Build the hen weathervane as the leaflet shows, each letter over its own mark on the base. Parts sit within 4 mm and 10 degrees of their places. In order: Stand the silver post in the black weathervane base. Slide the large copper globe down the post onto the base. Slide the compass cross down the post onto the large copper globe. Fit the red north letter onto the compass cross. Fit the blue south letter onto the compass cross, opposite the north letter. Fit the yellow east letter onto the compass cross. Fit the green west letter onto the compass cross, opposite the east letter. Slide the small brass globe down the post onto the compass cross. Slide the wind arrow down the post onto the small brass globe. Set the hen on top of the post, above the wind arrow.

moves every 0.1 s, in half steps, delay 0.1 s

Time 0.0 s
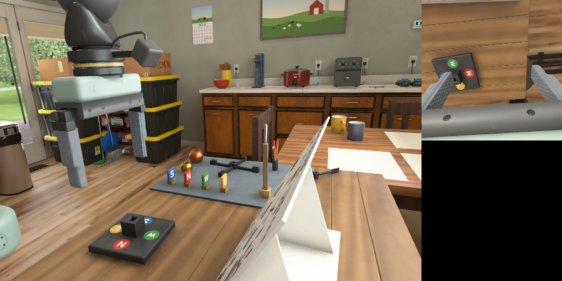C516 R463534340500600500459500409110e379442340

hold
B500503500
B500509500
B500518500
B500528500
B500537500
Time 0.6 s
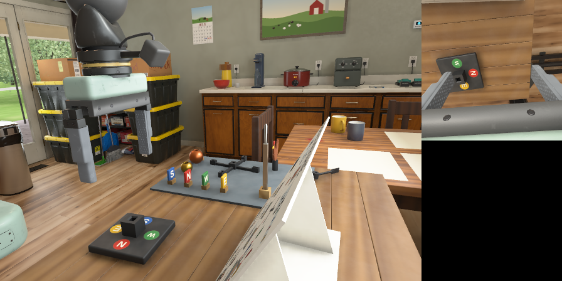C516 R466534347500600500459500409110e382442347

B499544500
B499550500
B500555499
B500560499
B500564500
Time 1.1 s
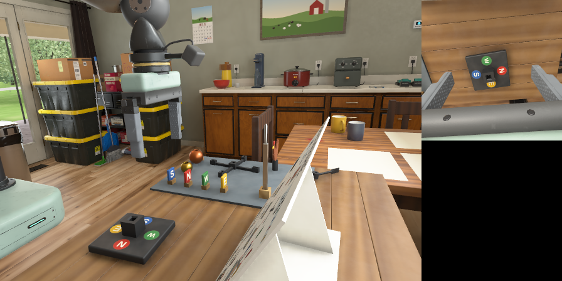C516 R478534373500600500459500409110e393442373

B499567500
B499568500
B500567500
B500566499
B499563499
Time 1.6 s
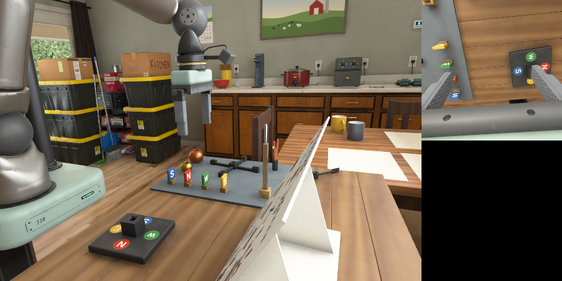C516 R493534407500600500459500409110e408442408

B499559500
B500554500
B500548500
B499541500
B499533500
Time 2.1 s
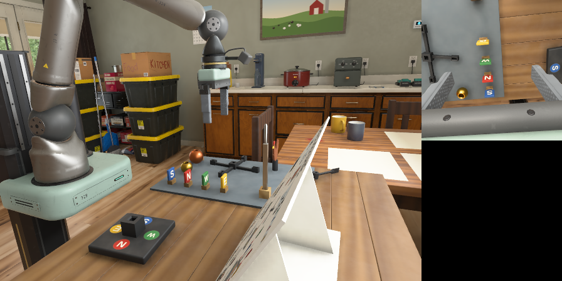C516 R504534434500600500459500409110e420442434

B500525500
B500516500
B500507500
hold
hold
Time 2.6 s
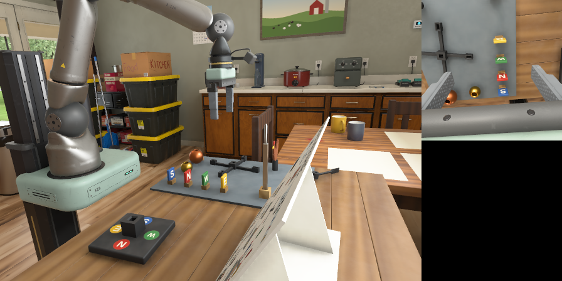C516 R507534441500600500459500409110e423442441

hold
hold
R522502486500500500460
R548506470500500500460
R567510455500500500460
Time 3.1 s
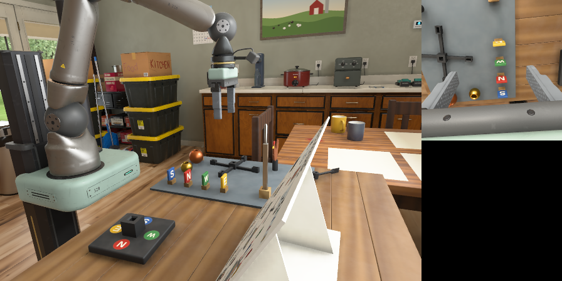C516 R512534438500600500459500409070e428444439

R575510452500498500470
R578510449
R578512449
R567510458
R552508469
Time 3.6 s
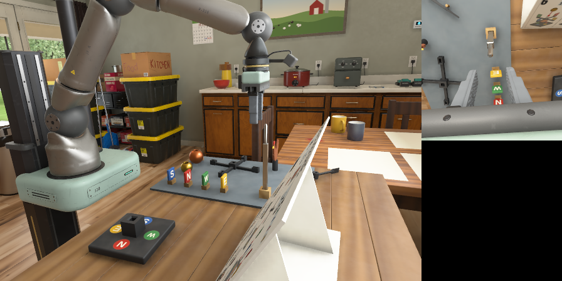C516 R533537425499600500460500408040e446455433

R527504482
R508500493
hold
hold
R500528506
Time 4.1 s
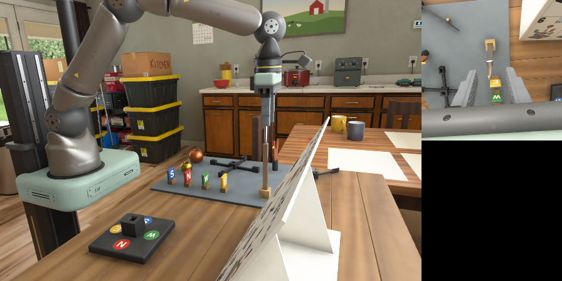C516 R536537422500600500460500408040e449458432

R499554508502502499500
R498572507500504500500
R498574504
R500564503
R500550500
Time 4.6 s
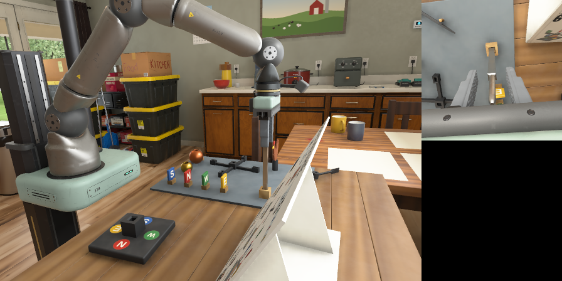C516 R536555424500600500458500409040e453461431

R500526500
hold
R500500500
hold
R500500500502500499460
hold
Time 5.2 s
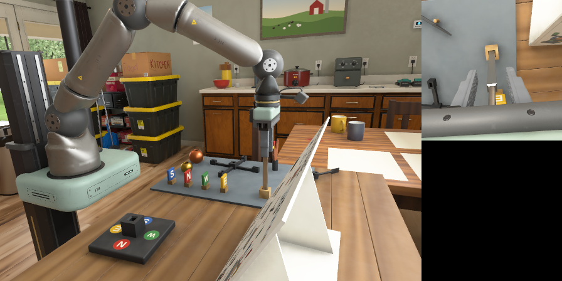C516 R536559424500600500458500409040e454462431

hold
hold
hold
hold
R501474502
R497448500
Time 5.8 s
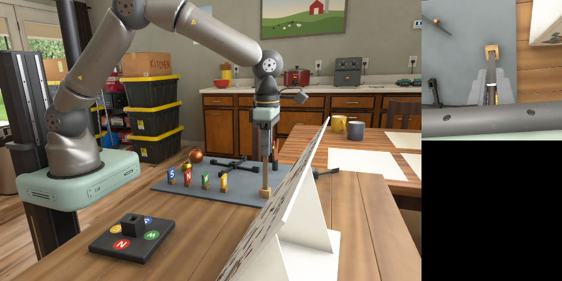C516 R536558424500600501458501409012e453462431

R477436488500498500500
R451440474
R428456462500498500500
R415472457
R410484453500498500500
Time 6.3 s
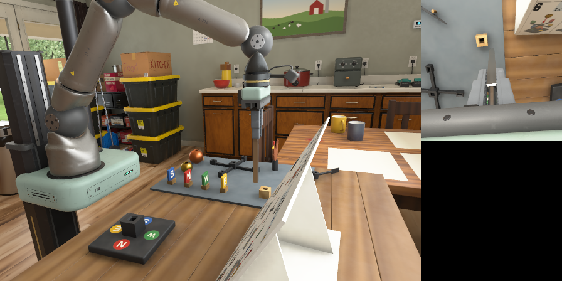C516 R524544417501600500460501408012e438451431

R407488453500496500500
R408492455
R410494453498498501500
R409498452498496501500
R407498453
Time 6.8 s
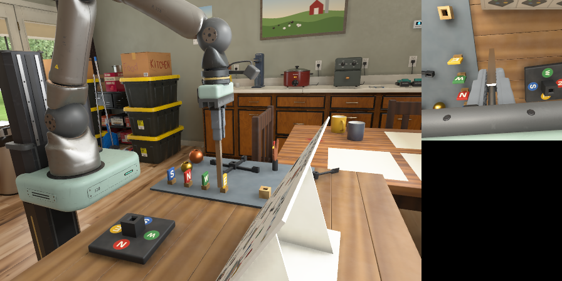C516 R499542404501600500462500407012e420442432

R407500453501498502500
R408500455501496502500
R409502452
R409504452500498500500
R411506455500498500500
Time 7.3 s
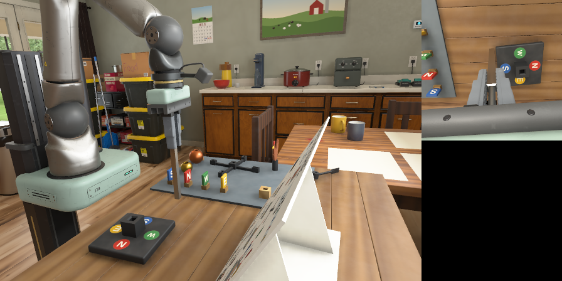C516 R473542391501600501465501406012e406439435

R414506458498498501500
R429506463498498501500
R447504472500498500500
R471502485
R490500495
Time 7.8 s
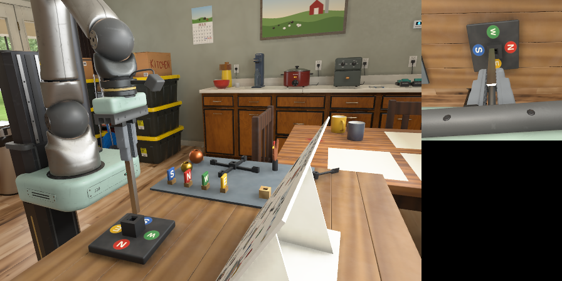C516 R453544382501600501467501406012e400438437

hold
hold
R501506502
R503514503
R501522502
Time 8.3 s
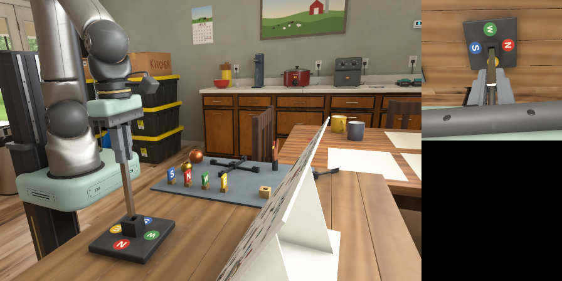C516 R453546382501600500467501406012e401438437

R500526500
R500530500
R500530500
R500528500
R500524500
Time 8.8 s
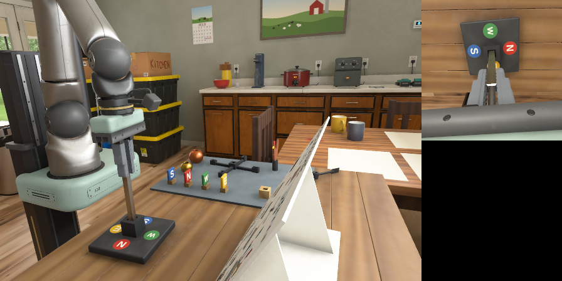C516 R453554382501600500467501406012e404439433

R500512500
hold
hold
R500502500498500501528
hold
hold
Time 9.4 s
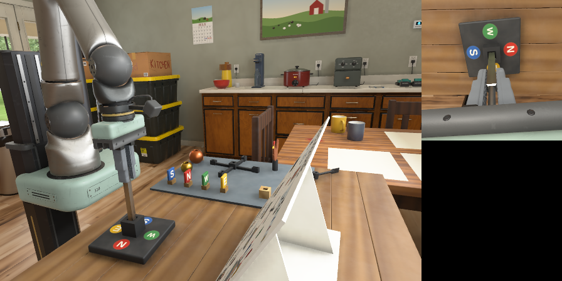C516 R453556382500600500467500406039e405439432

hold
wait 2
R528488492500500500540
R556474486502502499500
R573470511498512494500
R572476547495524488500
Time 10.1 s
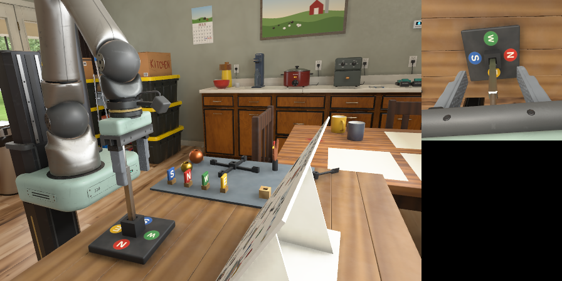C516 R461552380501600500465500406080e408439432

R558486577494530487500
R541498591493530485500
R529506599491530487500
R525510603491532487500
R522512602491532487500
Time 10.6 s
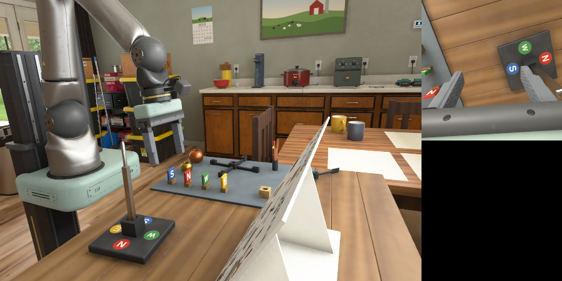C516 R474551404512599490440500420080e402438442

R516512602492530488500
R515514600491530489500
R512516600489532491500
R511516602489532491500
R511518599488532489500
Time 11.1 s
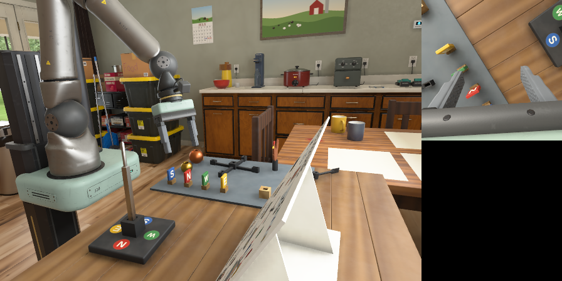C516 R479555432518595476420500440080e403437447

R509518600487532490500
R508518601488532492500
R507520600488534495500
R505522598488534495500
R505524601486532493500
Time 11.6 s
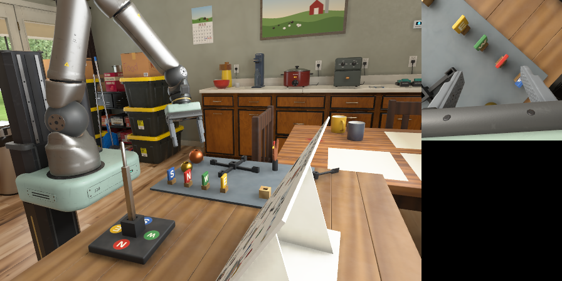C516 R481560460514590458405500467080e423442452

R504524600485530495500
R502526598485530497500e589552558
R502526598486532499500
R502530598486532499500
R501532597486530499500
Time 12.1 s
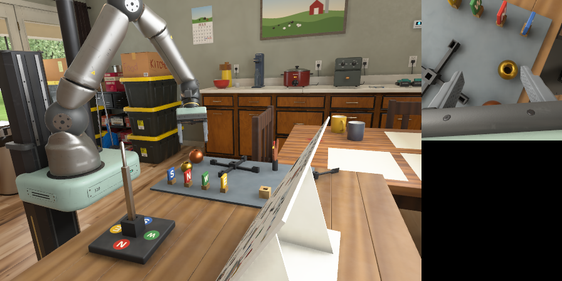C516 R482567488502582443400500497080e446457470

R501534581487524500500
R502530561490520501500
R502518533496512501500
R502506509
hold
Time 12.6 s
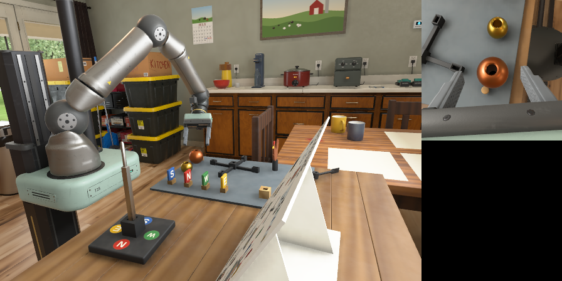C516 R483574505490577437401500515080e454470482

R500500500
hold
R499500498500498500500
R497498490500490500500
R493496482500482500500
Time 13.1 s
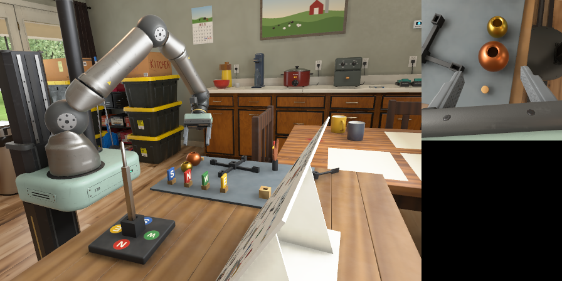C516 R482574504491577437401500514080e453469482

R489496475500476500500
R489498472500474500500
R490502477500476500500
R491504484500482500500
R496504493500490500500
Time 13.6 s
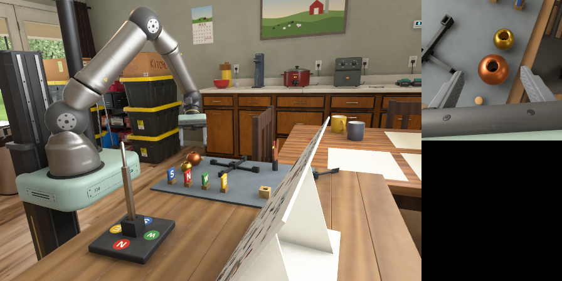C516 R480573498505577436400500492080e448463479

hold
R500500500
hold
hold
R502504499
R502528490
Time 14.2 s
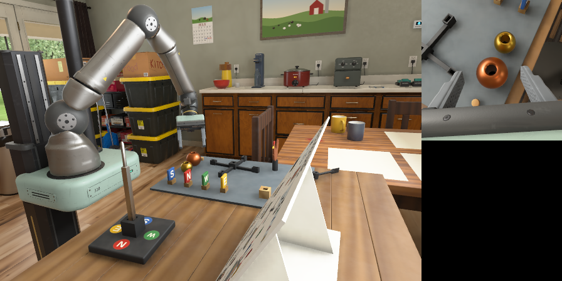C516 R479574497507577436401500489080e448463479

R502552480
R502558477
R503548482
R502528490
hold
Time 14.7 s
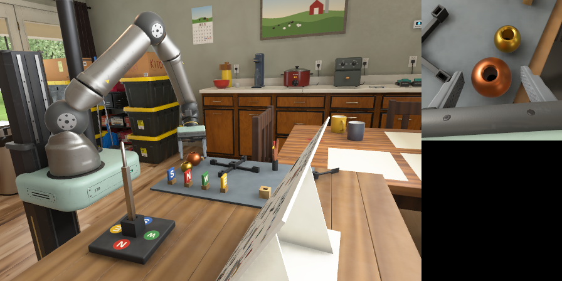C516 R480586492507577436401500489080e453468481

R500500500
hold
R500500500500500500460
R500500500500500500460
R500500500500500500460
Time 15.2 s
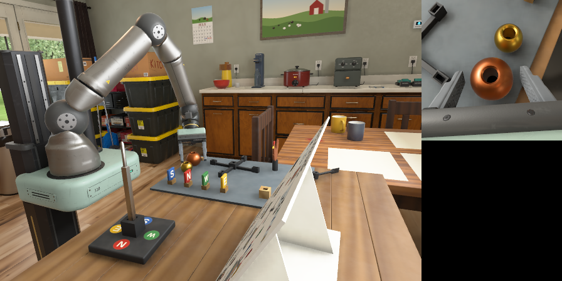C516 R480586492507577436401500489056e453468481

R500500500500500500490
R500500500500500500490
R500500500500500500490
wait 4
R499476498
R498448494
R493432474
R491426452
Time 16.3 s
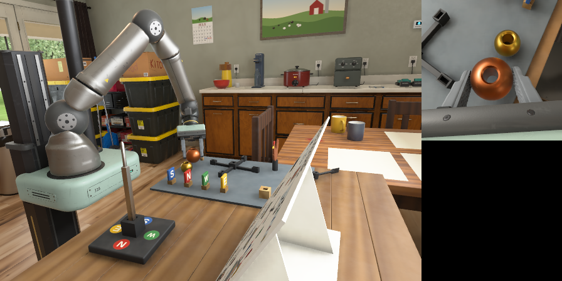C516 R480579491507577437401500489055e448461477

R485426436
R483430428
R482434423500502500500
R482436421500504500500
R481440419497512500500
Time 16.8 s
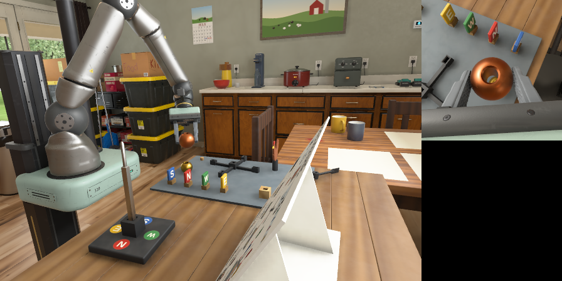C516 R475559472507577437401501490055e429446462

R479442418497518500500
R478444416500520500500
R477446415500522500500
R478450413498522501500
R478454413498522501500
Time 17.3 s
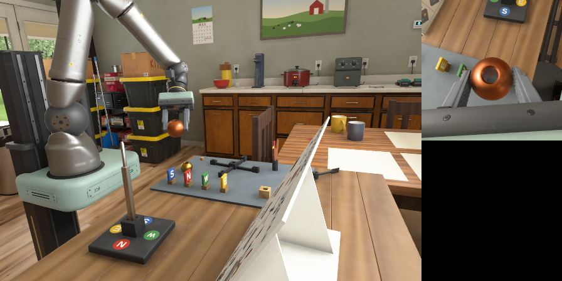C516 R469544449496577436400501507055e410439452

R476456410500522500500
R477458409500520500500
R477462409498520501500
R477466409497520500500
R476468407499520498500
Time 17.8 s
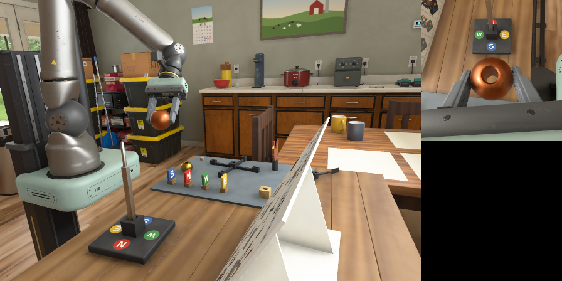C516 R463533423482577439404500527055e398437448

R476472405500522500500
R476478405498522501500
R476484405498520501500
R475490403499520498500
R477496409499520498500
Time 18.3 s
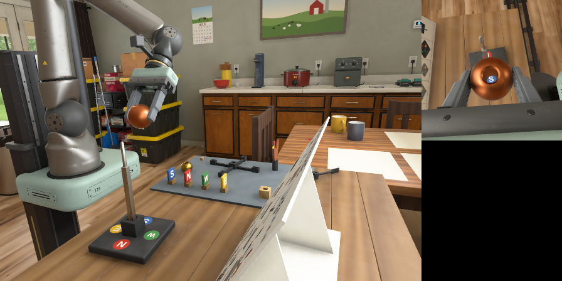C516 R456526397470577444411500546055e396437445

R482502423498516501500
R487504442498512501500
R492504470
R498500491
hold
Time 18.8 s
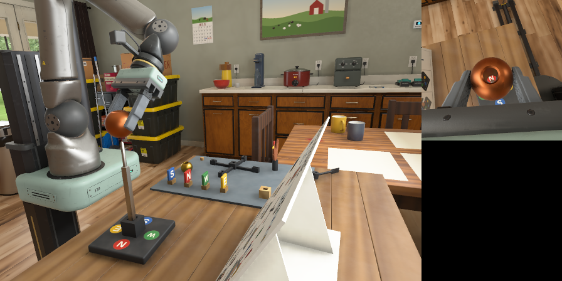C516 R451527381464577447417500556055e400437443

hold
R499508498
R496518495
R499530496
R501542502
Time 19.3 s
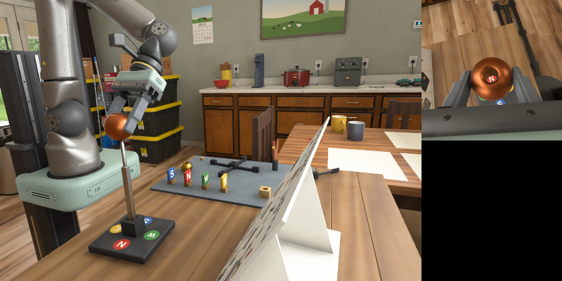C516 R451530380464577447417500556055e402437442

R503554503
R504562505
R503566503
R501564502
R498564501
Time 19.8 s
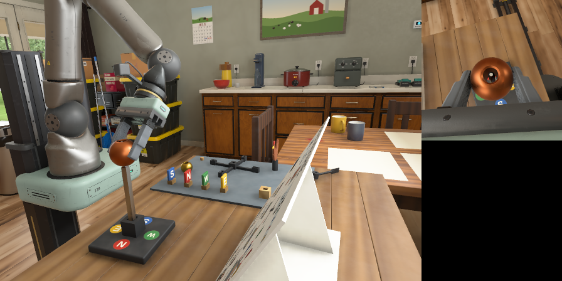C516 R452546381464576447417500556055e414440439

R500566500
R501566502
R501564502
R498564501
R500562500
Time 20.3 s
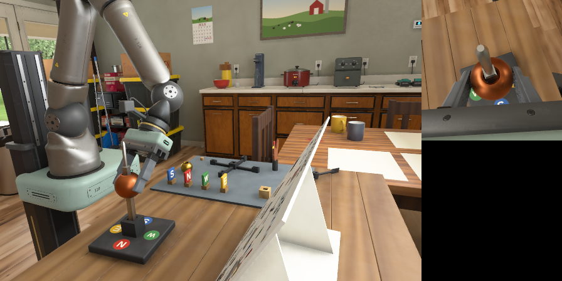C516 R452564381464576447417500556055e429445435

R500552500
R500538500
R500520500
hold
R501502502502500499500
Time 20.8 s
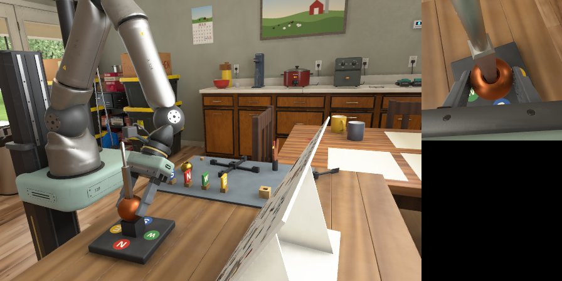C516 R452575381464576447417500556055e437449433

hold
R501502502502500499525
hold
hold
hold
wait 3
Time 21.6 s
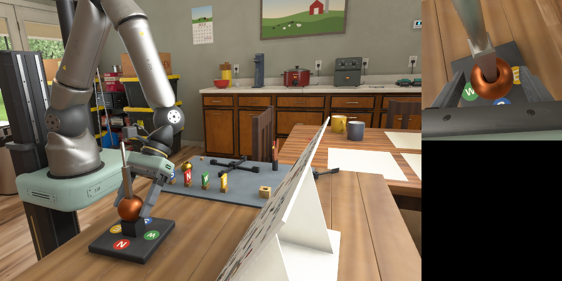C516 R452575381464577447417500556080e437449433

hold
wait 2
R512476516
R524454537
R538454560502500499500
R551466575505500496500
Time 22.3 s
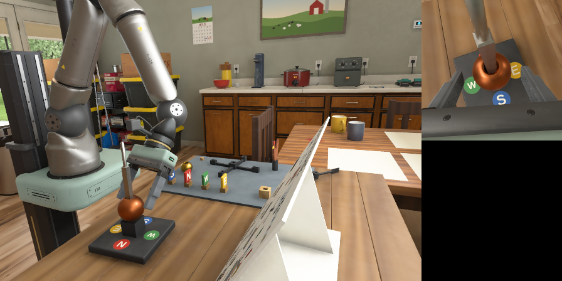C516 R456568387465577447417501556080e431446437

R556480584507500496500e494496518
R557490588507500496500e507502515
R557498588506500498500e517508517
R558500590506498498500e523510520
R558500590506498495500e525510520
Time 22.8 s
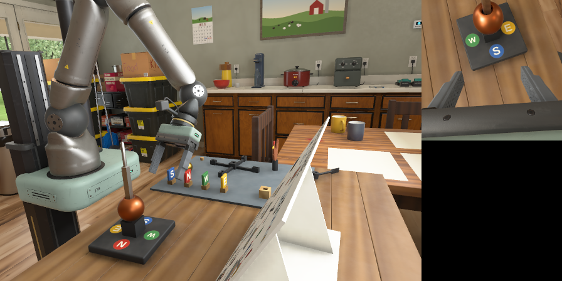C516 R471564411468581451417500556080e434447442

R557502588506500495500
R557504588507500496500
R558506590507500496500
R558508590506500495500
R557508588506500495500
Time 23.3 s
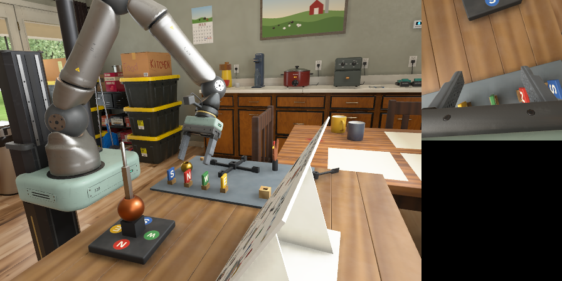C516 R488565436471585456417500555080e443452449

R558510590509498495500
R557510588509498495500
R557512588506500495500e541534523
R557514591506500495500
R557518588507498496500
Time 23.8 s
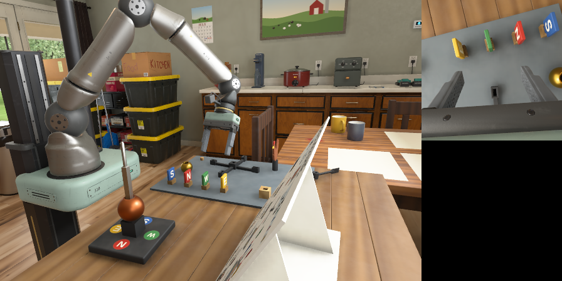C516 R504568461475589462416500555080e454461456

R557520588507498496500
R556522587506500495500
R553526583506500495500
R546530572506500495500
R536530554505498496500
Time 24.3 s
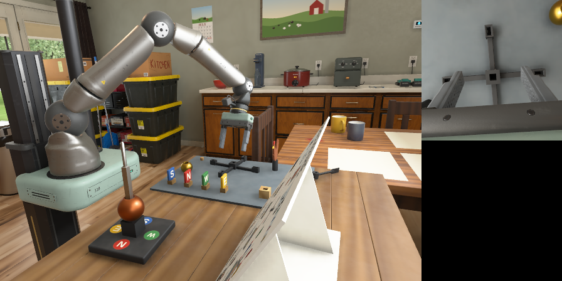C516 R519574485479592467416500554080e465475467

R519518528
R507506508502500499500
hold
hold
R496526495500500500460e509510492
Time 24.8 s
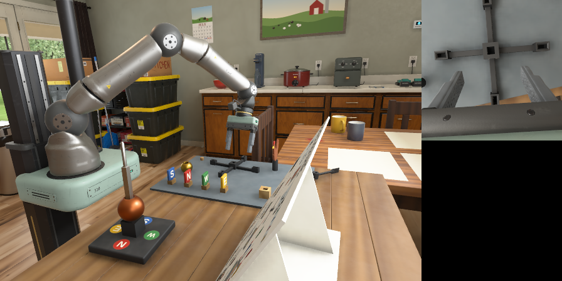C516 R523577490480593468416501554080e467478469

R492552488500500500460
R492558488501500502460
R493548492500500500483
R496528495
R499508498
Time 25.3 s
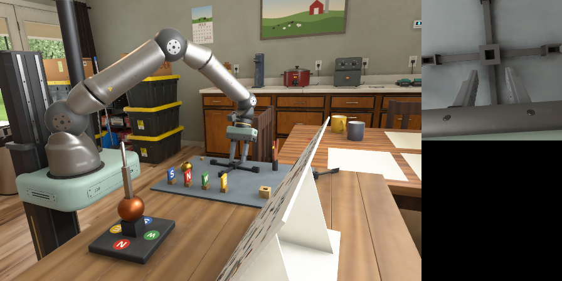C516 R521590488480593468416500554034e470483468

hold
hold
R500500500
hold
hold
R500500500500500500466
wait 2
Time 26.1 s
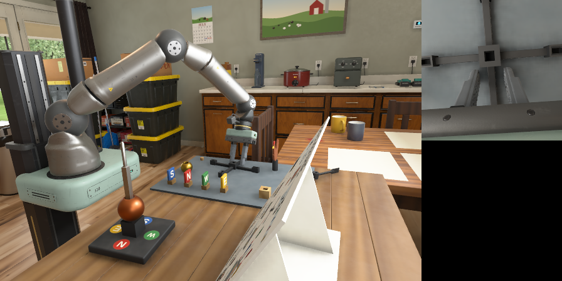C516 R521590487480593468416500554010e470482468

hold
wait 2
R502476493
R504452483
R499438459500498500500
R491436434500494500500
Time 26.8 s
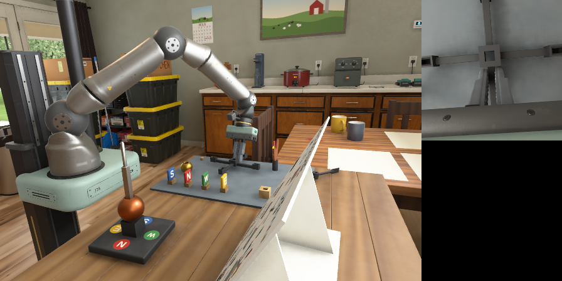C516 R522583485481593469416500554009e467477465

R481436419500494500500
R472438416498496501500e459442449
R470442415498496501500
R467444415501494502500
R464446418500494500500
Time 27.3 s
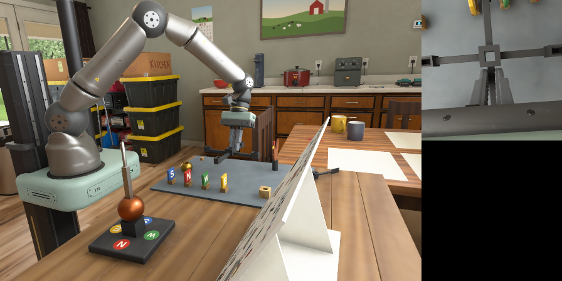C516 R515566462482593468413500549009e454460452

R461448418498496501500
R458450417498496501500
R458452417498496501500
R455452417500494500500
R452452417500494500500
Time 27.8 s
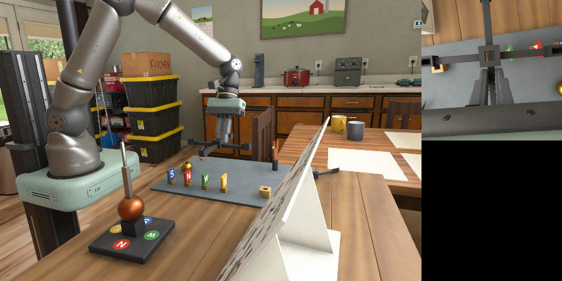C516 R504552439484593467411500545009e436448444

R448454418498496501500
R448458421498496501500
R445458421498496501500
R442458420500496500500
R439462423500494500500
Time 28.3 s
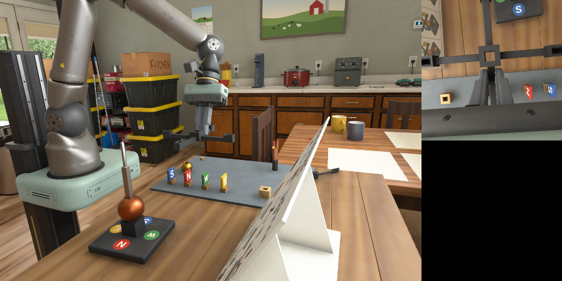C516 R489540417485593466409500540009e417440441

R436466426498494501500
R430468428498496501500
R426472432498496501500
R421478439500496500500
R421486444500496500500
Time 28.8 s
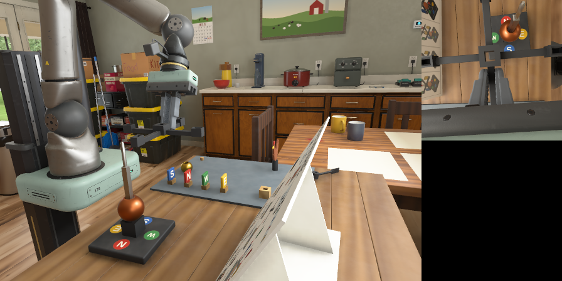C516 R469532397487593465407501536009e398437444

R428492459498496501500
R444498474498496501500
R468500488
hold
hold
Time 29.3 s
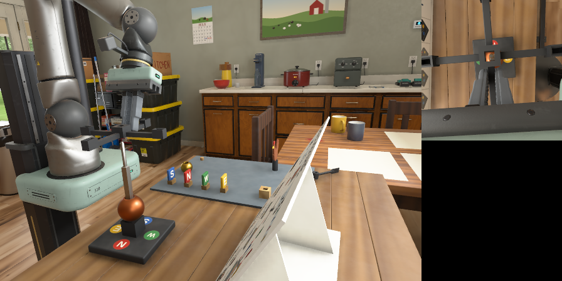C516 R455530388488593465406501533009e389437447

hold
R502508499
R503516497
R502526499
R501534502
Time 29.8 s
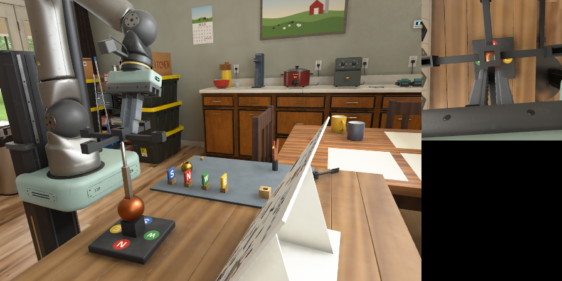C516 R455533388488593465406500533009e392437446

R500544503
R498552501
R499556498
R500558500
R498558501
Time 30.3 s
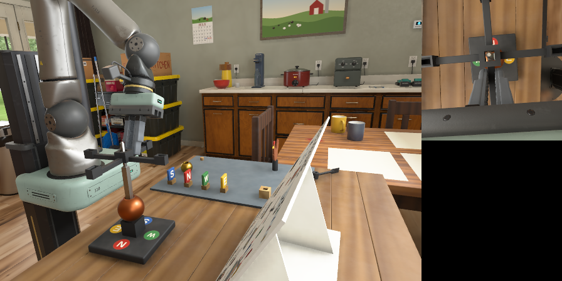C516 R455547388488593465406500533009e400437442

R500556503
R500554500
R500552500
R500542500
R501530502
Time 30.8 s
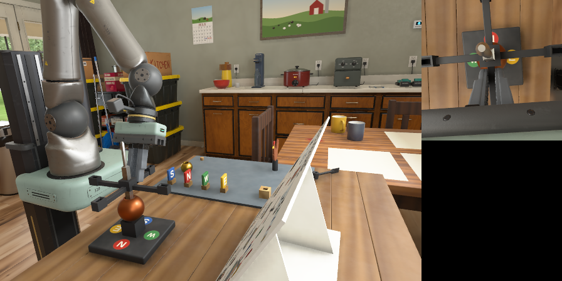C516 R455562388488593465406500533009e411439437

R500516500
hold
R500502500
hold
R500502500501500502525
hold
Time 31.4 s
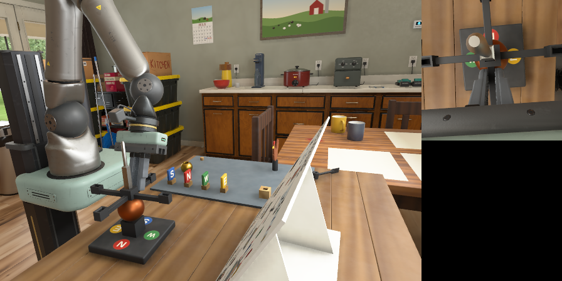C516 R455565389488593465406500533009e413440436

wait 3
R500500500
hold
hold
R503474510
R508450525
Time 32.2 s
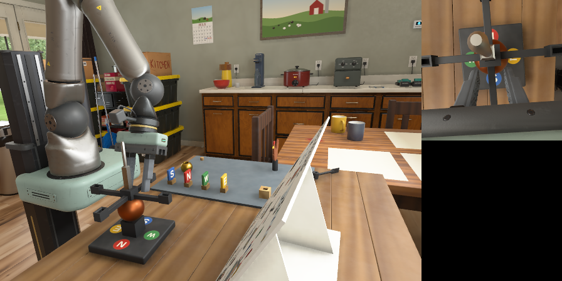C516 R455565389487593465406499533034e411439437

R519456552507502496500
R531478576513504494500
R536498591516504494500
R537514595517504496500
R537524592519504494500
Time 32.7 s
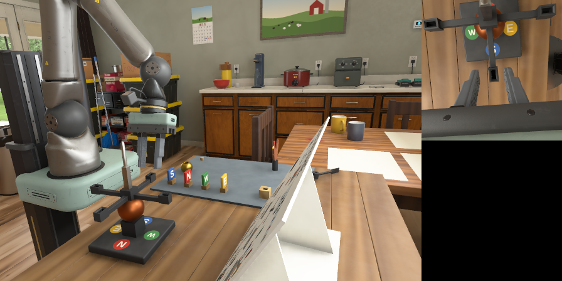C516 R462558407491596474406500535034e407438442

R537528592518504493500
R536530591518504493500
R538534591518502493500
R536538588518502493500
R533540585516504494500
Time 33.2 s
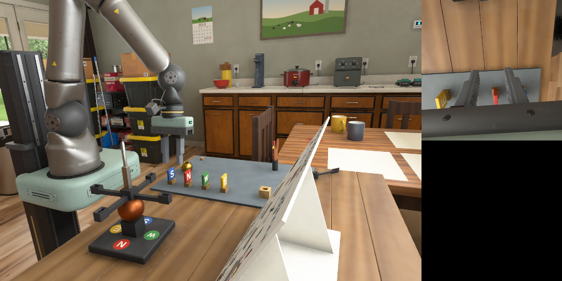C516 R472566433496599490407500538034e416440442

R529538570513504494500e543514492
R522534553512502495500
R511520528507502496500
hold
hold
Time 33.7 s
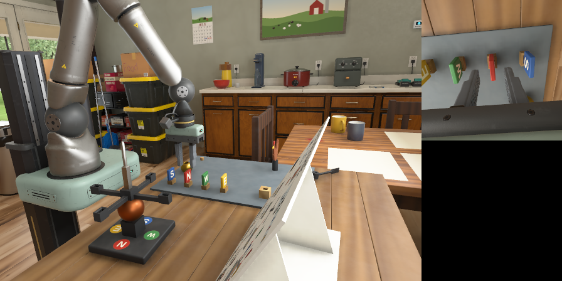C516 R478574447500600500409500541034e424443441

hold
R500500500
hold
R500512500500498500500
R500534500
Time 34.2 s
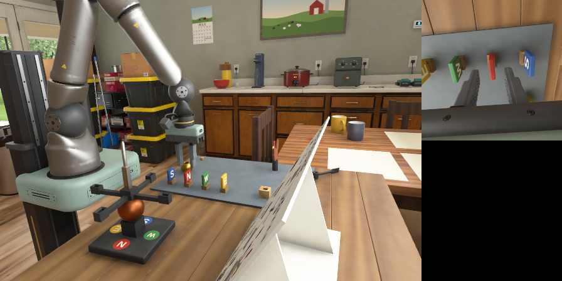C516 R478575447500600500408500540034e425443441

R501546502500498500500
R501546502
R498532501
R500514500
R500502500
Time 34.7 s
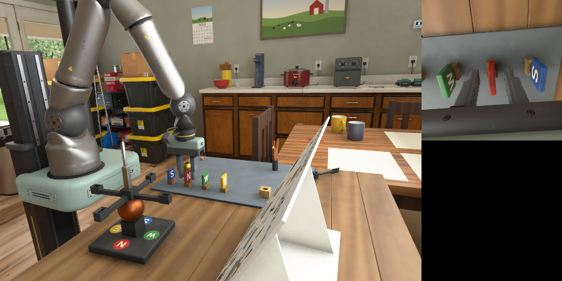C516 R478585447500600500408500539034e434447440

hold
hold
R500500500500500500466
hold
hold
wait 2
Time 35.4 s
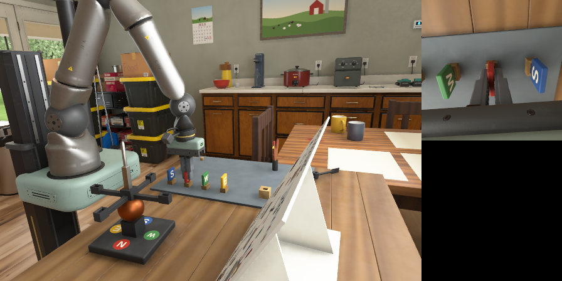C516 R478585447500600500408500539007e434447440

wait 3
R502474499
R503448495
R508432475
R512426453500498500500
R508430435
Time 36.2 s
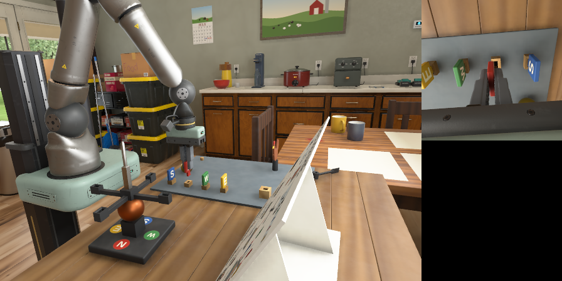C516 R480571442501600500408500539007e422442440

R500440421
R495448412500498500500
R490454408
R486460407500498500500
R483466407
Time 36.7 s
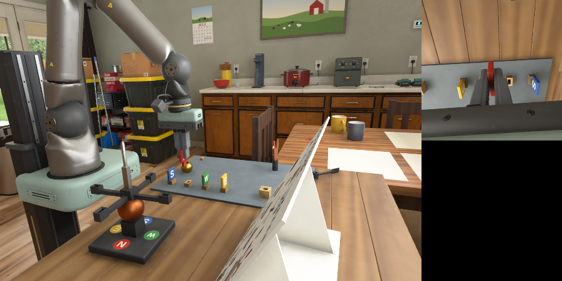C516 R478556418501600501407500537007e411439437

R479470405498498501500
R476472405
R472476406
R468480404500498500500
R462484406
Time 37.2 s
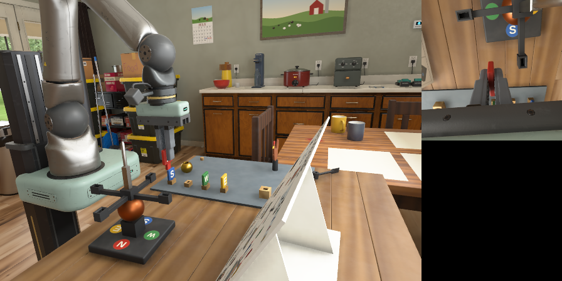C516 R471549391500600501406500535007e409439433

R459488409500498500500
R453494411
R445500415498498501500
R436506426
R432514437
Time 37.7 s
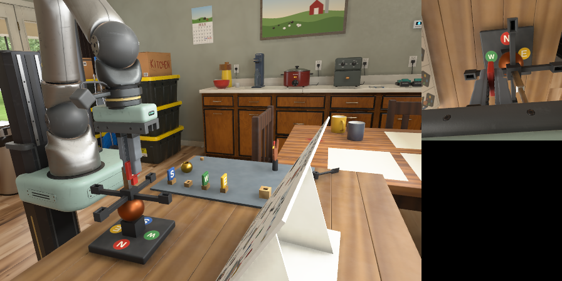C516 R456548368500600501406500534007e408441427

R438518456500498500500
R449518475
R471510491
R490504498
hold
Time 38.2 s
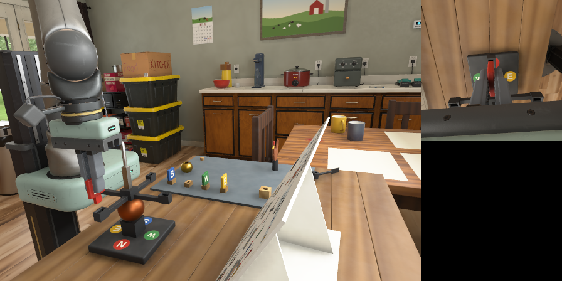C516 R445552361500600501406500533007e407441424

hold
R501510502
R503522503499500498500
R503524503
R500522503
R500520500
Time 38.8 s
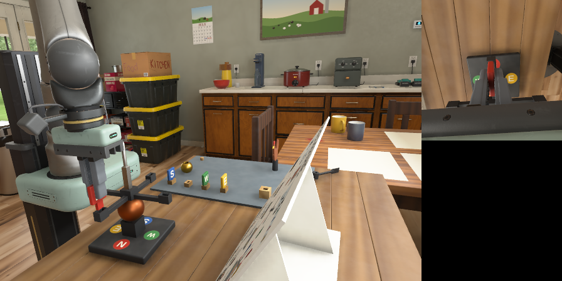C516 R445556362501600500406501533007e408442422

R500518500
R500510500e499502490
Re495500494
R500500500
hold
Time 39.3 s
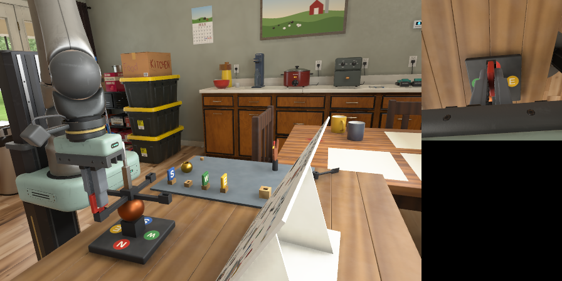C516 R445559361501600500406501533007e408442420

R500500500500500500527
R500500500
hold
hold
hold
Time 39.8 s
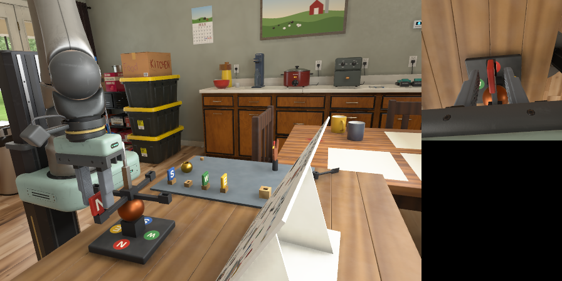C516 R445559362501600500406501533034e408442420

hold
R503470500
R511440501498500501500
R539434506496500501500
R570448514494502502500
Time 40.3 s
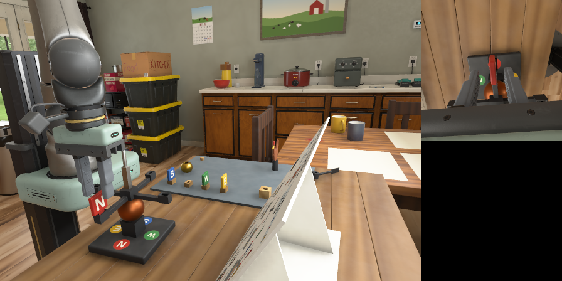C516 R447550362500600499406501533034e406440425

R584470531493502504500
R586492548493502504500
R579510561491502502500
R571520571491502502500
R561528577493502504500
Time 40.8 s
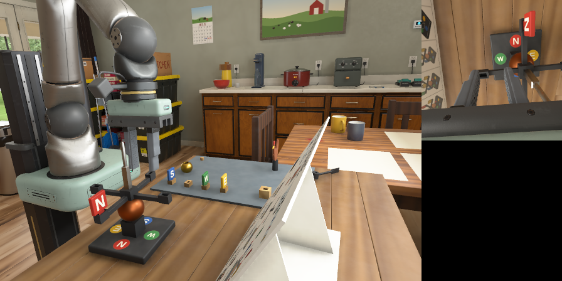C516 R470547374497600492406500535034e413441429

R552534579493502504500
R539536585493502501500
R530536590493502501500
R521536592493502504500
R514536593493502504500
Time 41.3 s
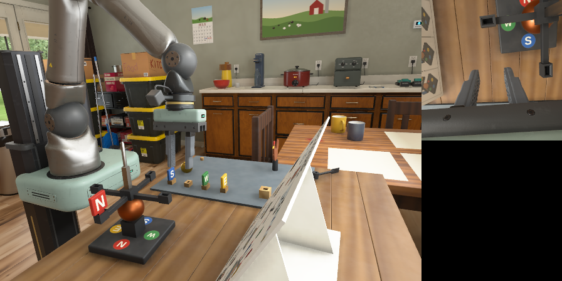C516 R482556397494599484407500537034e420442433

R503536595491502502500
R493534596493502501500
R484530595494502502500
R476528595493502504500
R470526594493502504500
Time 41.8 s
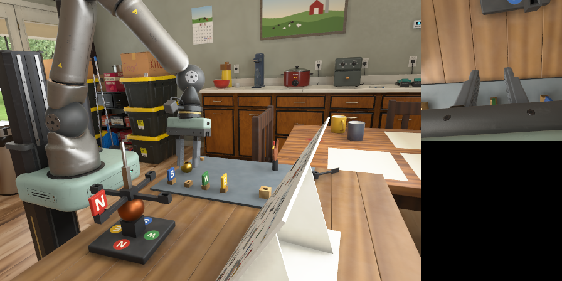C516 R480565424491597477408500538034e424443442

R462522594493502504500
R455520589493502504500
R451518584494502502500
R455512573494502502500e498500520
R460508558
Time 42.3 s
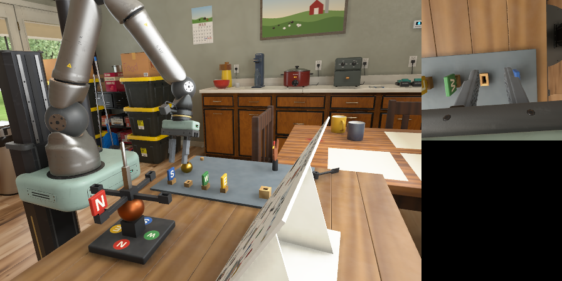C516 R469571449488595470408501540034e425443450

R476504531498500501500
R492500509
hold
hold
hold
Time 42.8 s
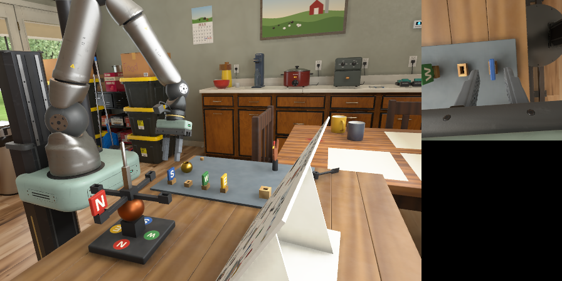C516 R465572455487594468408501540034e424443451

hold
R503500500
hold
hold
hold
R498528494
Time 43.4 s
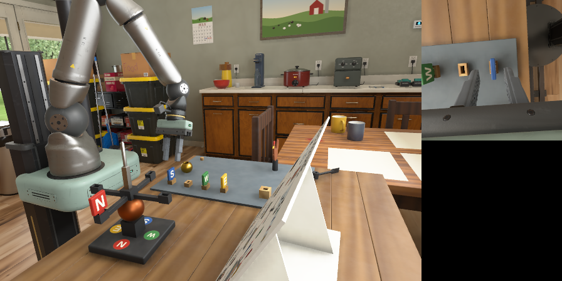C516 R465572455487594469408501540034e424443451

R497554490501498502500
R497560490
R493548492
R496528495
hold
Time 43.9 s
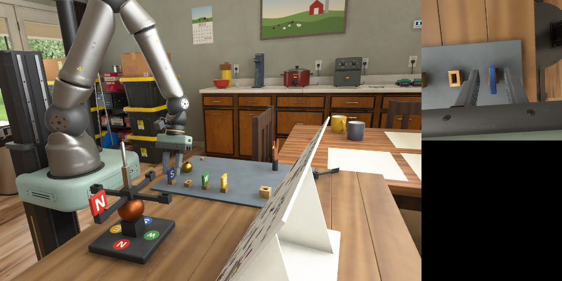C516 R464585452487594469408500539034e436448453

hold
hold
R500500500500500500466
hold
hold
hold
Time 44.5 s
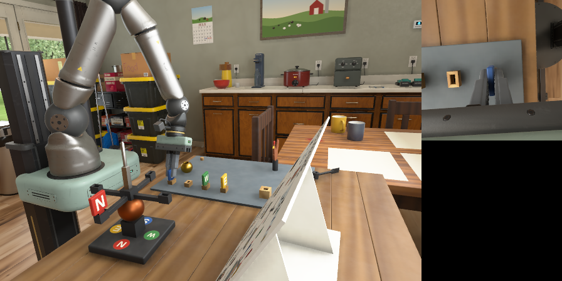C516 R464585452487594469408500539007e436448453

hold
hold
R502476499
R500450494
R498432476499498498500
R496426456
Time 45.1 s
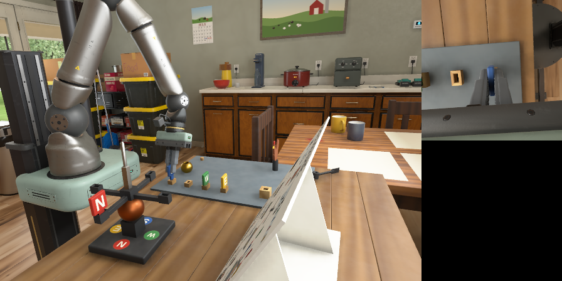C516 R464577451487594469408500539007e426444450

R495428439498498501500
R494436426498496501500
R493442419500496500500
R492448414
R491456413498498501500
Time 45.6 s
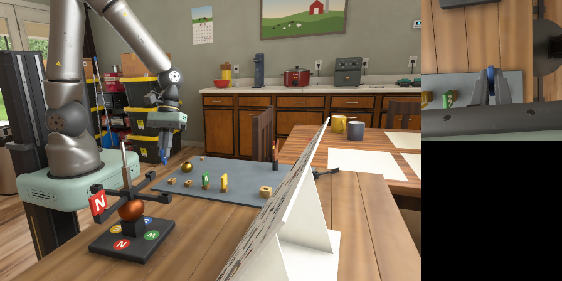C516 R462559432488594469407500536007e405438446

R493462411498496501500
R493470409
R494480410499498498500
R496492425
R496498443498498501500
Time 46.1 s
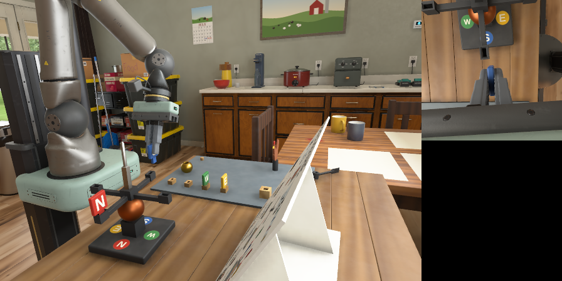C516 R460551407489594468406500534007e400437444

R497500469498498501500
hold
R500500500
hold
R500502500
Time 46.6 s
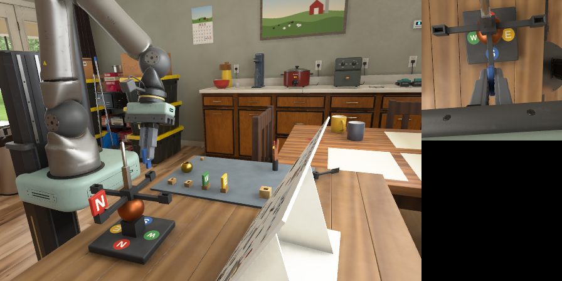C516 R459551401489594468406500533007e401437443

R501510502
R501518502
R501522502
R500524500
R500524500
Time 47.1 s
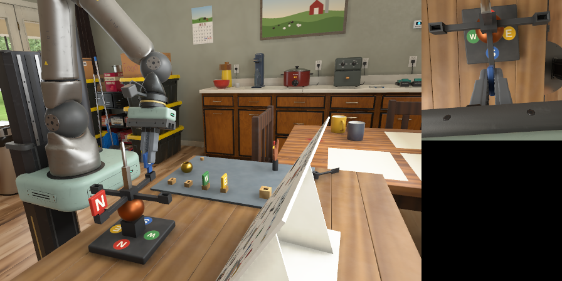C516 R460555402489594467406500533007e405438442

R498522501
R500514503
hold
R500500500502500499500
hold
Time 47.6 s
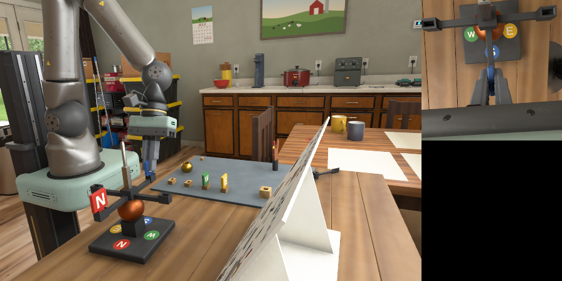C516 R460559402489594468406500533007e407438441

hold
R500500500500500500527
hold
hold
hold
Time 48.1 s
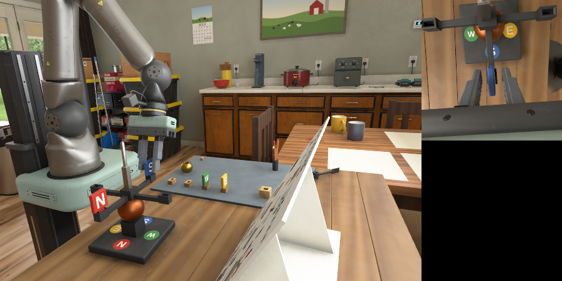C516 R459559402489594468406500533034e407438441

hold
hold
hold
R502468499
R505440503
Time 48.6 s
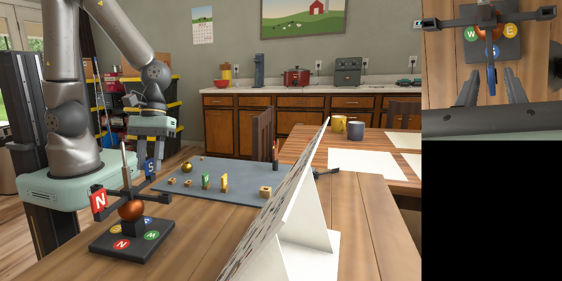C516 R459558402489594468406500533034e404438442

R528442523506502498500
R558464540513502497500
R574498550515504495500
R579526556516504494500
R581542557516504494500
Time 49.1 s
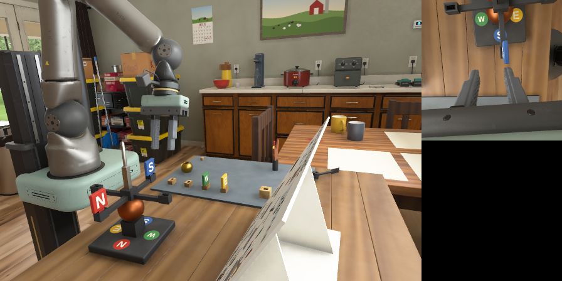C516 R473549411492597477406500535034e409439442

R579548556516504494500
R577554555515502493500
R574556552515502493500
R574558552515504493500
R571558549513504494500
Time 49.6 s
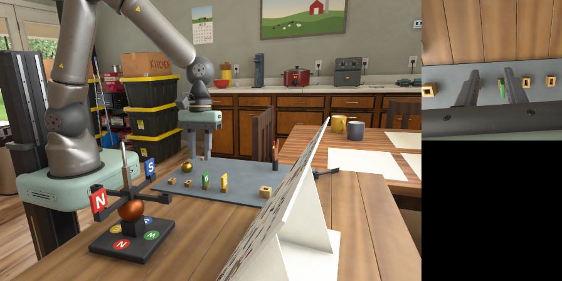C516 R494563426497600491408500538034e431446439

R559552541513502494500
R546542532510502494500
R524522516
R508506506502500499500
hold
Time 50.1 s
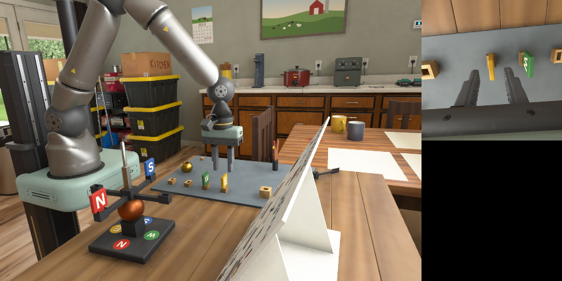C516 R507574435500600500408500540034e442452437

hold
hold
hold
hold
R497500500
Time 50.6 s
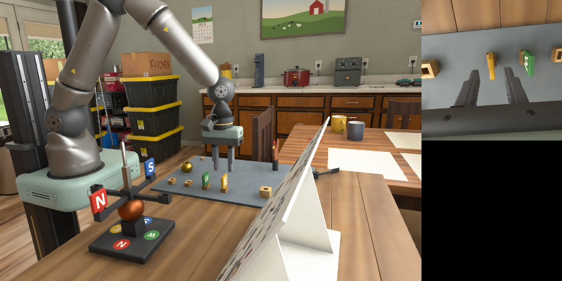C516 R507574435500600500408500540034e442452437

hold
hold
hold
R501522502
R501544502
R503550500
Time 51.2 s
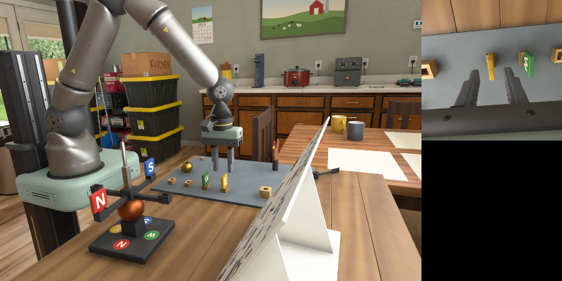C516 R506577435500600500408500540034e445454437

R502540499e525518489
R499524498
hold
hold
hold
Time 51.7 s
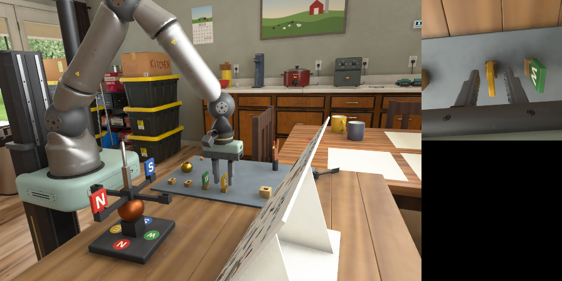C516 R506584435500600500408500540034e448456436

R500500500500500500466
hold
hold
hold
hold
hold
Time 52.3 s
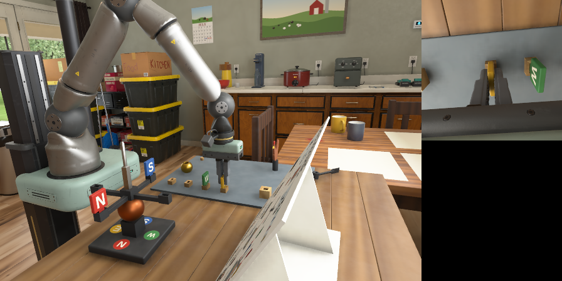C516 R506584435500600500408500540007e448456436

R500474500500498500500
R499446498500494500500
R488428492500482500500
R476422484500470500500
R462422477500464500500
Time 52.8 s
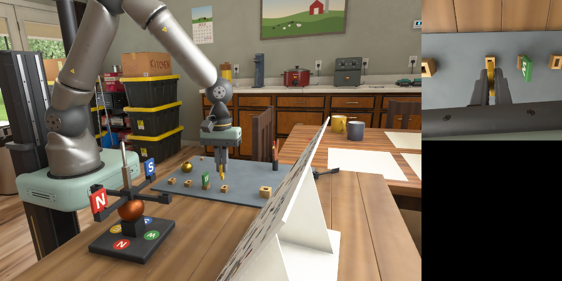C516 R504570433501600500404501527007e437449436

R452424472501464502500
R449428468501464502500
R444434466500464500500
R442438463500464500500
R441440461498464501500
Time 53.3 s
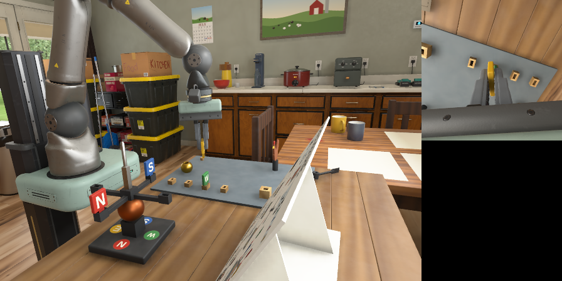C516 R489550424501600500400501493007e415440437

R438442461498464501500
R435446461501464502500
R432452458501464502500
R431454456498462501500
R428458456498462501500
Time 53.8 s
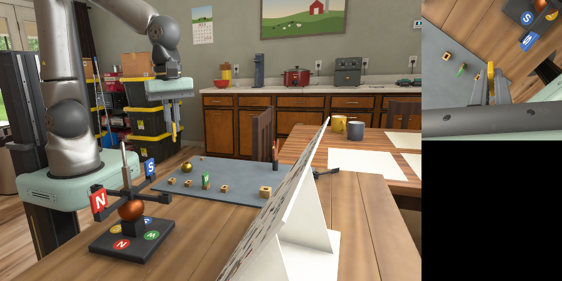C516 R471536413501600500409501459007e396437446

R427464455498464501500
R424472452500464500500
R421482451500464500500
R421494451498464501500
R423508453500462503500
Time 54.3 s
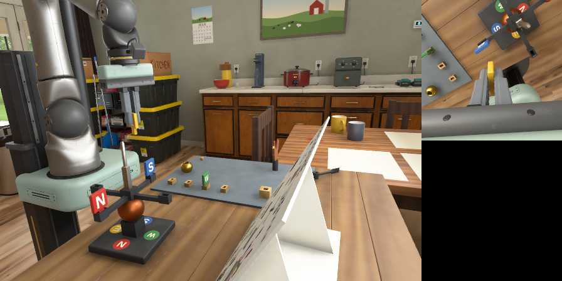C516 R449529400501600500429501430007e383437453

R430530455500462503500
R436550460498464501500
R450566469500464500500
R465574477500466500500
R479568484498470501500
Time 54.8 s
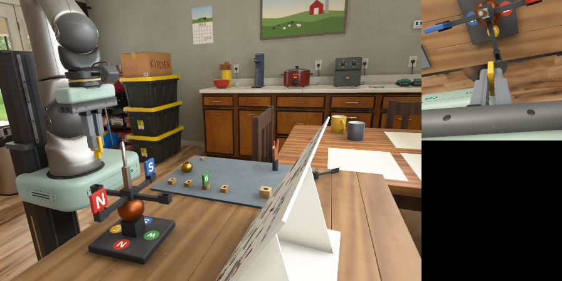C516 R433544390500600501457501410007e385437449

R486554493497478500500
R493530498499488498500
hold
hold
hold
hold
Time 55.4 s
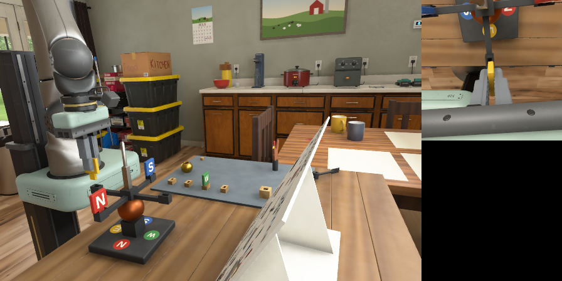C516 R431551389501600500467500406007e388437446

hold
R503500500
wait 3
R503512500
R504524502
R504526502
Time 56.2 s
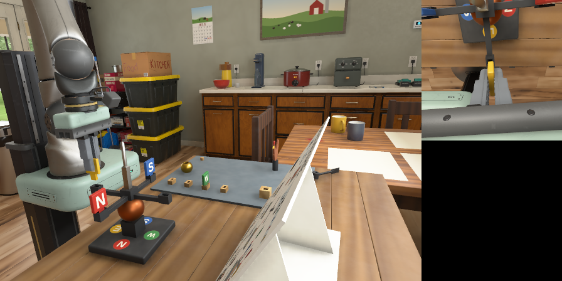C516 R432553389501600500467500406007e391437444

R501522502
R500520500
R500516500
R503512500
R504508499
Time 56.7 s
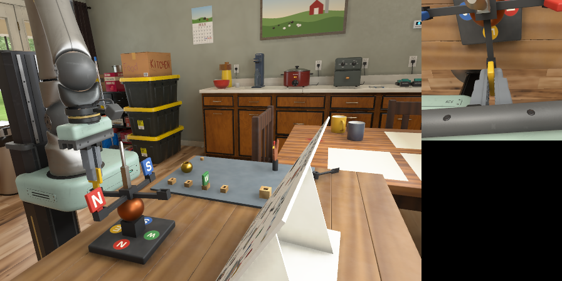C516 R432558389500600500467500406007e394437442

R500500500500500500500
R500500500
R500500500500500500527
hold
hold
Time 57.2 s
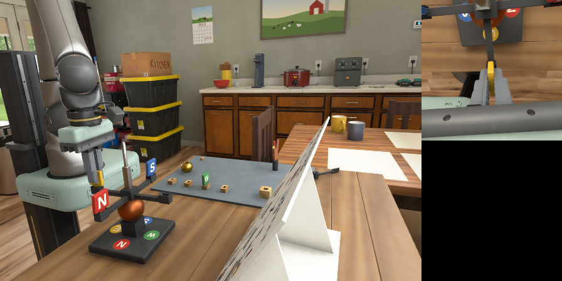C516 R433559389500600500467500406032e394437442

hold
hold
hold
R500470500500498500500
R505442503500494500500
R521436519500482500500
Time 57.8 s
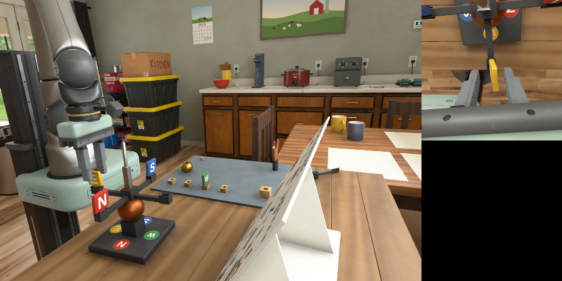C516 R433552390501600500469500405034e389437445

R540446534500470500500
R552456545500466500500
R559466550500464500500
R563476552500464500500
R563482554500466500500
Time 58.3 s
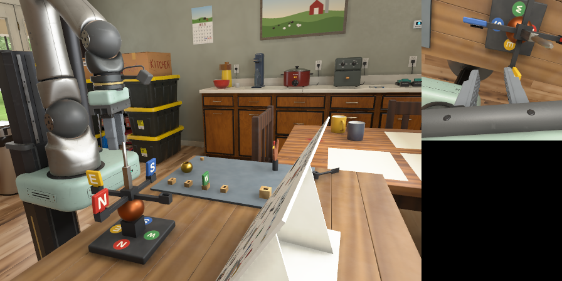C516 R447541402500600500500500400034e385437450

R563486554501464502500
R564490556502464499500
R564498556502464499500
R563504554500464500500
R564510556500464500500
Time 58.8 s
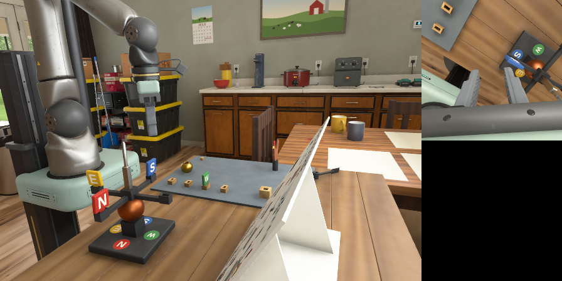C516 R465539417500600500535500406034e392437447

R563516554502466499500
R560526551502466499500
R559534550502464499500
R554544548500464500500
R549552542500464500500
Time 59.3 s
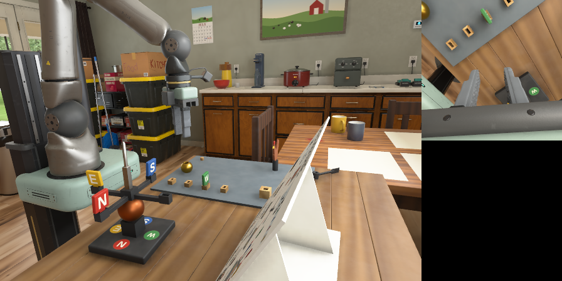C516 R481547432499600500564501423034e407438443

R543560537500464497500
R536568533500464497500
R529574525500466500500
R524576519500466500500
R516568515502470499500
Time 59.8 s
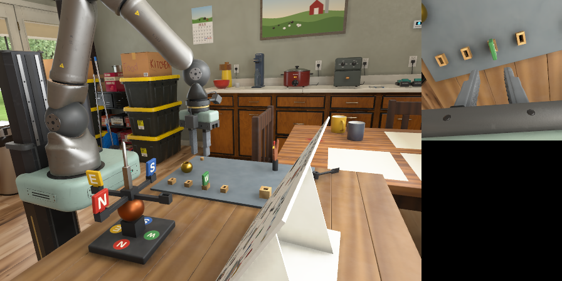C516 R491566440500600500586500450034e427444439

R508554509502476499500
R503530503499486498500
hold
R500500500
hold
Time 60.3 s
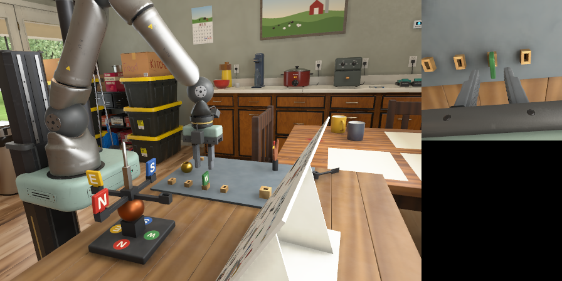C516 R492574441500600500592500460034e433447438

R502504499
R501522502
R501542502500502500500
R501548502
R501540502
R500522500
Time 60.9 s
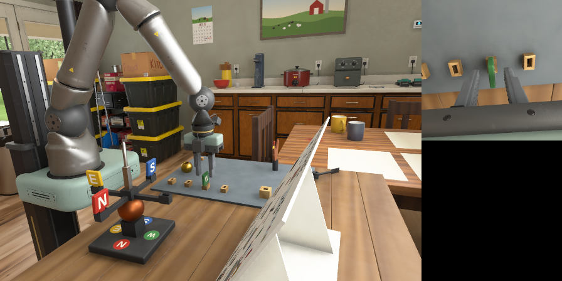C516 R493583441500600500591500459034e440451438

hold
R500500500
hold
R500500500500500500466
hold
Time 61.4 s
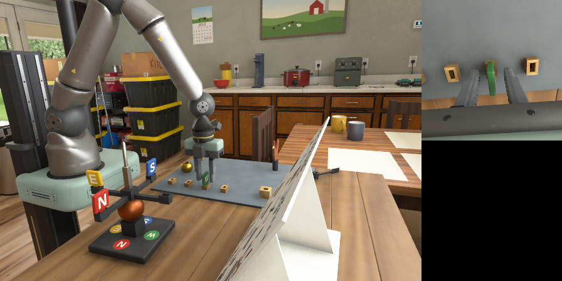C516 R493584441500600500591500459023e441451437

hold
hold
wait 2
R500476500500502500500
R500452497500506500500
R495444485500518500500
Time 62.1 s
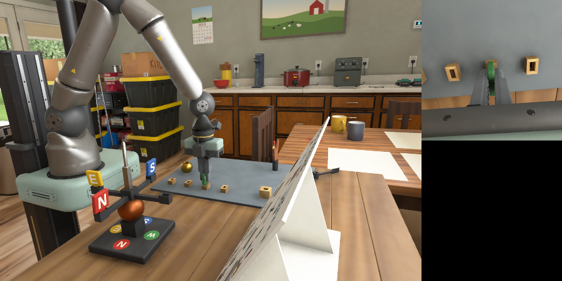C516 R493581441500600500591500458007e437449438

R491448471501530502500
R489452459501534502500
R488458452500536500500
R485462449500536500500
R483464446500536500500
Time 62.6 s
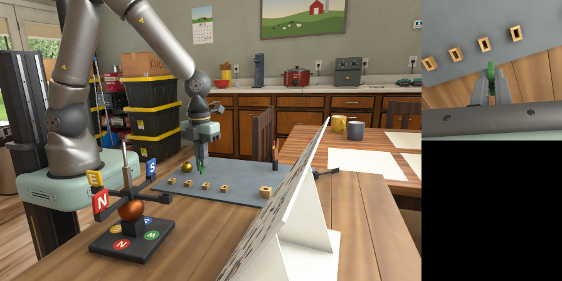C516 R490567431500600500574500433007e425444437

R484468445500536500500
R485470442500536500500
R485472442500536500500
R483474443498536501500
R483476441498536501500
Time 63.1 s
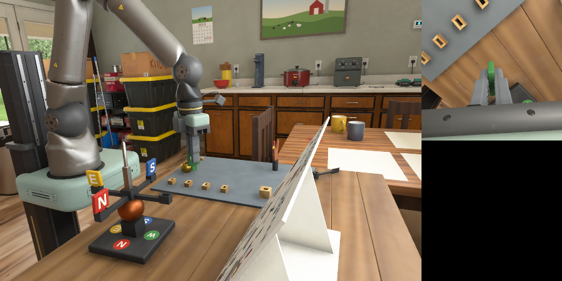C516 R485559416501600501547500412007e419441436

R485478439500534500500
R482480439501534502500
R482482439500536500500
R482484439500536500500
R482488439500536500500
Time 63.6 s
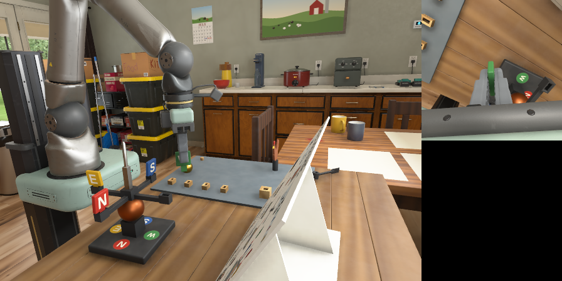C516 R480553399501600501514501401007e416441434

R482492436498536501500
R482492436498536501500
R483496438500536500500
R483498441500534500500
R485502449500528500500
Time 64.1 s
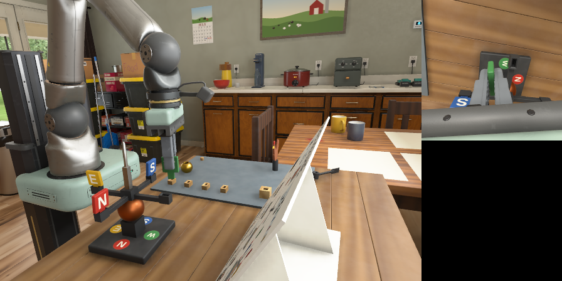C516 R475551381500600501479501402007e418442429

R489502462500520500500
R495502478500512500500
hold
hold
hold
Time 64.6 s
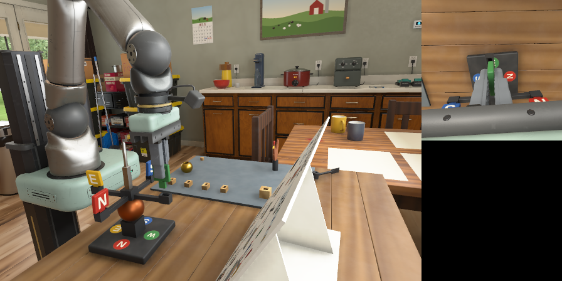C516 R473551374500600501466501406007e419443427

hold
hold
R503512503
R504522505
R503524503
R500520500
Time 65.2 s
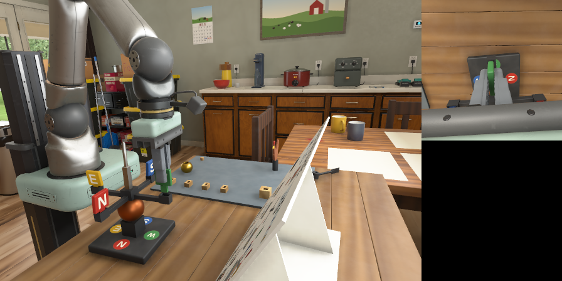C516 R474555375500600501467501406007e421444426

R500520500
R500518500
R500510500
R500504500
hold
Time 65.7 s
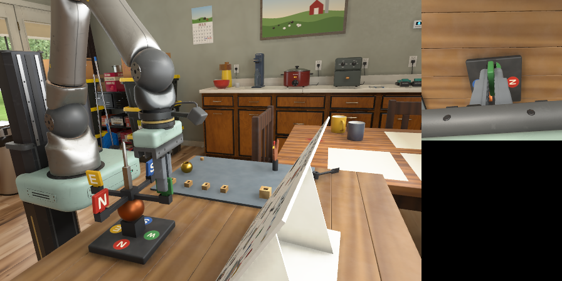C516 R474559375500600501467501406007e422445425

hold
R500500500500500500527
hold
hold
hold
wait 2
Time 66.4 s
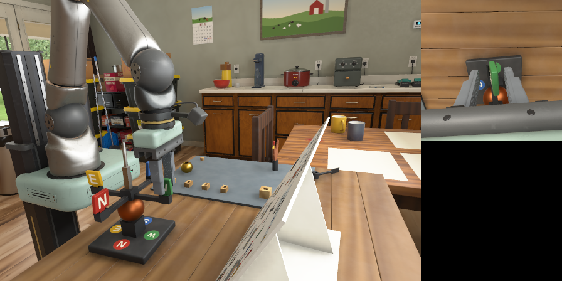C516 R474559375500600501467501406034e422445425

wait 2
R500466500499500498532
R500434503497504497500
R501418523496516493500
R505420546495528488500
R504440575493532485500
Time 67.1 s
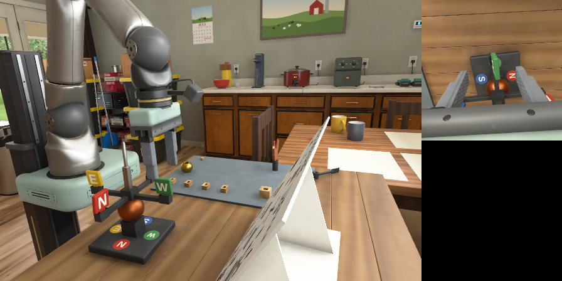C516 R474545378504600498459500409066e411440433

R504468594493534485500
R505490601491534487500
R504504602490534488500
R502514604490534488500
R502520601490534488500
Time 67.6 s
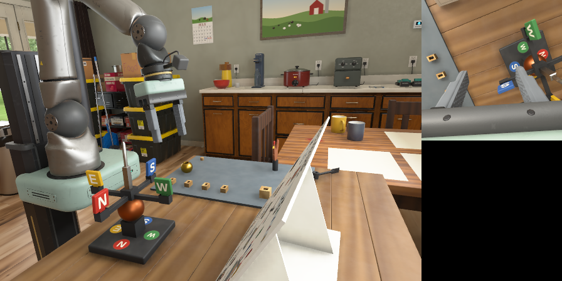C516 R475539405515598485432500427066e394437446

R504526600488534489500
R502530598488534489500
R502532598488534489500
R501536597487534490500
R500540595486534493500
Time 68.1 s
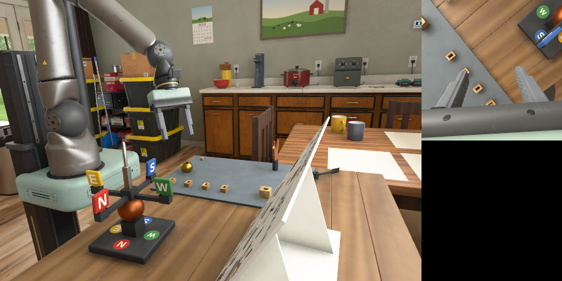C516 R476547432518593468413500452066e396437449

R499540593486534493500
R500542592486534493500
R500546592485534495500
R497550589485536497500
R497552589485536497500
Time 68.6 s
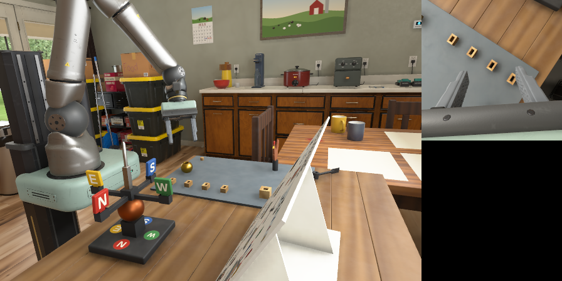C516 R476559458509586450402500481066e425443453

R498556586485534497500
R495560580485532497500
R495558562487528500500
R497552545490522501500
R498530523494512500500
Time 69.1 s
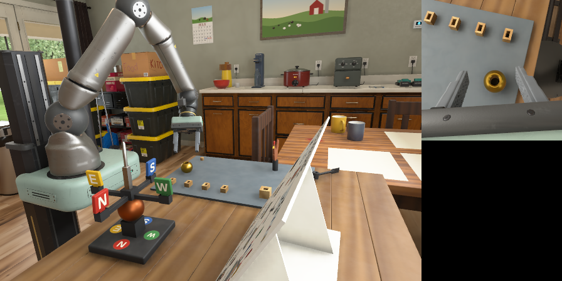C516 R475575479493578437401500511066e449460469

R500510506
hold
hold
R498524489e496504520
R496548474e497510537
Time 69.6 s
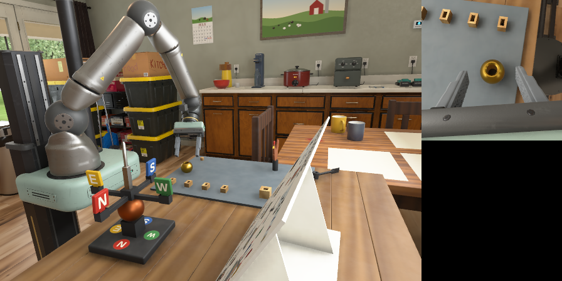C516 R475578481491577437401501515066e450462472

R498550476e502516536
R497542481e503516529
R498526489e502510517
hold
hold
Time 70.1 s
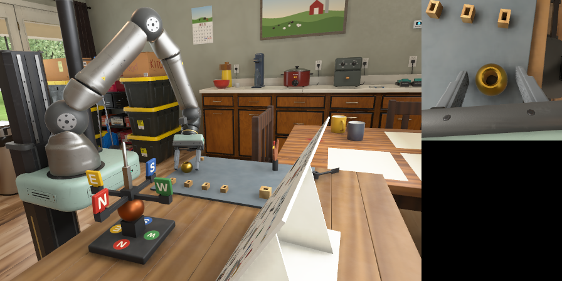C516 R474589475491577436401500514066e451465478

hold
R500500500500500500460
R500500500500500500460
R500500500500500500460
R500500500500500500490
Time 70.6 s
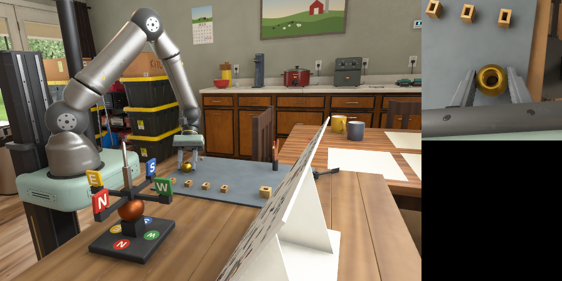C516 R474588475491577437401500514041e451465478

R500500500500500500490
R500500500500500500490
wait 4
R500472500e477482504
R498444494500502500500e456462495
R491430471500504500500
R489426444498504501500
R484424429500506500500
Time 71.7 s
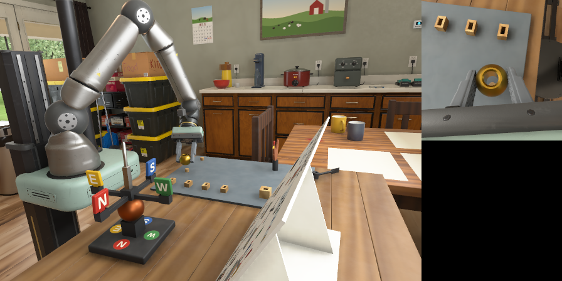C516 R473576471490577437401500516041e440454473

R482428423500506500500
R482434418498504501500
R481436416498504501500
R481438416500506500500
R481442413500506500500
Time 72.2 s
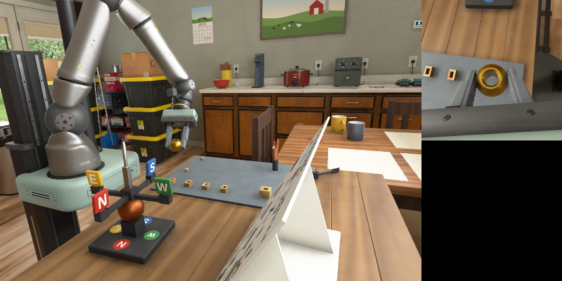C516 R468557449487577438402500521041e421442458

R480444412498506501500
R478444410498506501500
R478446410
R480450409497504500500
R480454409497506500500
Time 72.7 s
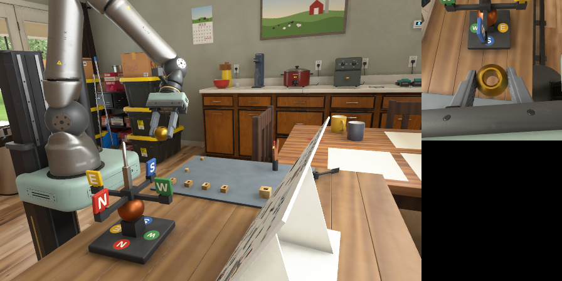C516 R462542424484577439403500525041e402437448

R480456406500506500500
R478460403500504500500
R478464403500504500500
R479472402497504500500
R479478405497506500500
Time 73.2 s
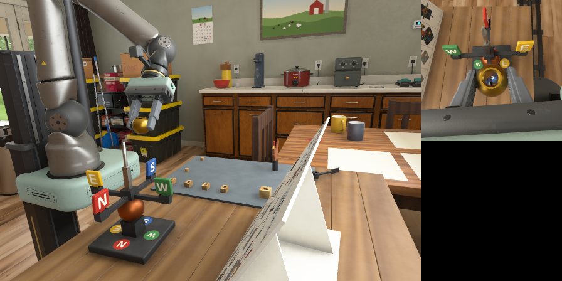C516 R456531397481577440405500530041e392437445

R482488421
R486496438500502500500
R493500467
hold
hold
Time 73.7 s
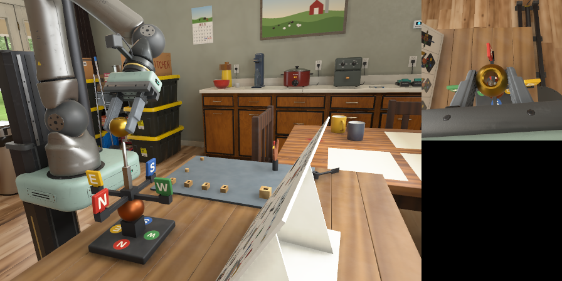C516 R452529381479577440406500533041e392437444

hold
hold
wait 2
R501502502
hold
R500500500
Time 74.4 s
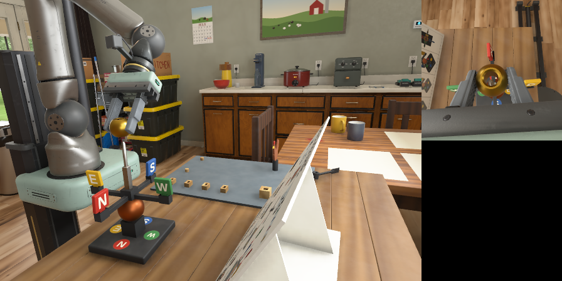C516 R452529381479577440406500533041e392437444

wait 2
R499500498488502505500
R498500494474502509500
R498500494468500512500
R498498494468500512500
R498496494468500512500
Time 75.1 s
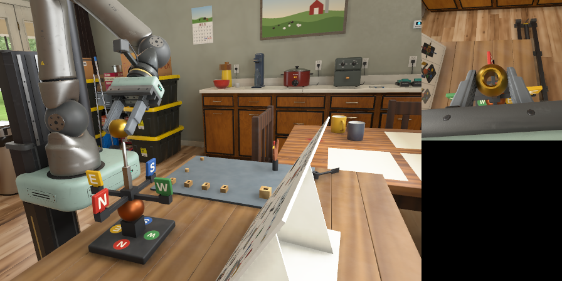C516 R451529380473563427406500534041e399437444

R498498494469500510500
R497506497472498508500
R500514497480498507500
R500526500490500503500
R500540500
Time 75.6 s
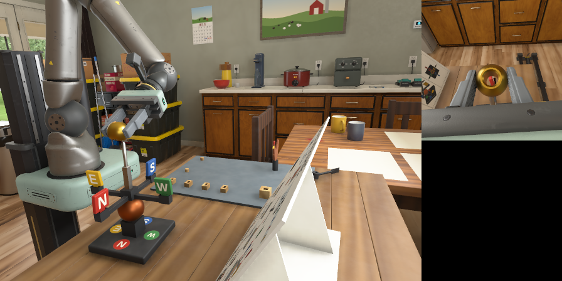C516 R451530379470540413406500533041e411439444

R501560502
R504568502
R501560502
R498560501
R500558500
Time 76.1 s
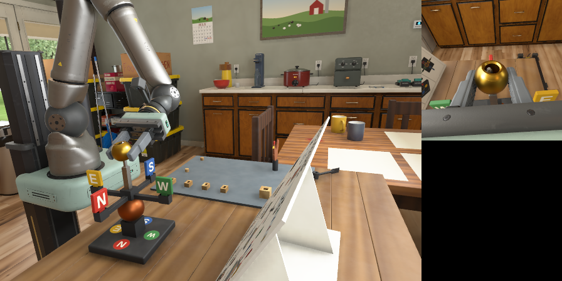C516 R451545379470540414406500533041e427444443

R501556502
R501548502
R503546500
R502524499
R502510499
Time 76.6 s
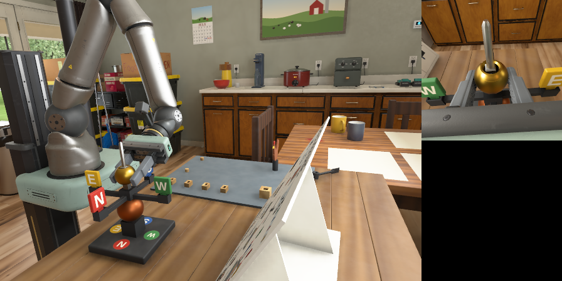C516 R451557380469541414406499534041e438449443

hold
hold
R500506497499500498508
R502504499509500495500
R500502503518500493500
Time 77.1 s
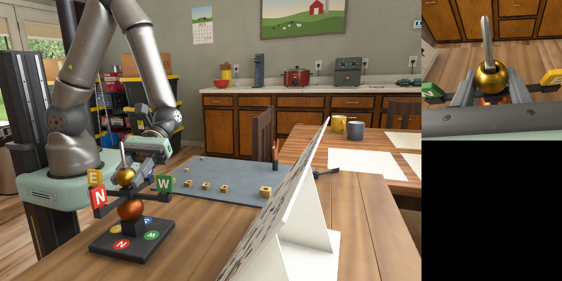C516 R451557380469543415406499534042e436448442

R498500504525500492500
R502502506529500491500
R503504503529500488500
R503508503525500489500
R503510503519500492500
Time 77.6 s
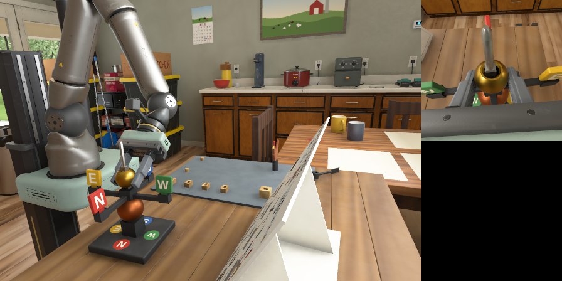C516 R451558381474565428406499534042e423442440

R503510503510500494500
R501504502505498496500
R500502500
hold
hold
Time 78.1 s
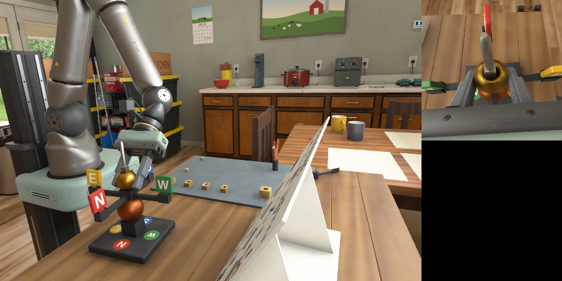C516 R452560381477571433406500533042e421442440

hold
hold
hold
hold
hold
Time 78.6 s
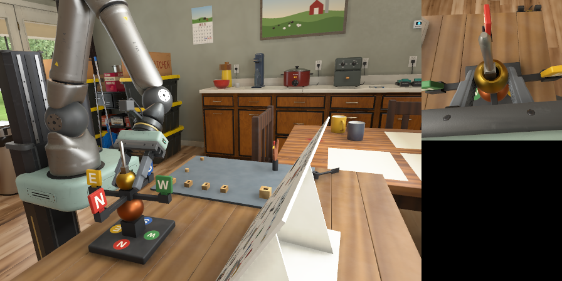C516 R452560381477571433406500533042e421442440

hold
hold
hold
R500500500500502500524
hold
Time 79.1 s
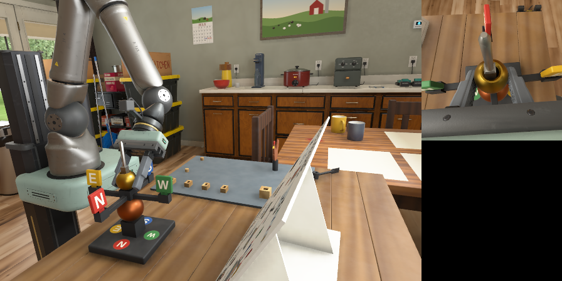C516 R452560381477571433406500533042e421442440

R500500500500500500500
hold
hold
hold
hold
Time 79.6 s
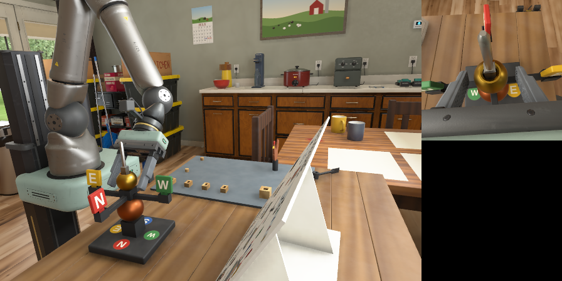C516 R452560381476570433406500533066e421442440

hold
hold
R507482518
R513462536503500500500
R515452542512500495500
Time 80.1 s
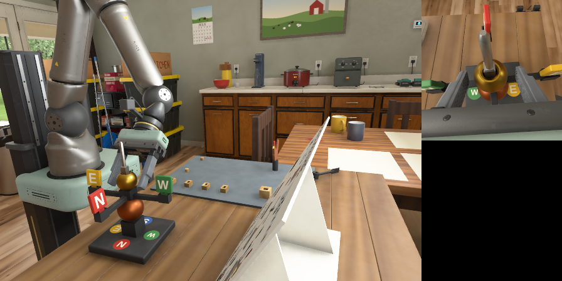C516 R453557384476571433406500533066e417440441

R515454539522500492500
R514458541528500489500
R517466544531500490500
R520478551531500490500
R521490556531500490500
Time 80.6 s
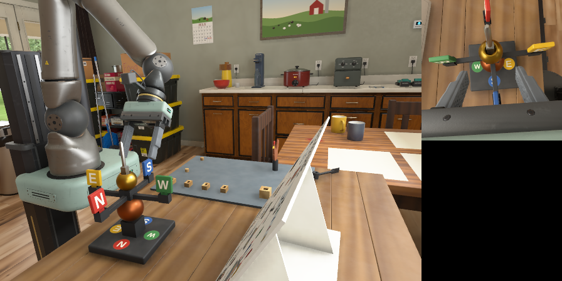C516 R457546396483586451406500533066e400437444

R519500550526500491500
R514506538520500493500
R510504521
R502502506504500499500
hold
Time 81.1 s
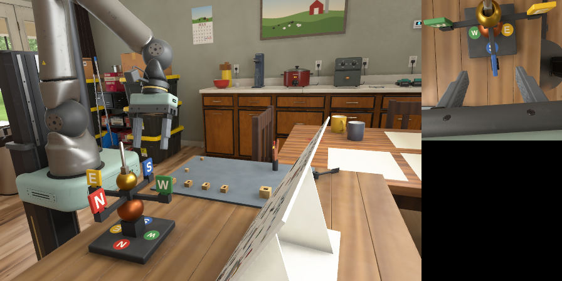C516 R461546406489594468406500533066e397437445

hold
hold
hold
R508498493502490499468
R518496487504478499500
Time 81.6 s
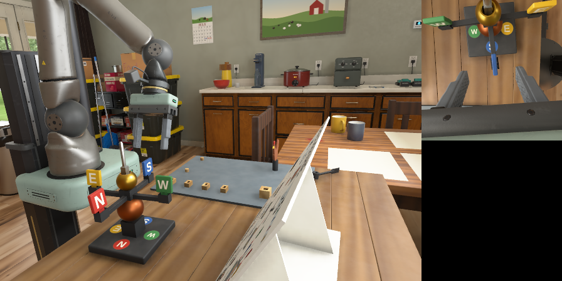C516 R462546405490594468405500530064e397437445

R523494483507470499500
R523492480507466499500
R523490478507464499500
R523490478507462499500
R520490477507462499500
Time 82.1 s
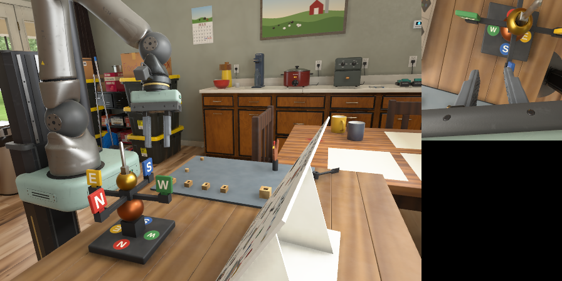C516 R468544400501596473400500498034e398437444

R517490477508464501500
R519490476507464502500
R519490476507464502500
R517492477507464502500
R515492474507462502500
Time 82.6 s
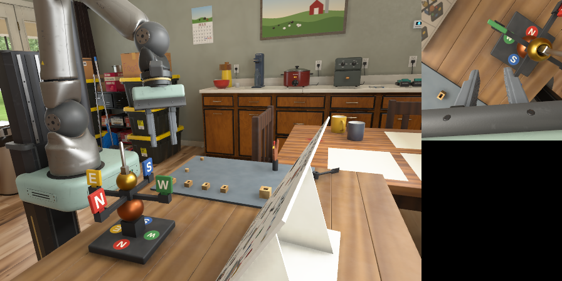C516 R473541393507598482407500464034e401437442

R513494473508462503500
R512494474507464505500
R512498474507464505500
R509500471507462505500
R506502471505462506500
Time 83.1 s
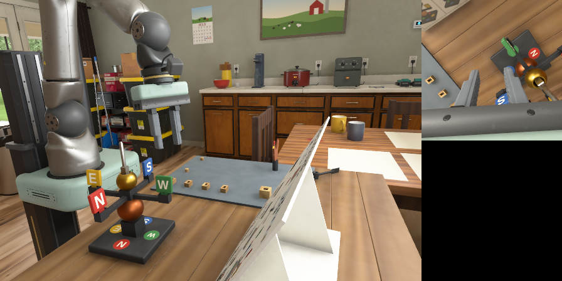C516 R476540386508599492426500433034e408439438

R502506472504464505500
R498510473504464505500
R495514473505464506500
R490518477504464507500
R489520481504464507500
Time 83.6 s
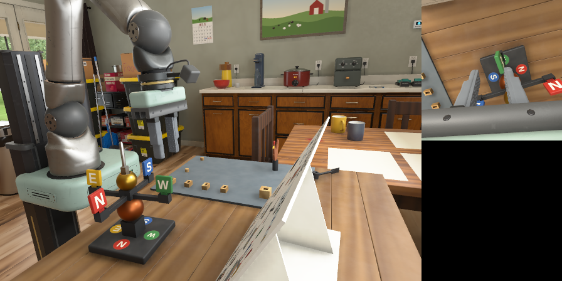C516 R475543378504600498453500412034e414441433

R488518484502468506500
R490518488501474504500
R493510495500486503500
hold
hold
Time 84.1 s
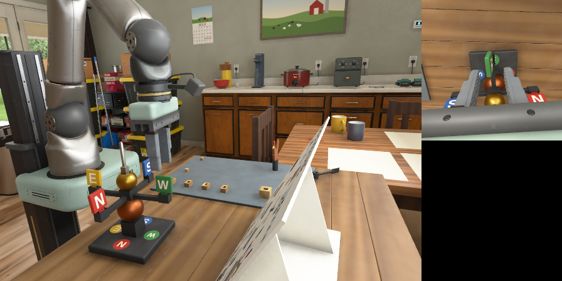C516 R473546376500600500471500404034e417442430

R498522501500502500500
R498546501500504500500
R500552500
R502544499500502500500
R500526500
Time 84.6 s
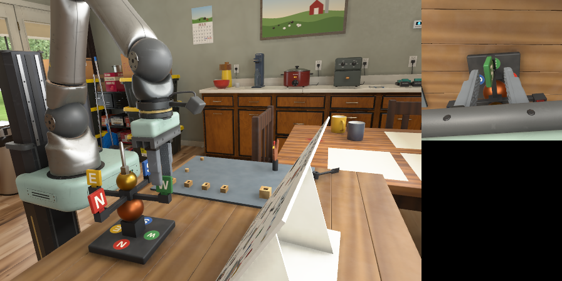C516 R473557376500600500469500405034e422444427

hold
hold
hold
R500500500500500500497
R500500500500500500496
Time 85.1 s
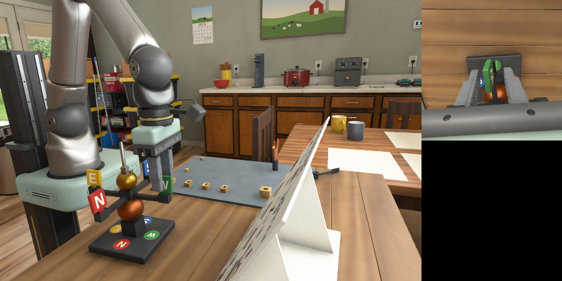C516 R473557376500600500469500405031e422444427

R500500500500500500497
hold
R500500500500500500497
hold
R500500500500500500497
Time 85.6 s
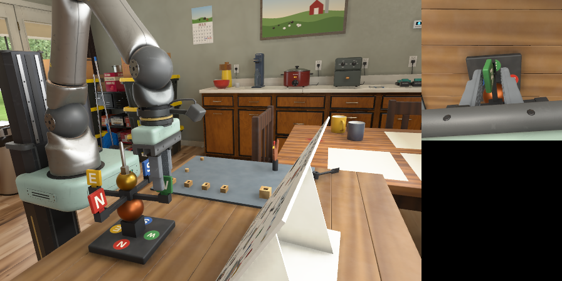C516 R473557376500600500469500405025e422444427

hold
R500500500500500500497
hold
R500500500500500500497
hold
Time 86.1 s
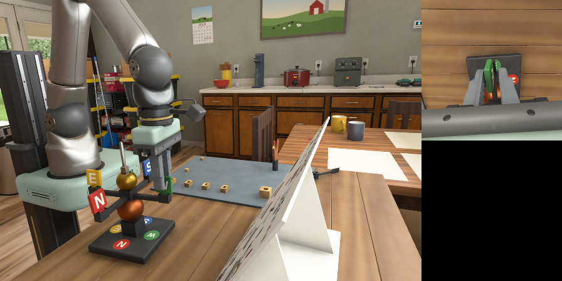C516 R473557376500600500469500405016e422444427

R500500500500500500497
hold
R500500500500500500497
hold
R500500500500500500497
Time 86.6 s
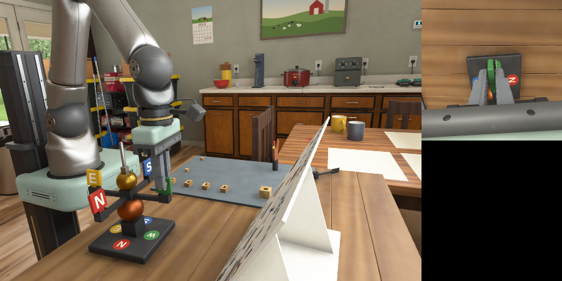C516 R473557376500600500469500405010e422444427

hold
hold
hold
R502500499
hold
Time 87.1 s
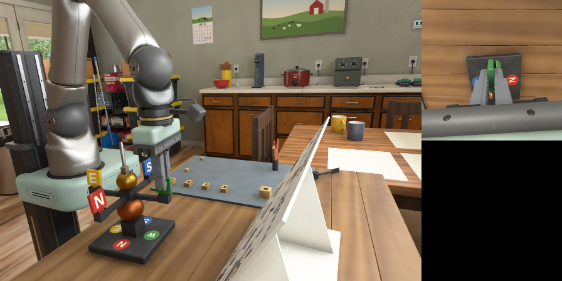C516 R473557376500600500469500405007e422444427

R500500497
hold
R499500498
hold
hold
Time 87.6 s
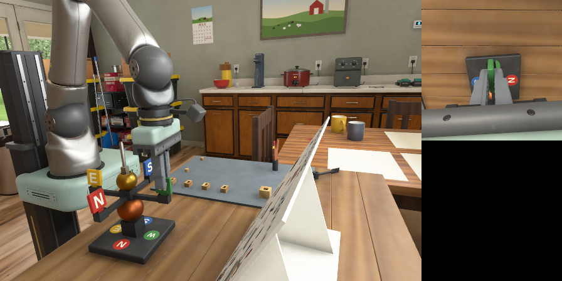C516 R473557375500600500469500405007e422444427

hold
hold
hold
hold
hold
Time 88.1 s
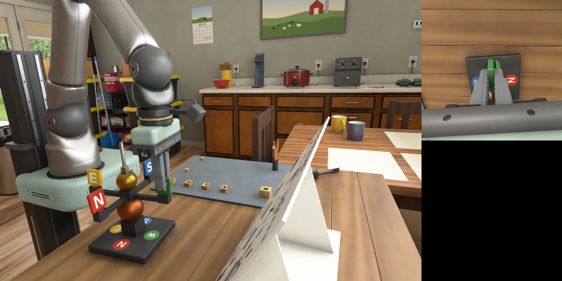C516 R473557375500600500469500405007e422444427

hold
hold
hold
hold
hold
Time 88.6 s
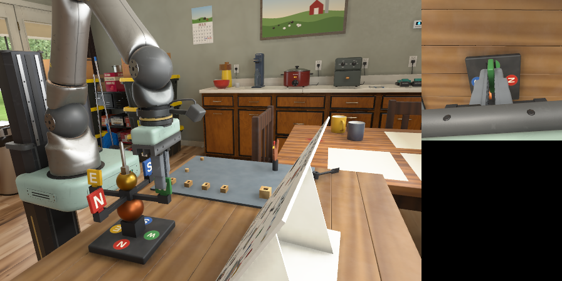C516 R473557375500600500469500405007e422444427

hold
R502500499
R503500497
hold
hold
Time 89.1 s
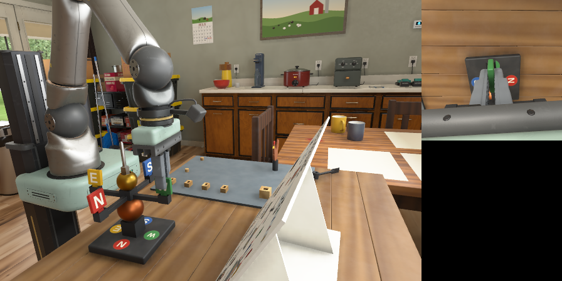C516 R473557375500600500469500405007e423444426

hold
hold
hold
hold
R500500500500500500527
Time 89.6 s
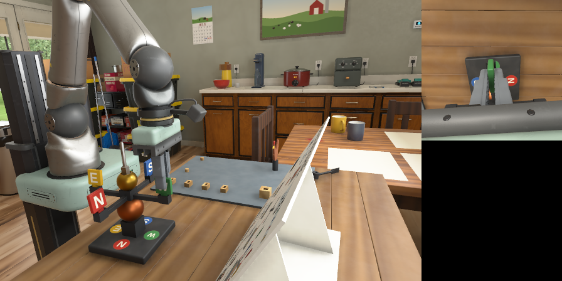C516 R473557375500600500469500405007e423444426

hold
hold
hold
hold
hold
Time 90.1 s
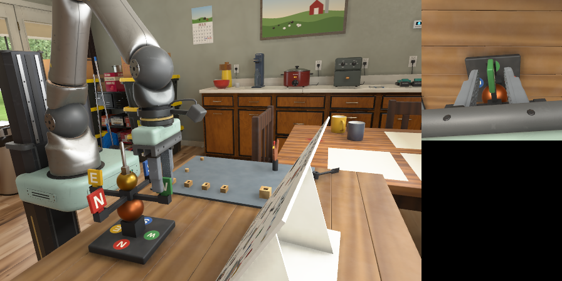C516 R473557375500600500469500405034e423444426

hold
hold
hold
hold
hold
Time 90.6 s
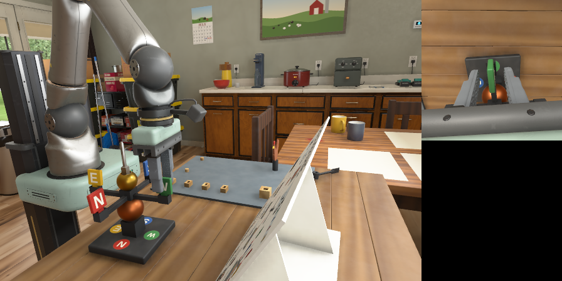C516 R473557375500600500469500405034e423444426

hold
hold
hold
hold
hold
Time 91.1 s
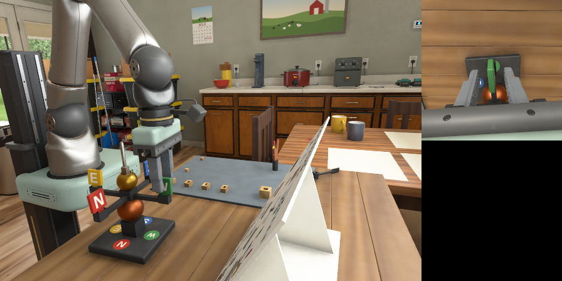C516 R473557375500600500469500405034e423444426

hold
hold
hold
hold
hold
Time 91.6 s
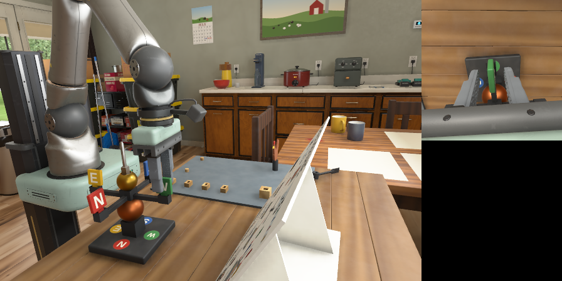C516 R473557375500600500469500405034e423444426

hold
R500468500500500500512
R505438503499498498500
R530438522500490497500
R559454541500484497500
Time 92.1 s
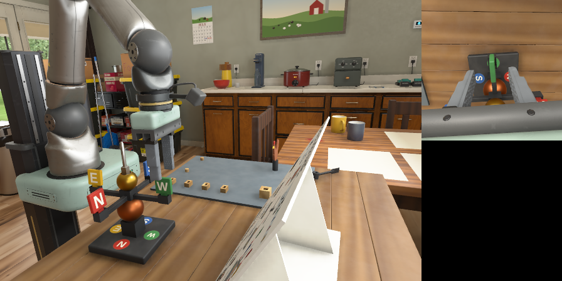C516 R476547377501600500472500404046e419442430

R578480554500482497500
R585500562499482496500
R586516560500484494500
R586522560502482496500e549518508
R586524560502482496500
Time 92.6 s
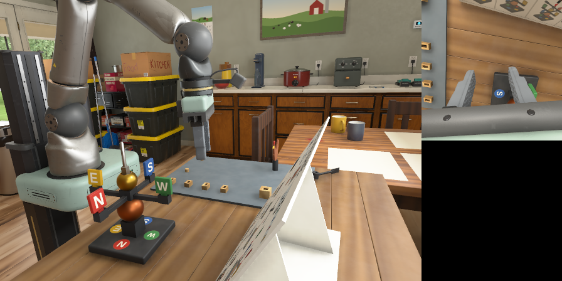C516 R499547393504600501488501401046e428445432

R586528560500482494500
R582528559500482494500
R583530560500484494500
R583532560500484494500
R582532559500482494500
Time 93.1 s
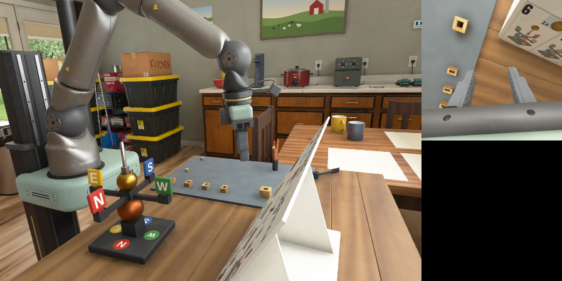C516 R523556410508600502505502400046e443453434

R584532557502482496500
R582532559502482496500
R582532559502482496500
R582532559500482494500
R582532559502484493500
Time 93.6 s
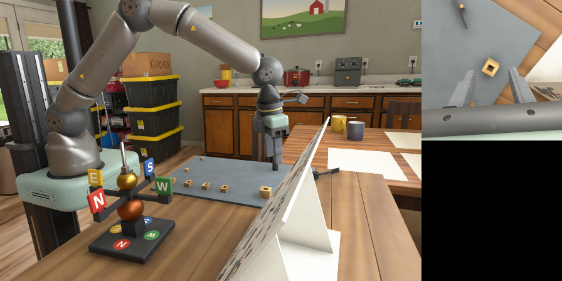C516 R546565426511599505523502403046e459466436

R582532559503484495500
R583532560502482496500
R583532560502482496500
R582528559502482496500
R581526557503482495500
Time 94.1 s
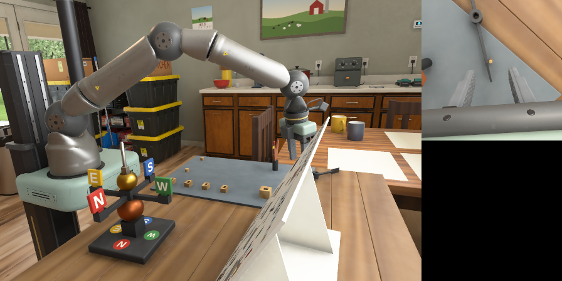C516 R569573443513599509539503408046e475487440

R571522552503486495500
R556514541502490496500
R532506522500494497500
R512500508
hold
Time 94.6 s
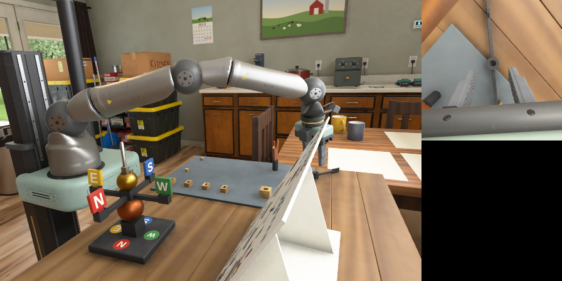C516 R581577452515598512547503412046e483506444

R502500499
hold
R502504499
R504528502501498492500
R510552505501498483500
R510556505
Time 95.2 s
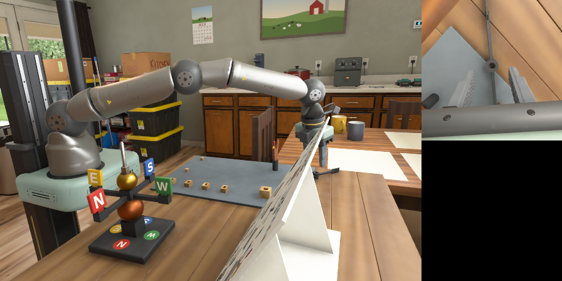C516 R582581452519597512547502412046e482504444

R507550505500500494500
R503530503
R500508500500500500500
R500500500
hold
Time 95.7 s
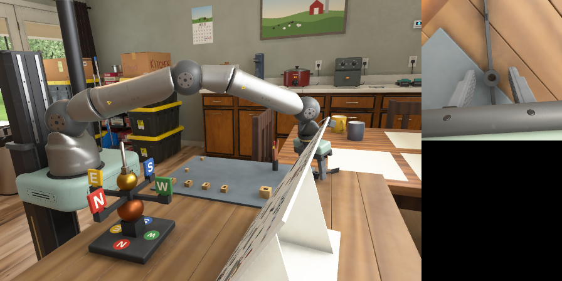C516 R583590453523597512547500412046e483507444

hold
hold
R500500500500500500460
R500500500500500500460
R500500500500500500468
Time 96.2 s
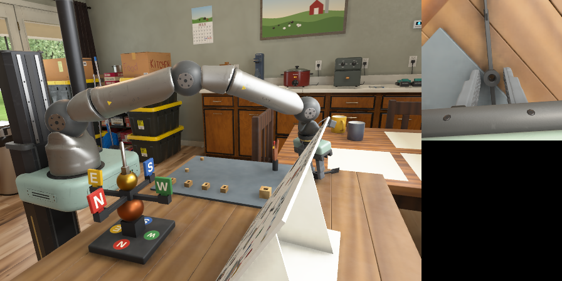C516 R583590453523597512547500412021e483506444

hold
hold
hold
R499474498
R495446497500502500500
R470434484502508499500
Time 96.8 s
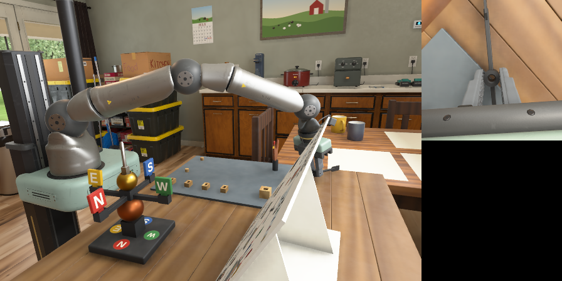C516 R583584452523596512547500412021e482503444

R443440467502512499500
R425440459500514500500
R420446456500516500500
R417452455500516500500e435406492
R416454454500516500500
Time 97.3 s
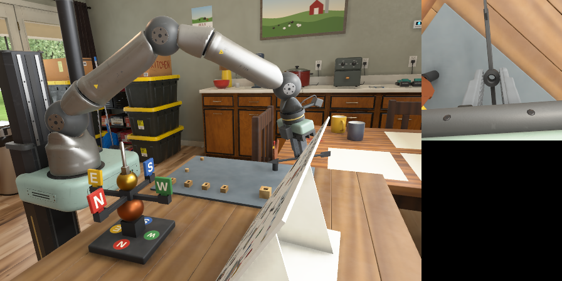C516 R563568442526596509534500406021e466473440

R417456455500516500500
R417458453500516500500
R416458454501514502500
R416460454501514502500
R414462452500516500500
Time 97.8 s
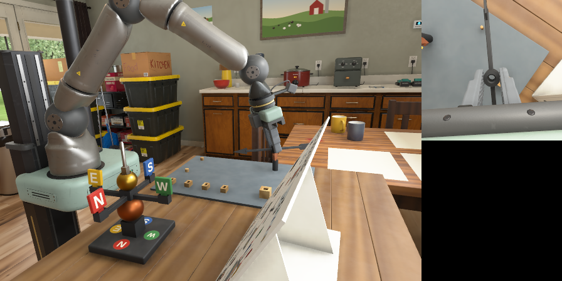C516 R539557429528596506520500402021e446454437

R414462452502516499500
R413462451502516499500
R414462452500516500500
R416464454500516500500
R413466451500516500500
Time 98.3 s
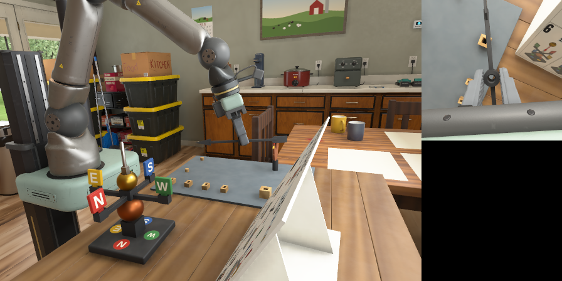C516 R515546416530595502504501400021e424443437

R412466449500516500500
R413468454500514500500
R413468451500516500500
R413470451500516500500
R410472451500516500500
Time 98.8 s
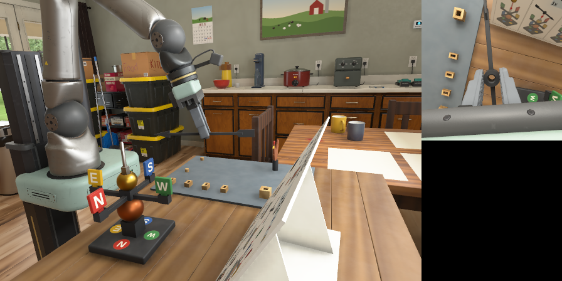C516 R491537402531595497489501401021e403438441

R410474451499516498500
R410476451499516498500
R410478451500516500500
R412482449500514500500
R414486452500514500500
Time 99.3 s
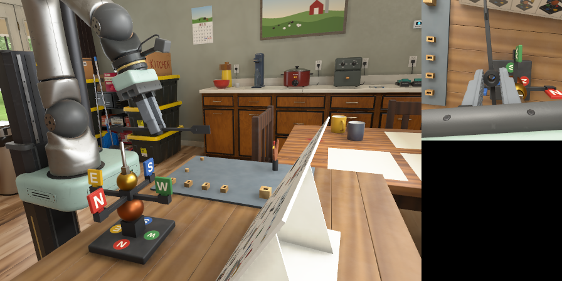C516 R465531388532594492474501403021e386437447

R428494459500514500500
R446500470498510501500
R472500482
R490500495500502500500
hold
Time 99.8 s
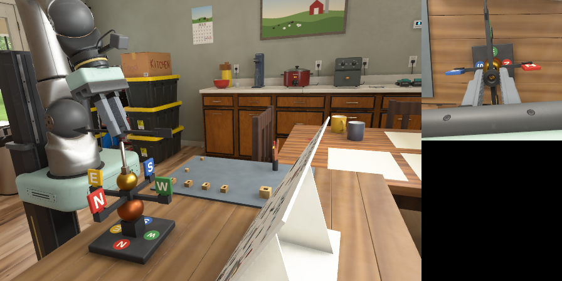C516 R453530381531594490467500406021e381437450

hold
R501506502
R504516502
R503524503
R501528502
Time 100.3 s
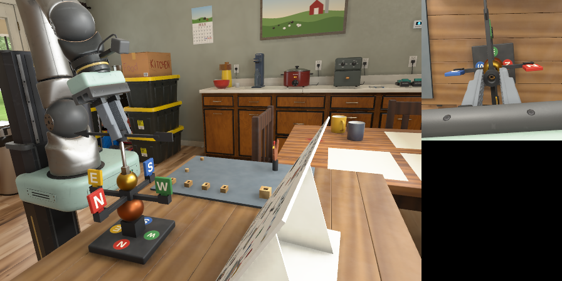C516 R454534382531594490467501406021e382437449

R500532500
R499536498
R497536500
R497534500
R499530498
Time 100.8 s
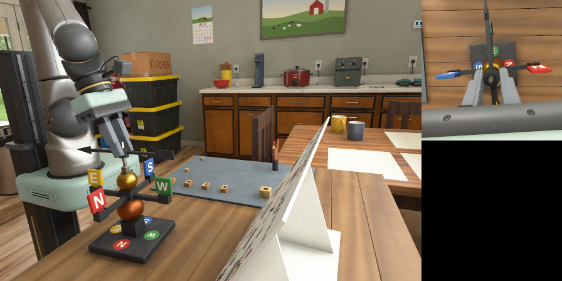C516 R453543382531594490467501406021e387437446

R497526500
R497514500
R500504500
hold
hold
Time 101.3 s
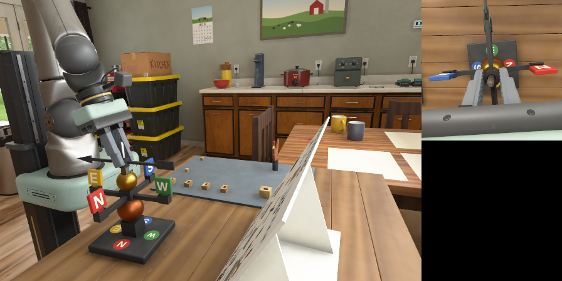C516 R453547382531594490467501406021e389437444

hold
hold
hold
hold
hold
hold
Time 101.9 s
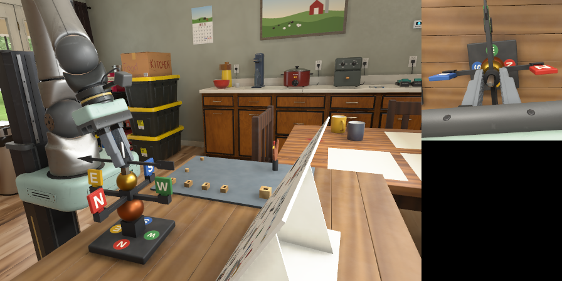C516 R453547382531594490467501406021e389437444

hold
R500500500500502500525
hold
hold
hold
hold
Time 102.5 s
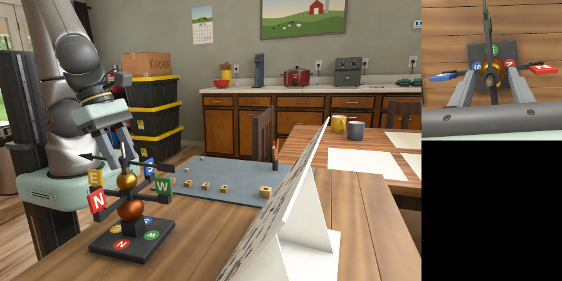C516 R453547382531594489466501406046e389437444

hold
R490470503
R481436508500496500500
R485416523500486503500
R505416540501476507500
R532432559501470507500
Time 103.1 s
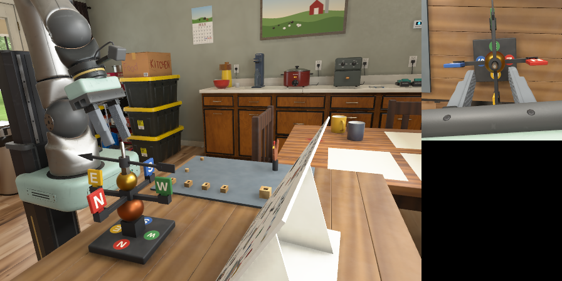C516 R451530387530595492476500403046e377438452

R557456572502468506500
R574480577502468506500
R578496575501470507500
R579506574501470507500
R582512572501468507500
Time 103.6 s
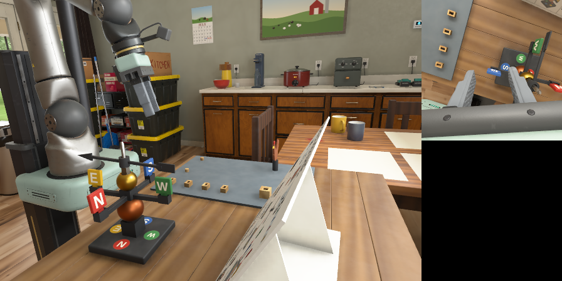C516 R470525407524597501505500400046e382437450

R584516570500468506500
R583518569500470506500
R581520567500470506500
R581524567498470504500
R580526566497470505500
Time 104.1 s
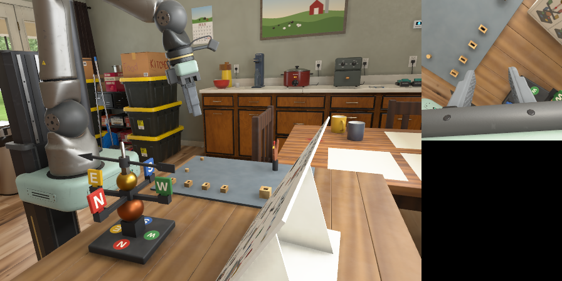C516 R493530426517598506534500406046e402437444

R582528564497470505500
R583530563497470505500
R580532563498468504500
R580534563498468504500
R580534563495470504500
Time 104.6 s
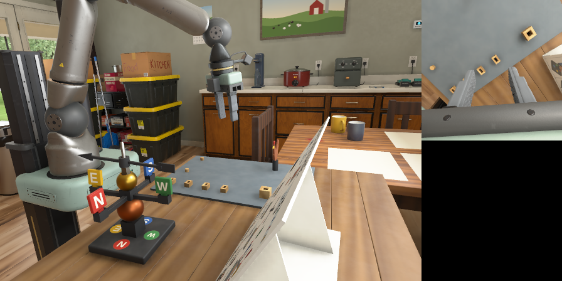C516 R516539444509599507561501420046e428444442

R582534562495470504500
R581536560495470504500
R579540559495470504500
R579540561494470502500
R579542559494470502500
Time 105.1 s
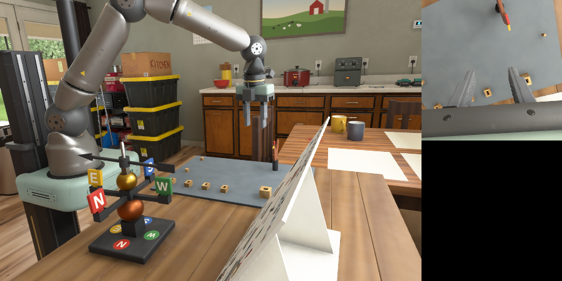C516 R538549461503600504581500442046e453459446

R577544555494470502500
R564544547496474501500
R548536538497480500500
R528520521497488500500
hold
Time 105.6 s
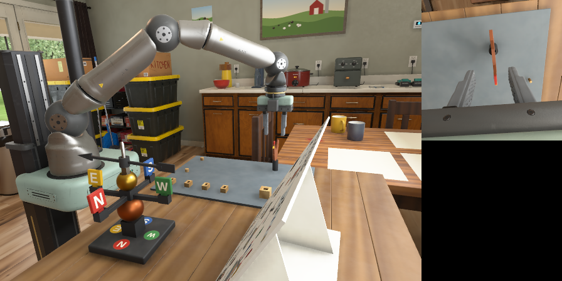C516 R554559473500600500592500460046e469477452

hold
hold
hold
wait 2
R499500498
hold
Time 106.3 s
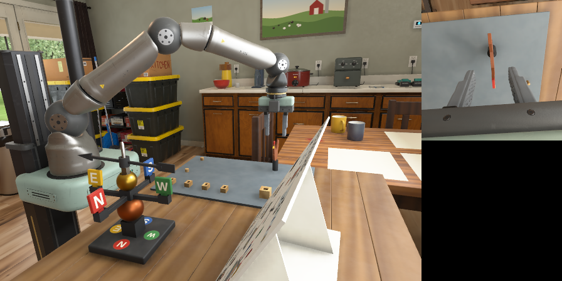C516 R554559472500600500592500460046e469477452

hold
hold
R501524502500500500490
R503550503
R503566503
R501568502e513522510
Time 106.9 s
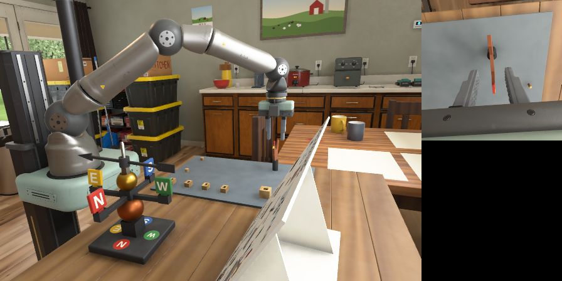C516 R554566473500600500592500460036e471480453

R500560500
R500544500
R500524500
R500508500
hold
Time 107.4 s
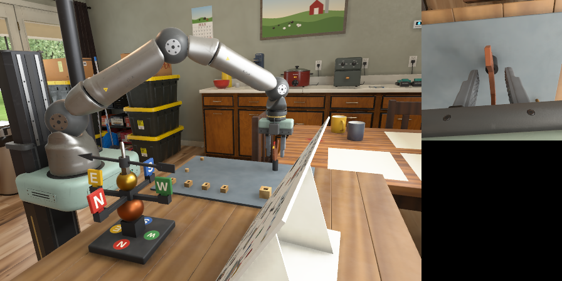C516 R554578473500600500592500460036e473484454

hold
R500498500500500500464
hold
R500500500
hold
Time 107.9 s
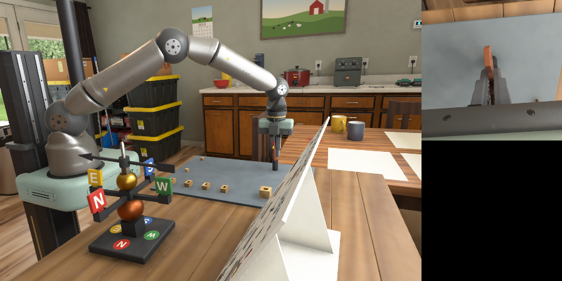C516 R554578473500600500592500460005e473483454

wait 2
R500474500
R497446497500502500500
R479430481502512499500
R457430463500522500500
R442434447500528500500
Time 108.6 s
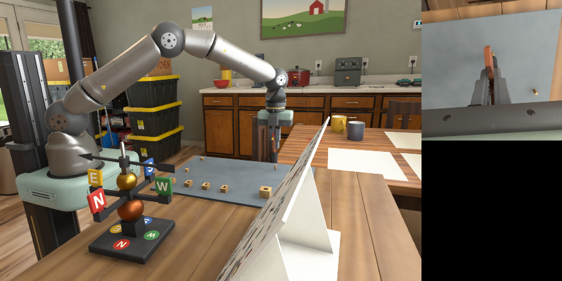C516 R551566470501600500589499455005e466473451

R435442443501530502500
R430448436501532502500
R428450435498532501500
R428452435498532501500
R428454435501530502500
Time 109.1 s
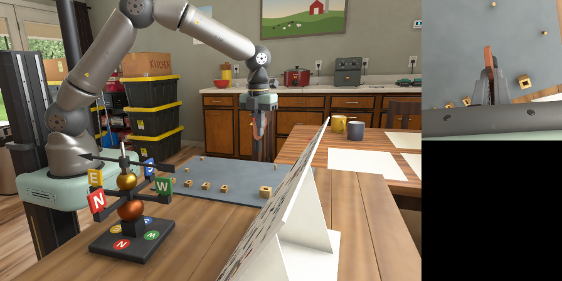C516 R532551453501600500572499430005e447455445

R427458433501530502500
R427458433498532501500
R426458435498532501500
R426460435501530502500
R427460433501530502500
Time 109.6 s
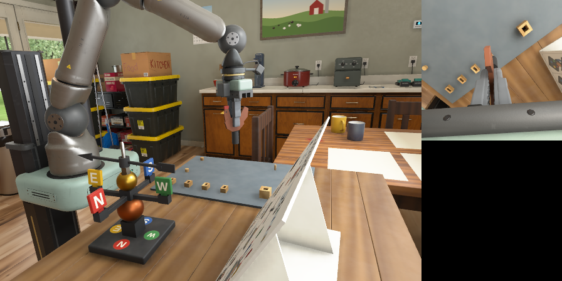C516 R511539435501600500548500412005e426443442

R427462433498530501500
R426464432498532501500
R426464432500532500500
R426466432501530502500
R424468433501530502500
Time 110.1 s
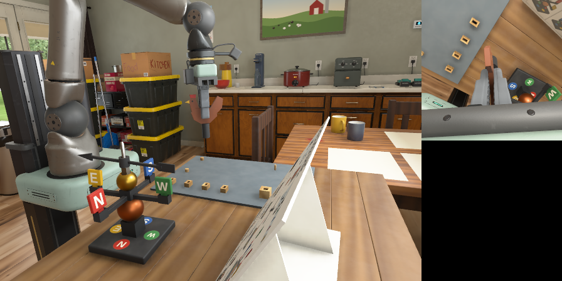C516 R491529416501600500519500402005e408438442

R426470432498530501500
R423470432498530501500
R423472432500532500500
R422476430500532500500
R424482430498530501500
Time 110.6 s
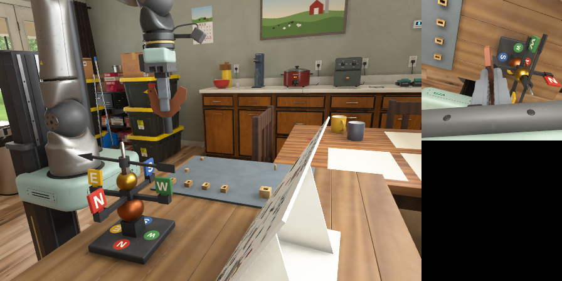C516 R469521397501600501489501401005e394437443

R427488433500528503500
R438492443501524502500
R452498457500518500500
R475500477498510501500
R492500494
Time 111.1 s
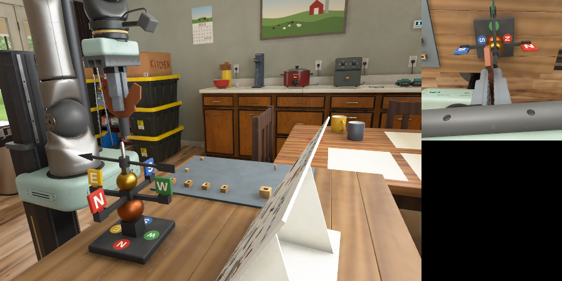C516 R452519382501600501468501405005e391437444

hold
hold
R501508502
R503516503
R501522502
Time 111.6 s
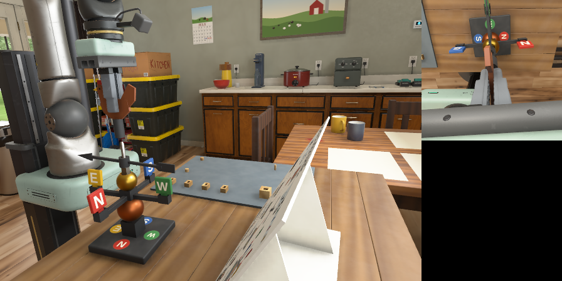C516 R452520382500600500467500406005e391437444

R500526500
R500530500
R500532500
R500528500
R500522500
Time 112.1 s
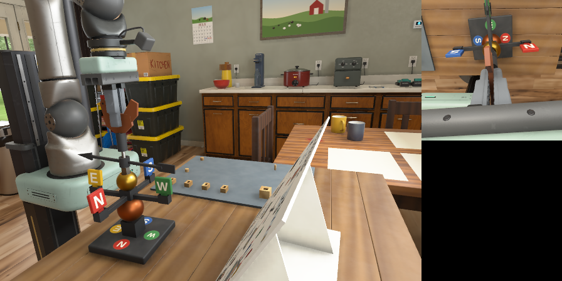C516 R452528382500600500467500406005e393437442

R500512500
hold
R500502500
hold
R500502500502500499531
hold
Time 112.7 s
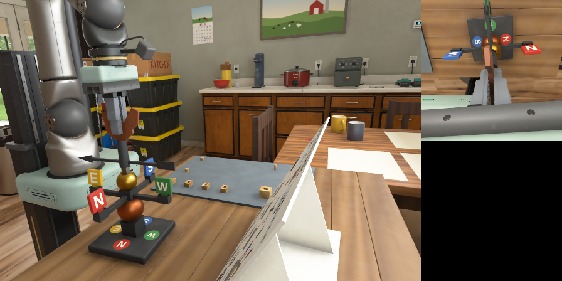C516 R452530382500600500467500406008e394437442

hold
hold
R500496500
R500470500
R500440500
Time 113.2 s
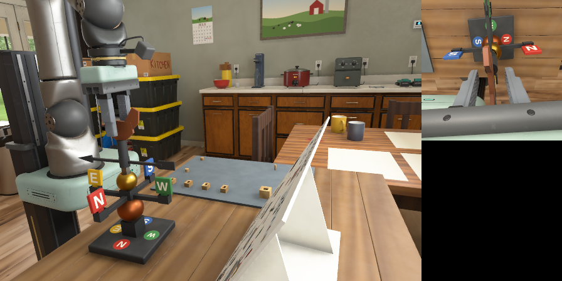C516 R452528382501600501467501406036e393437442

R498418501
R494406500
R472414495
R444432493
R421458491
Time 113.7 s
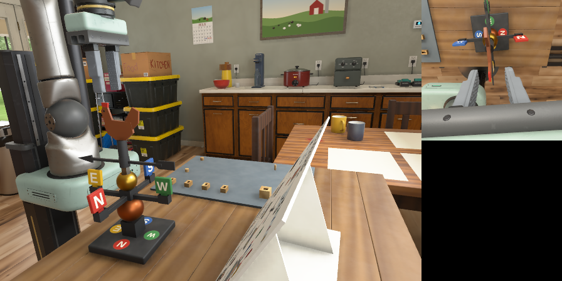C516 R446505381501600501467501406036e384437447

R410478490
R418490491
R437494494e462508517
R465498496498500501500
hold
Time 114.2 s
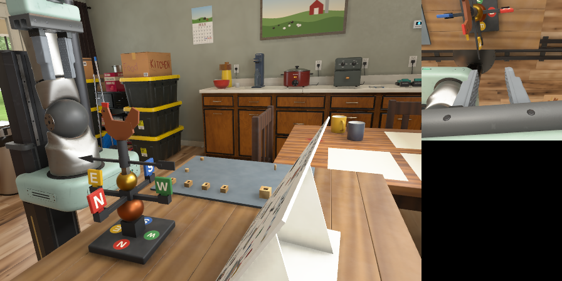C516 R427502379501600500467501406036e374439453

hold
R500500500
hold
hold
hold
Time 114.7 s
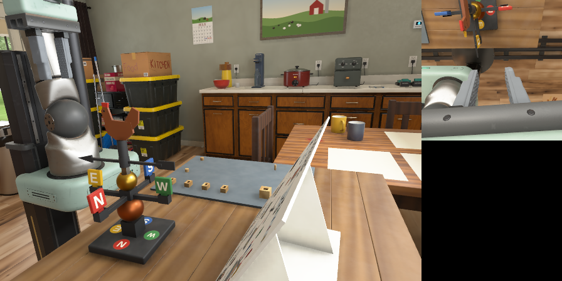C516 R427502379501600500467500406036e374439453

hold
hold
hold
hold
hold
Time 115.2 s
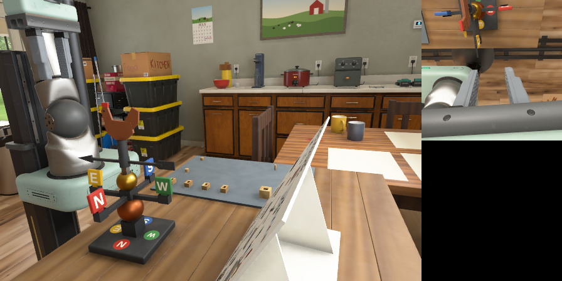C516 R427502379501600500467500406036e374439453

done
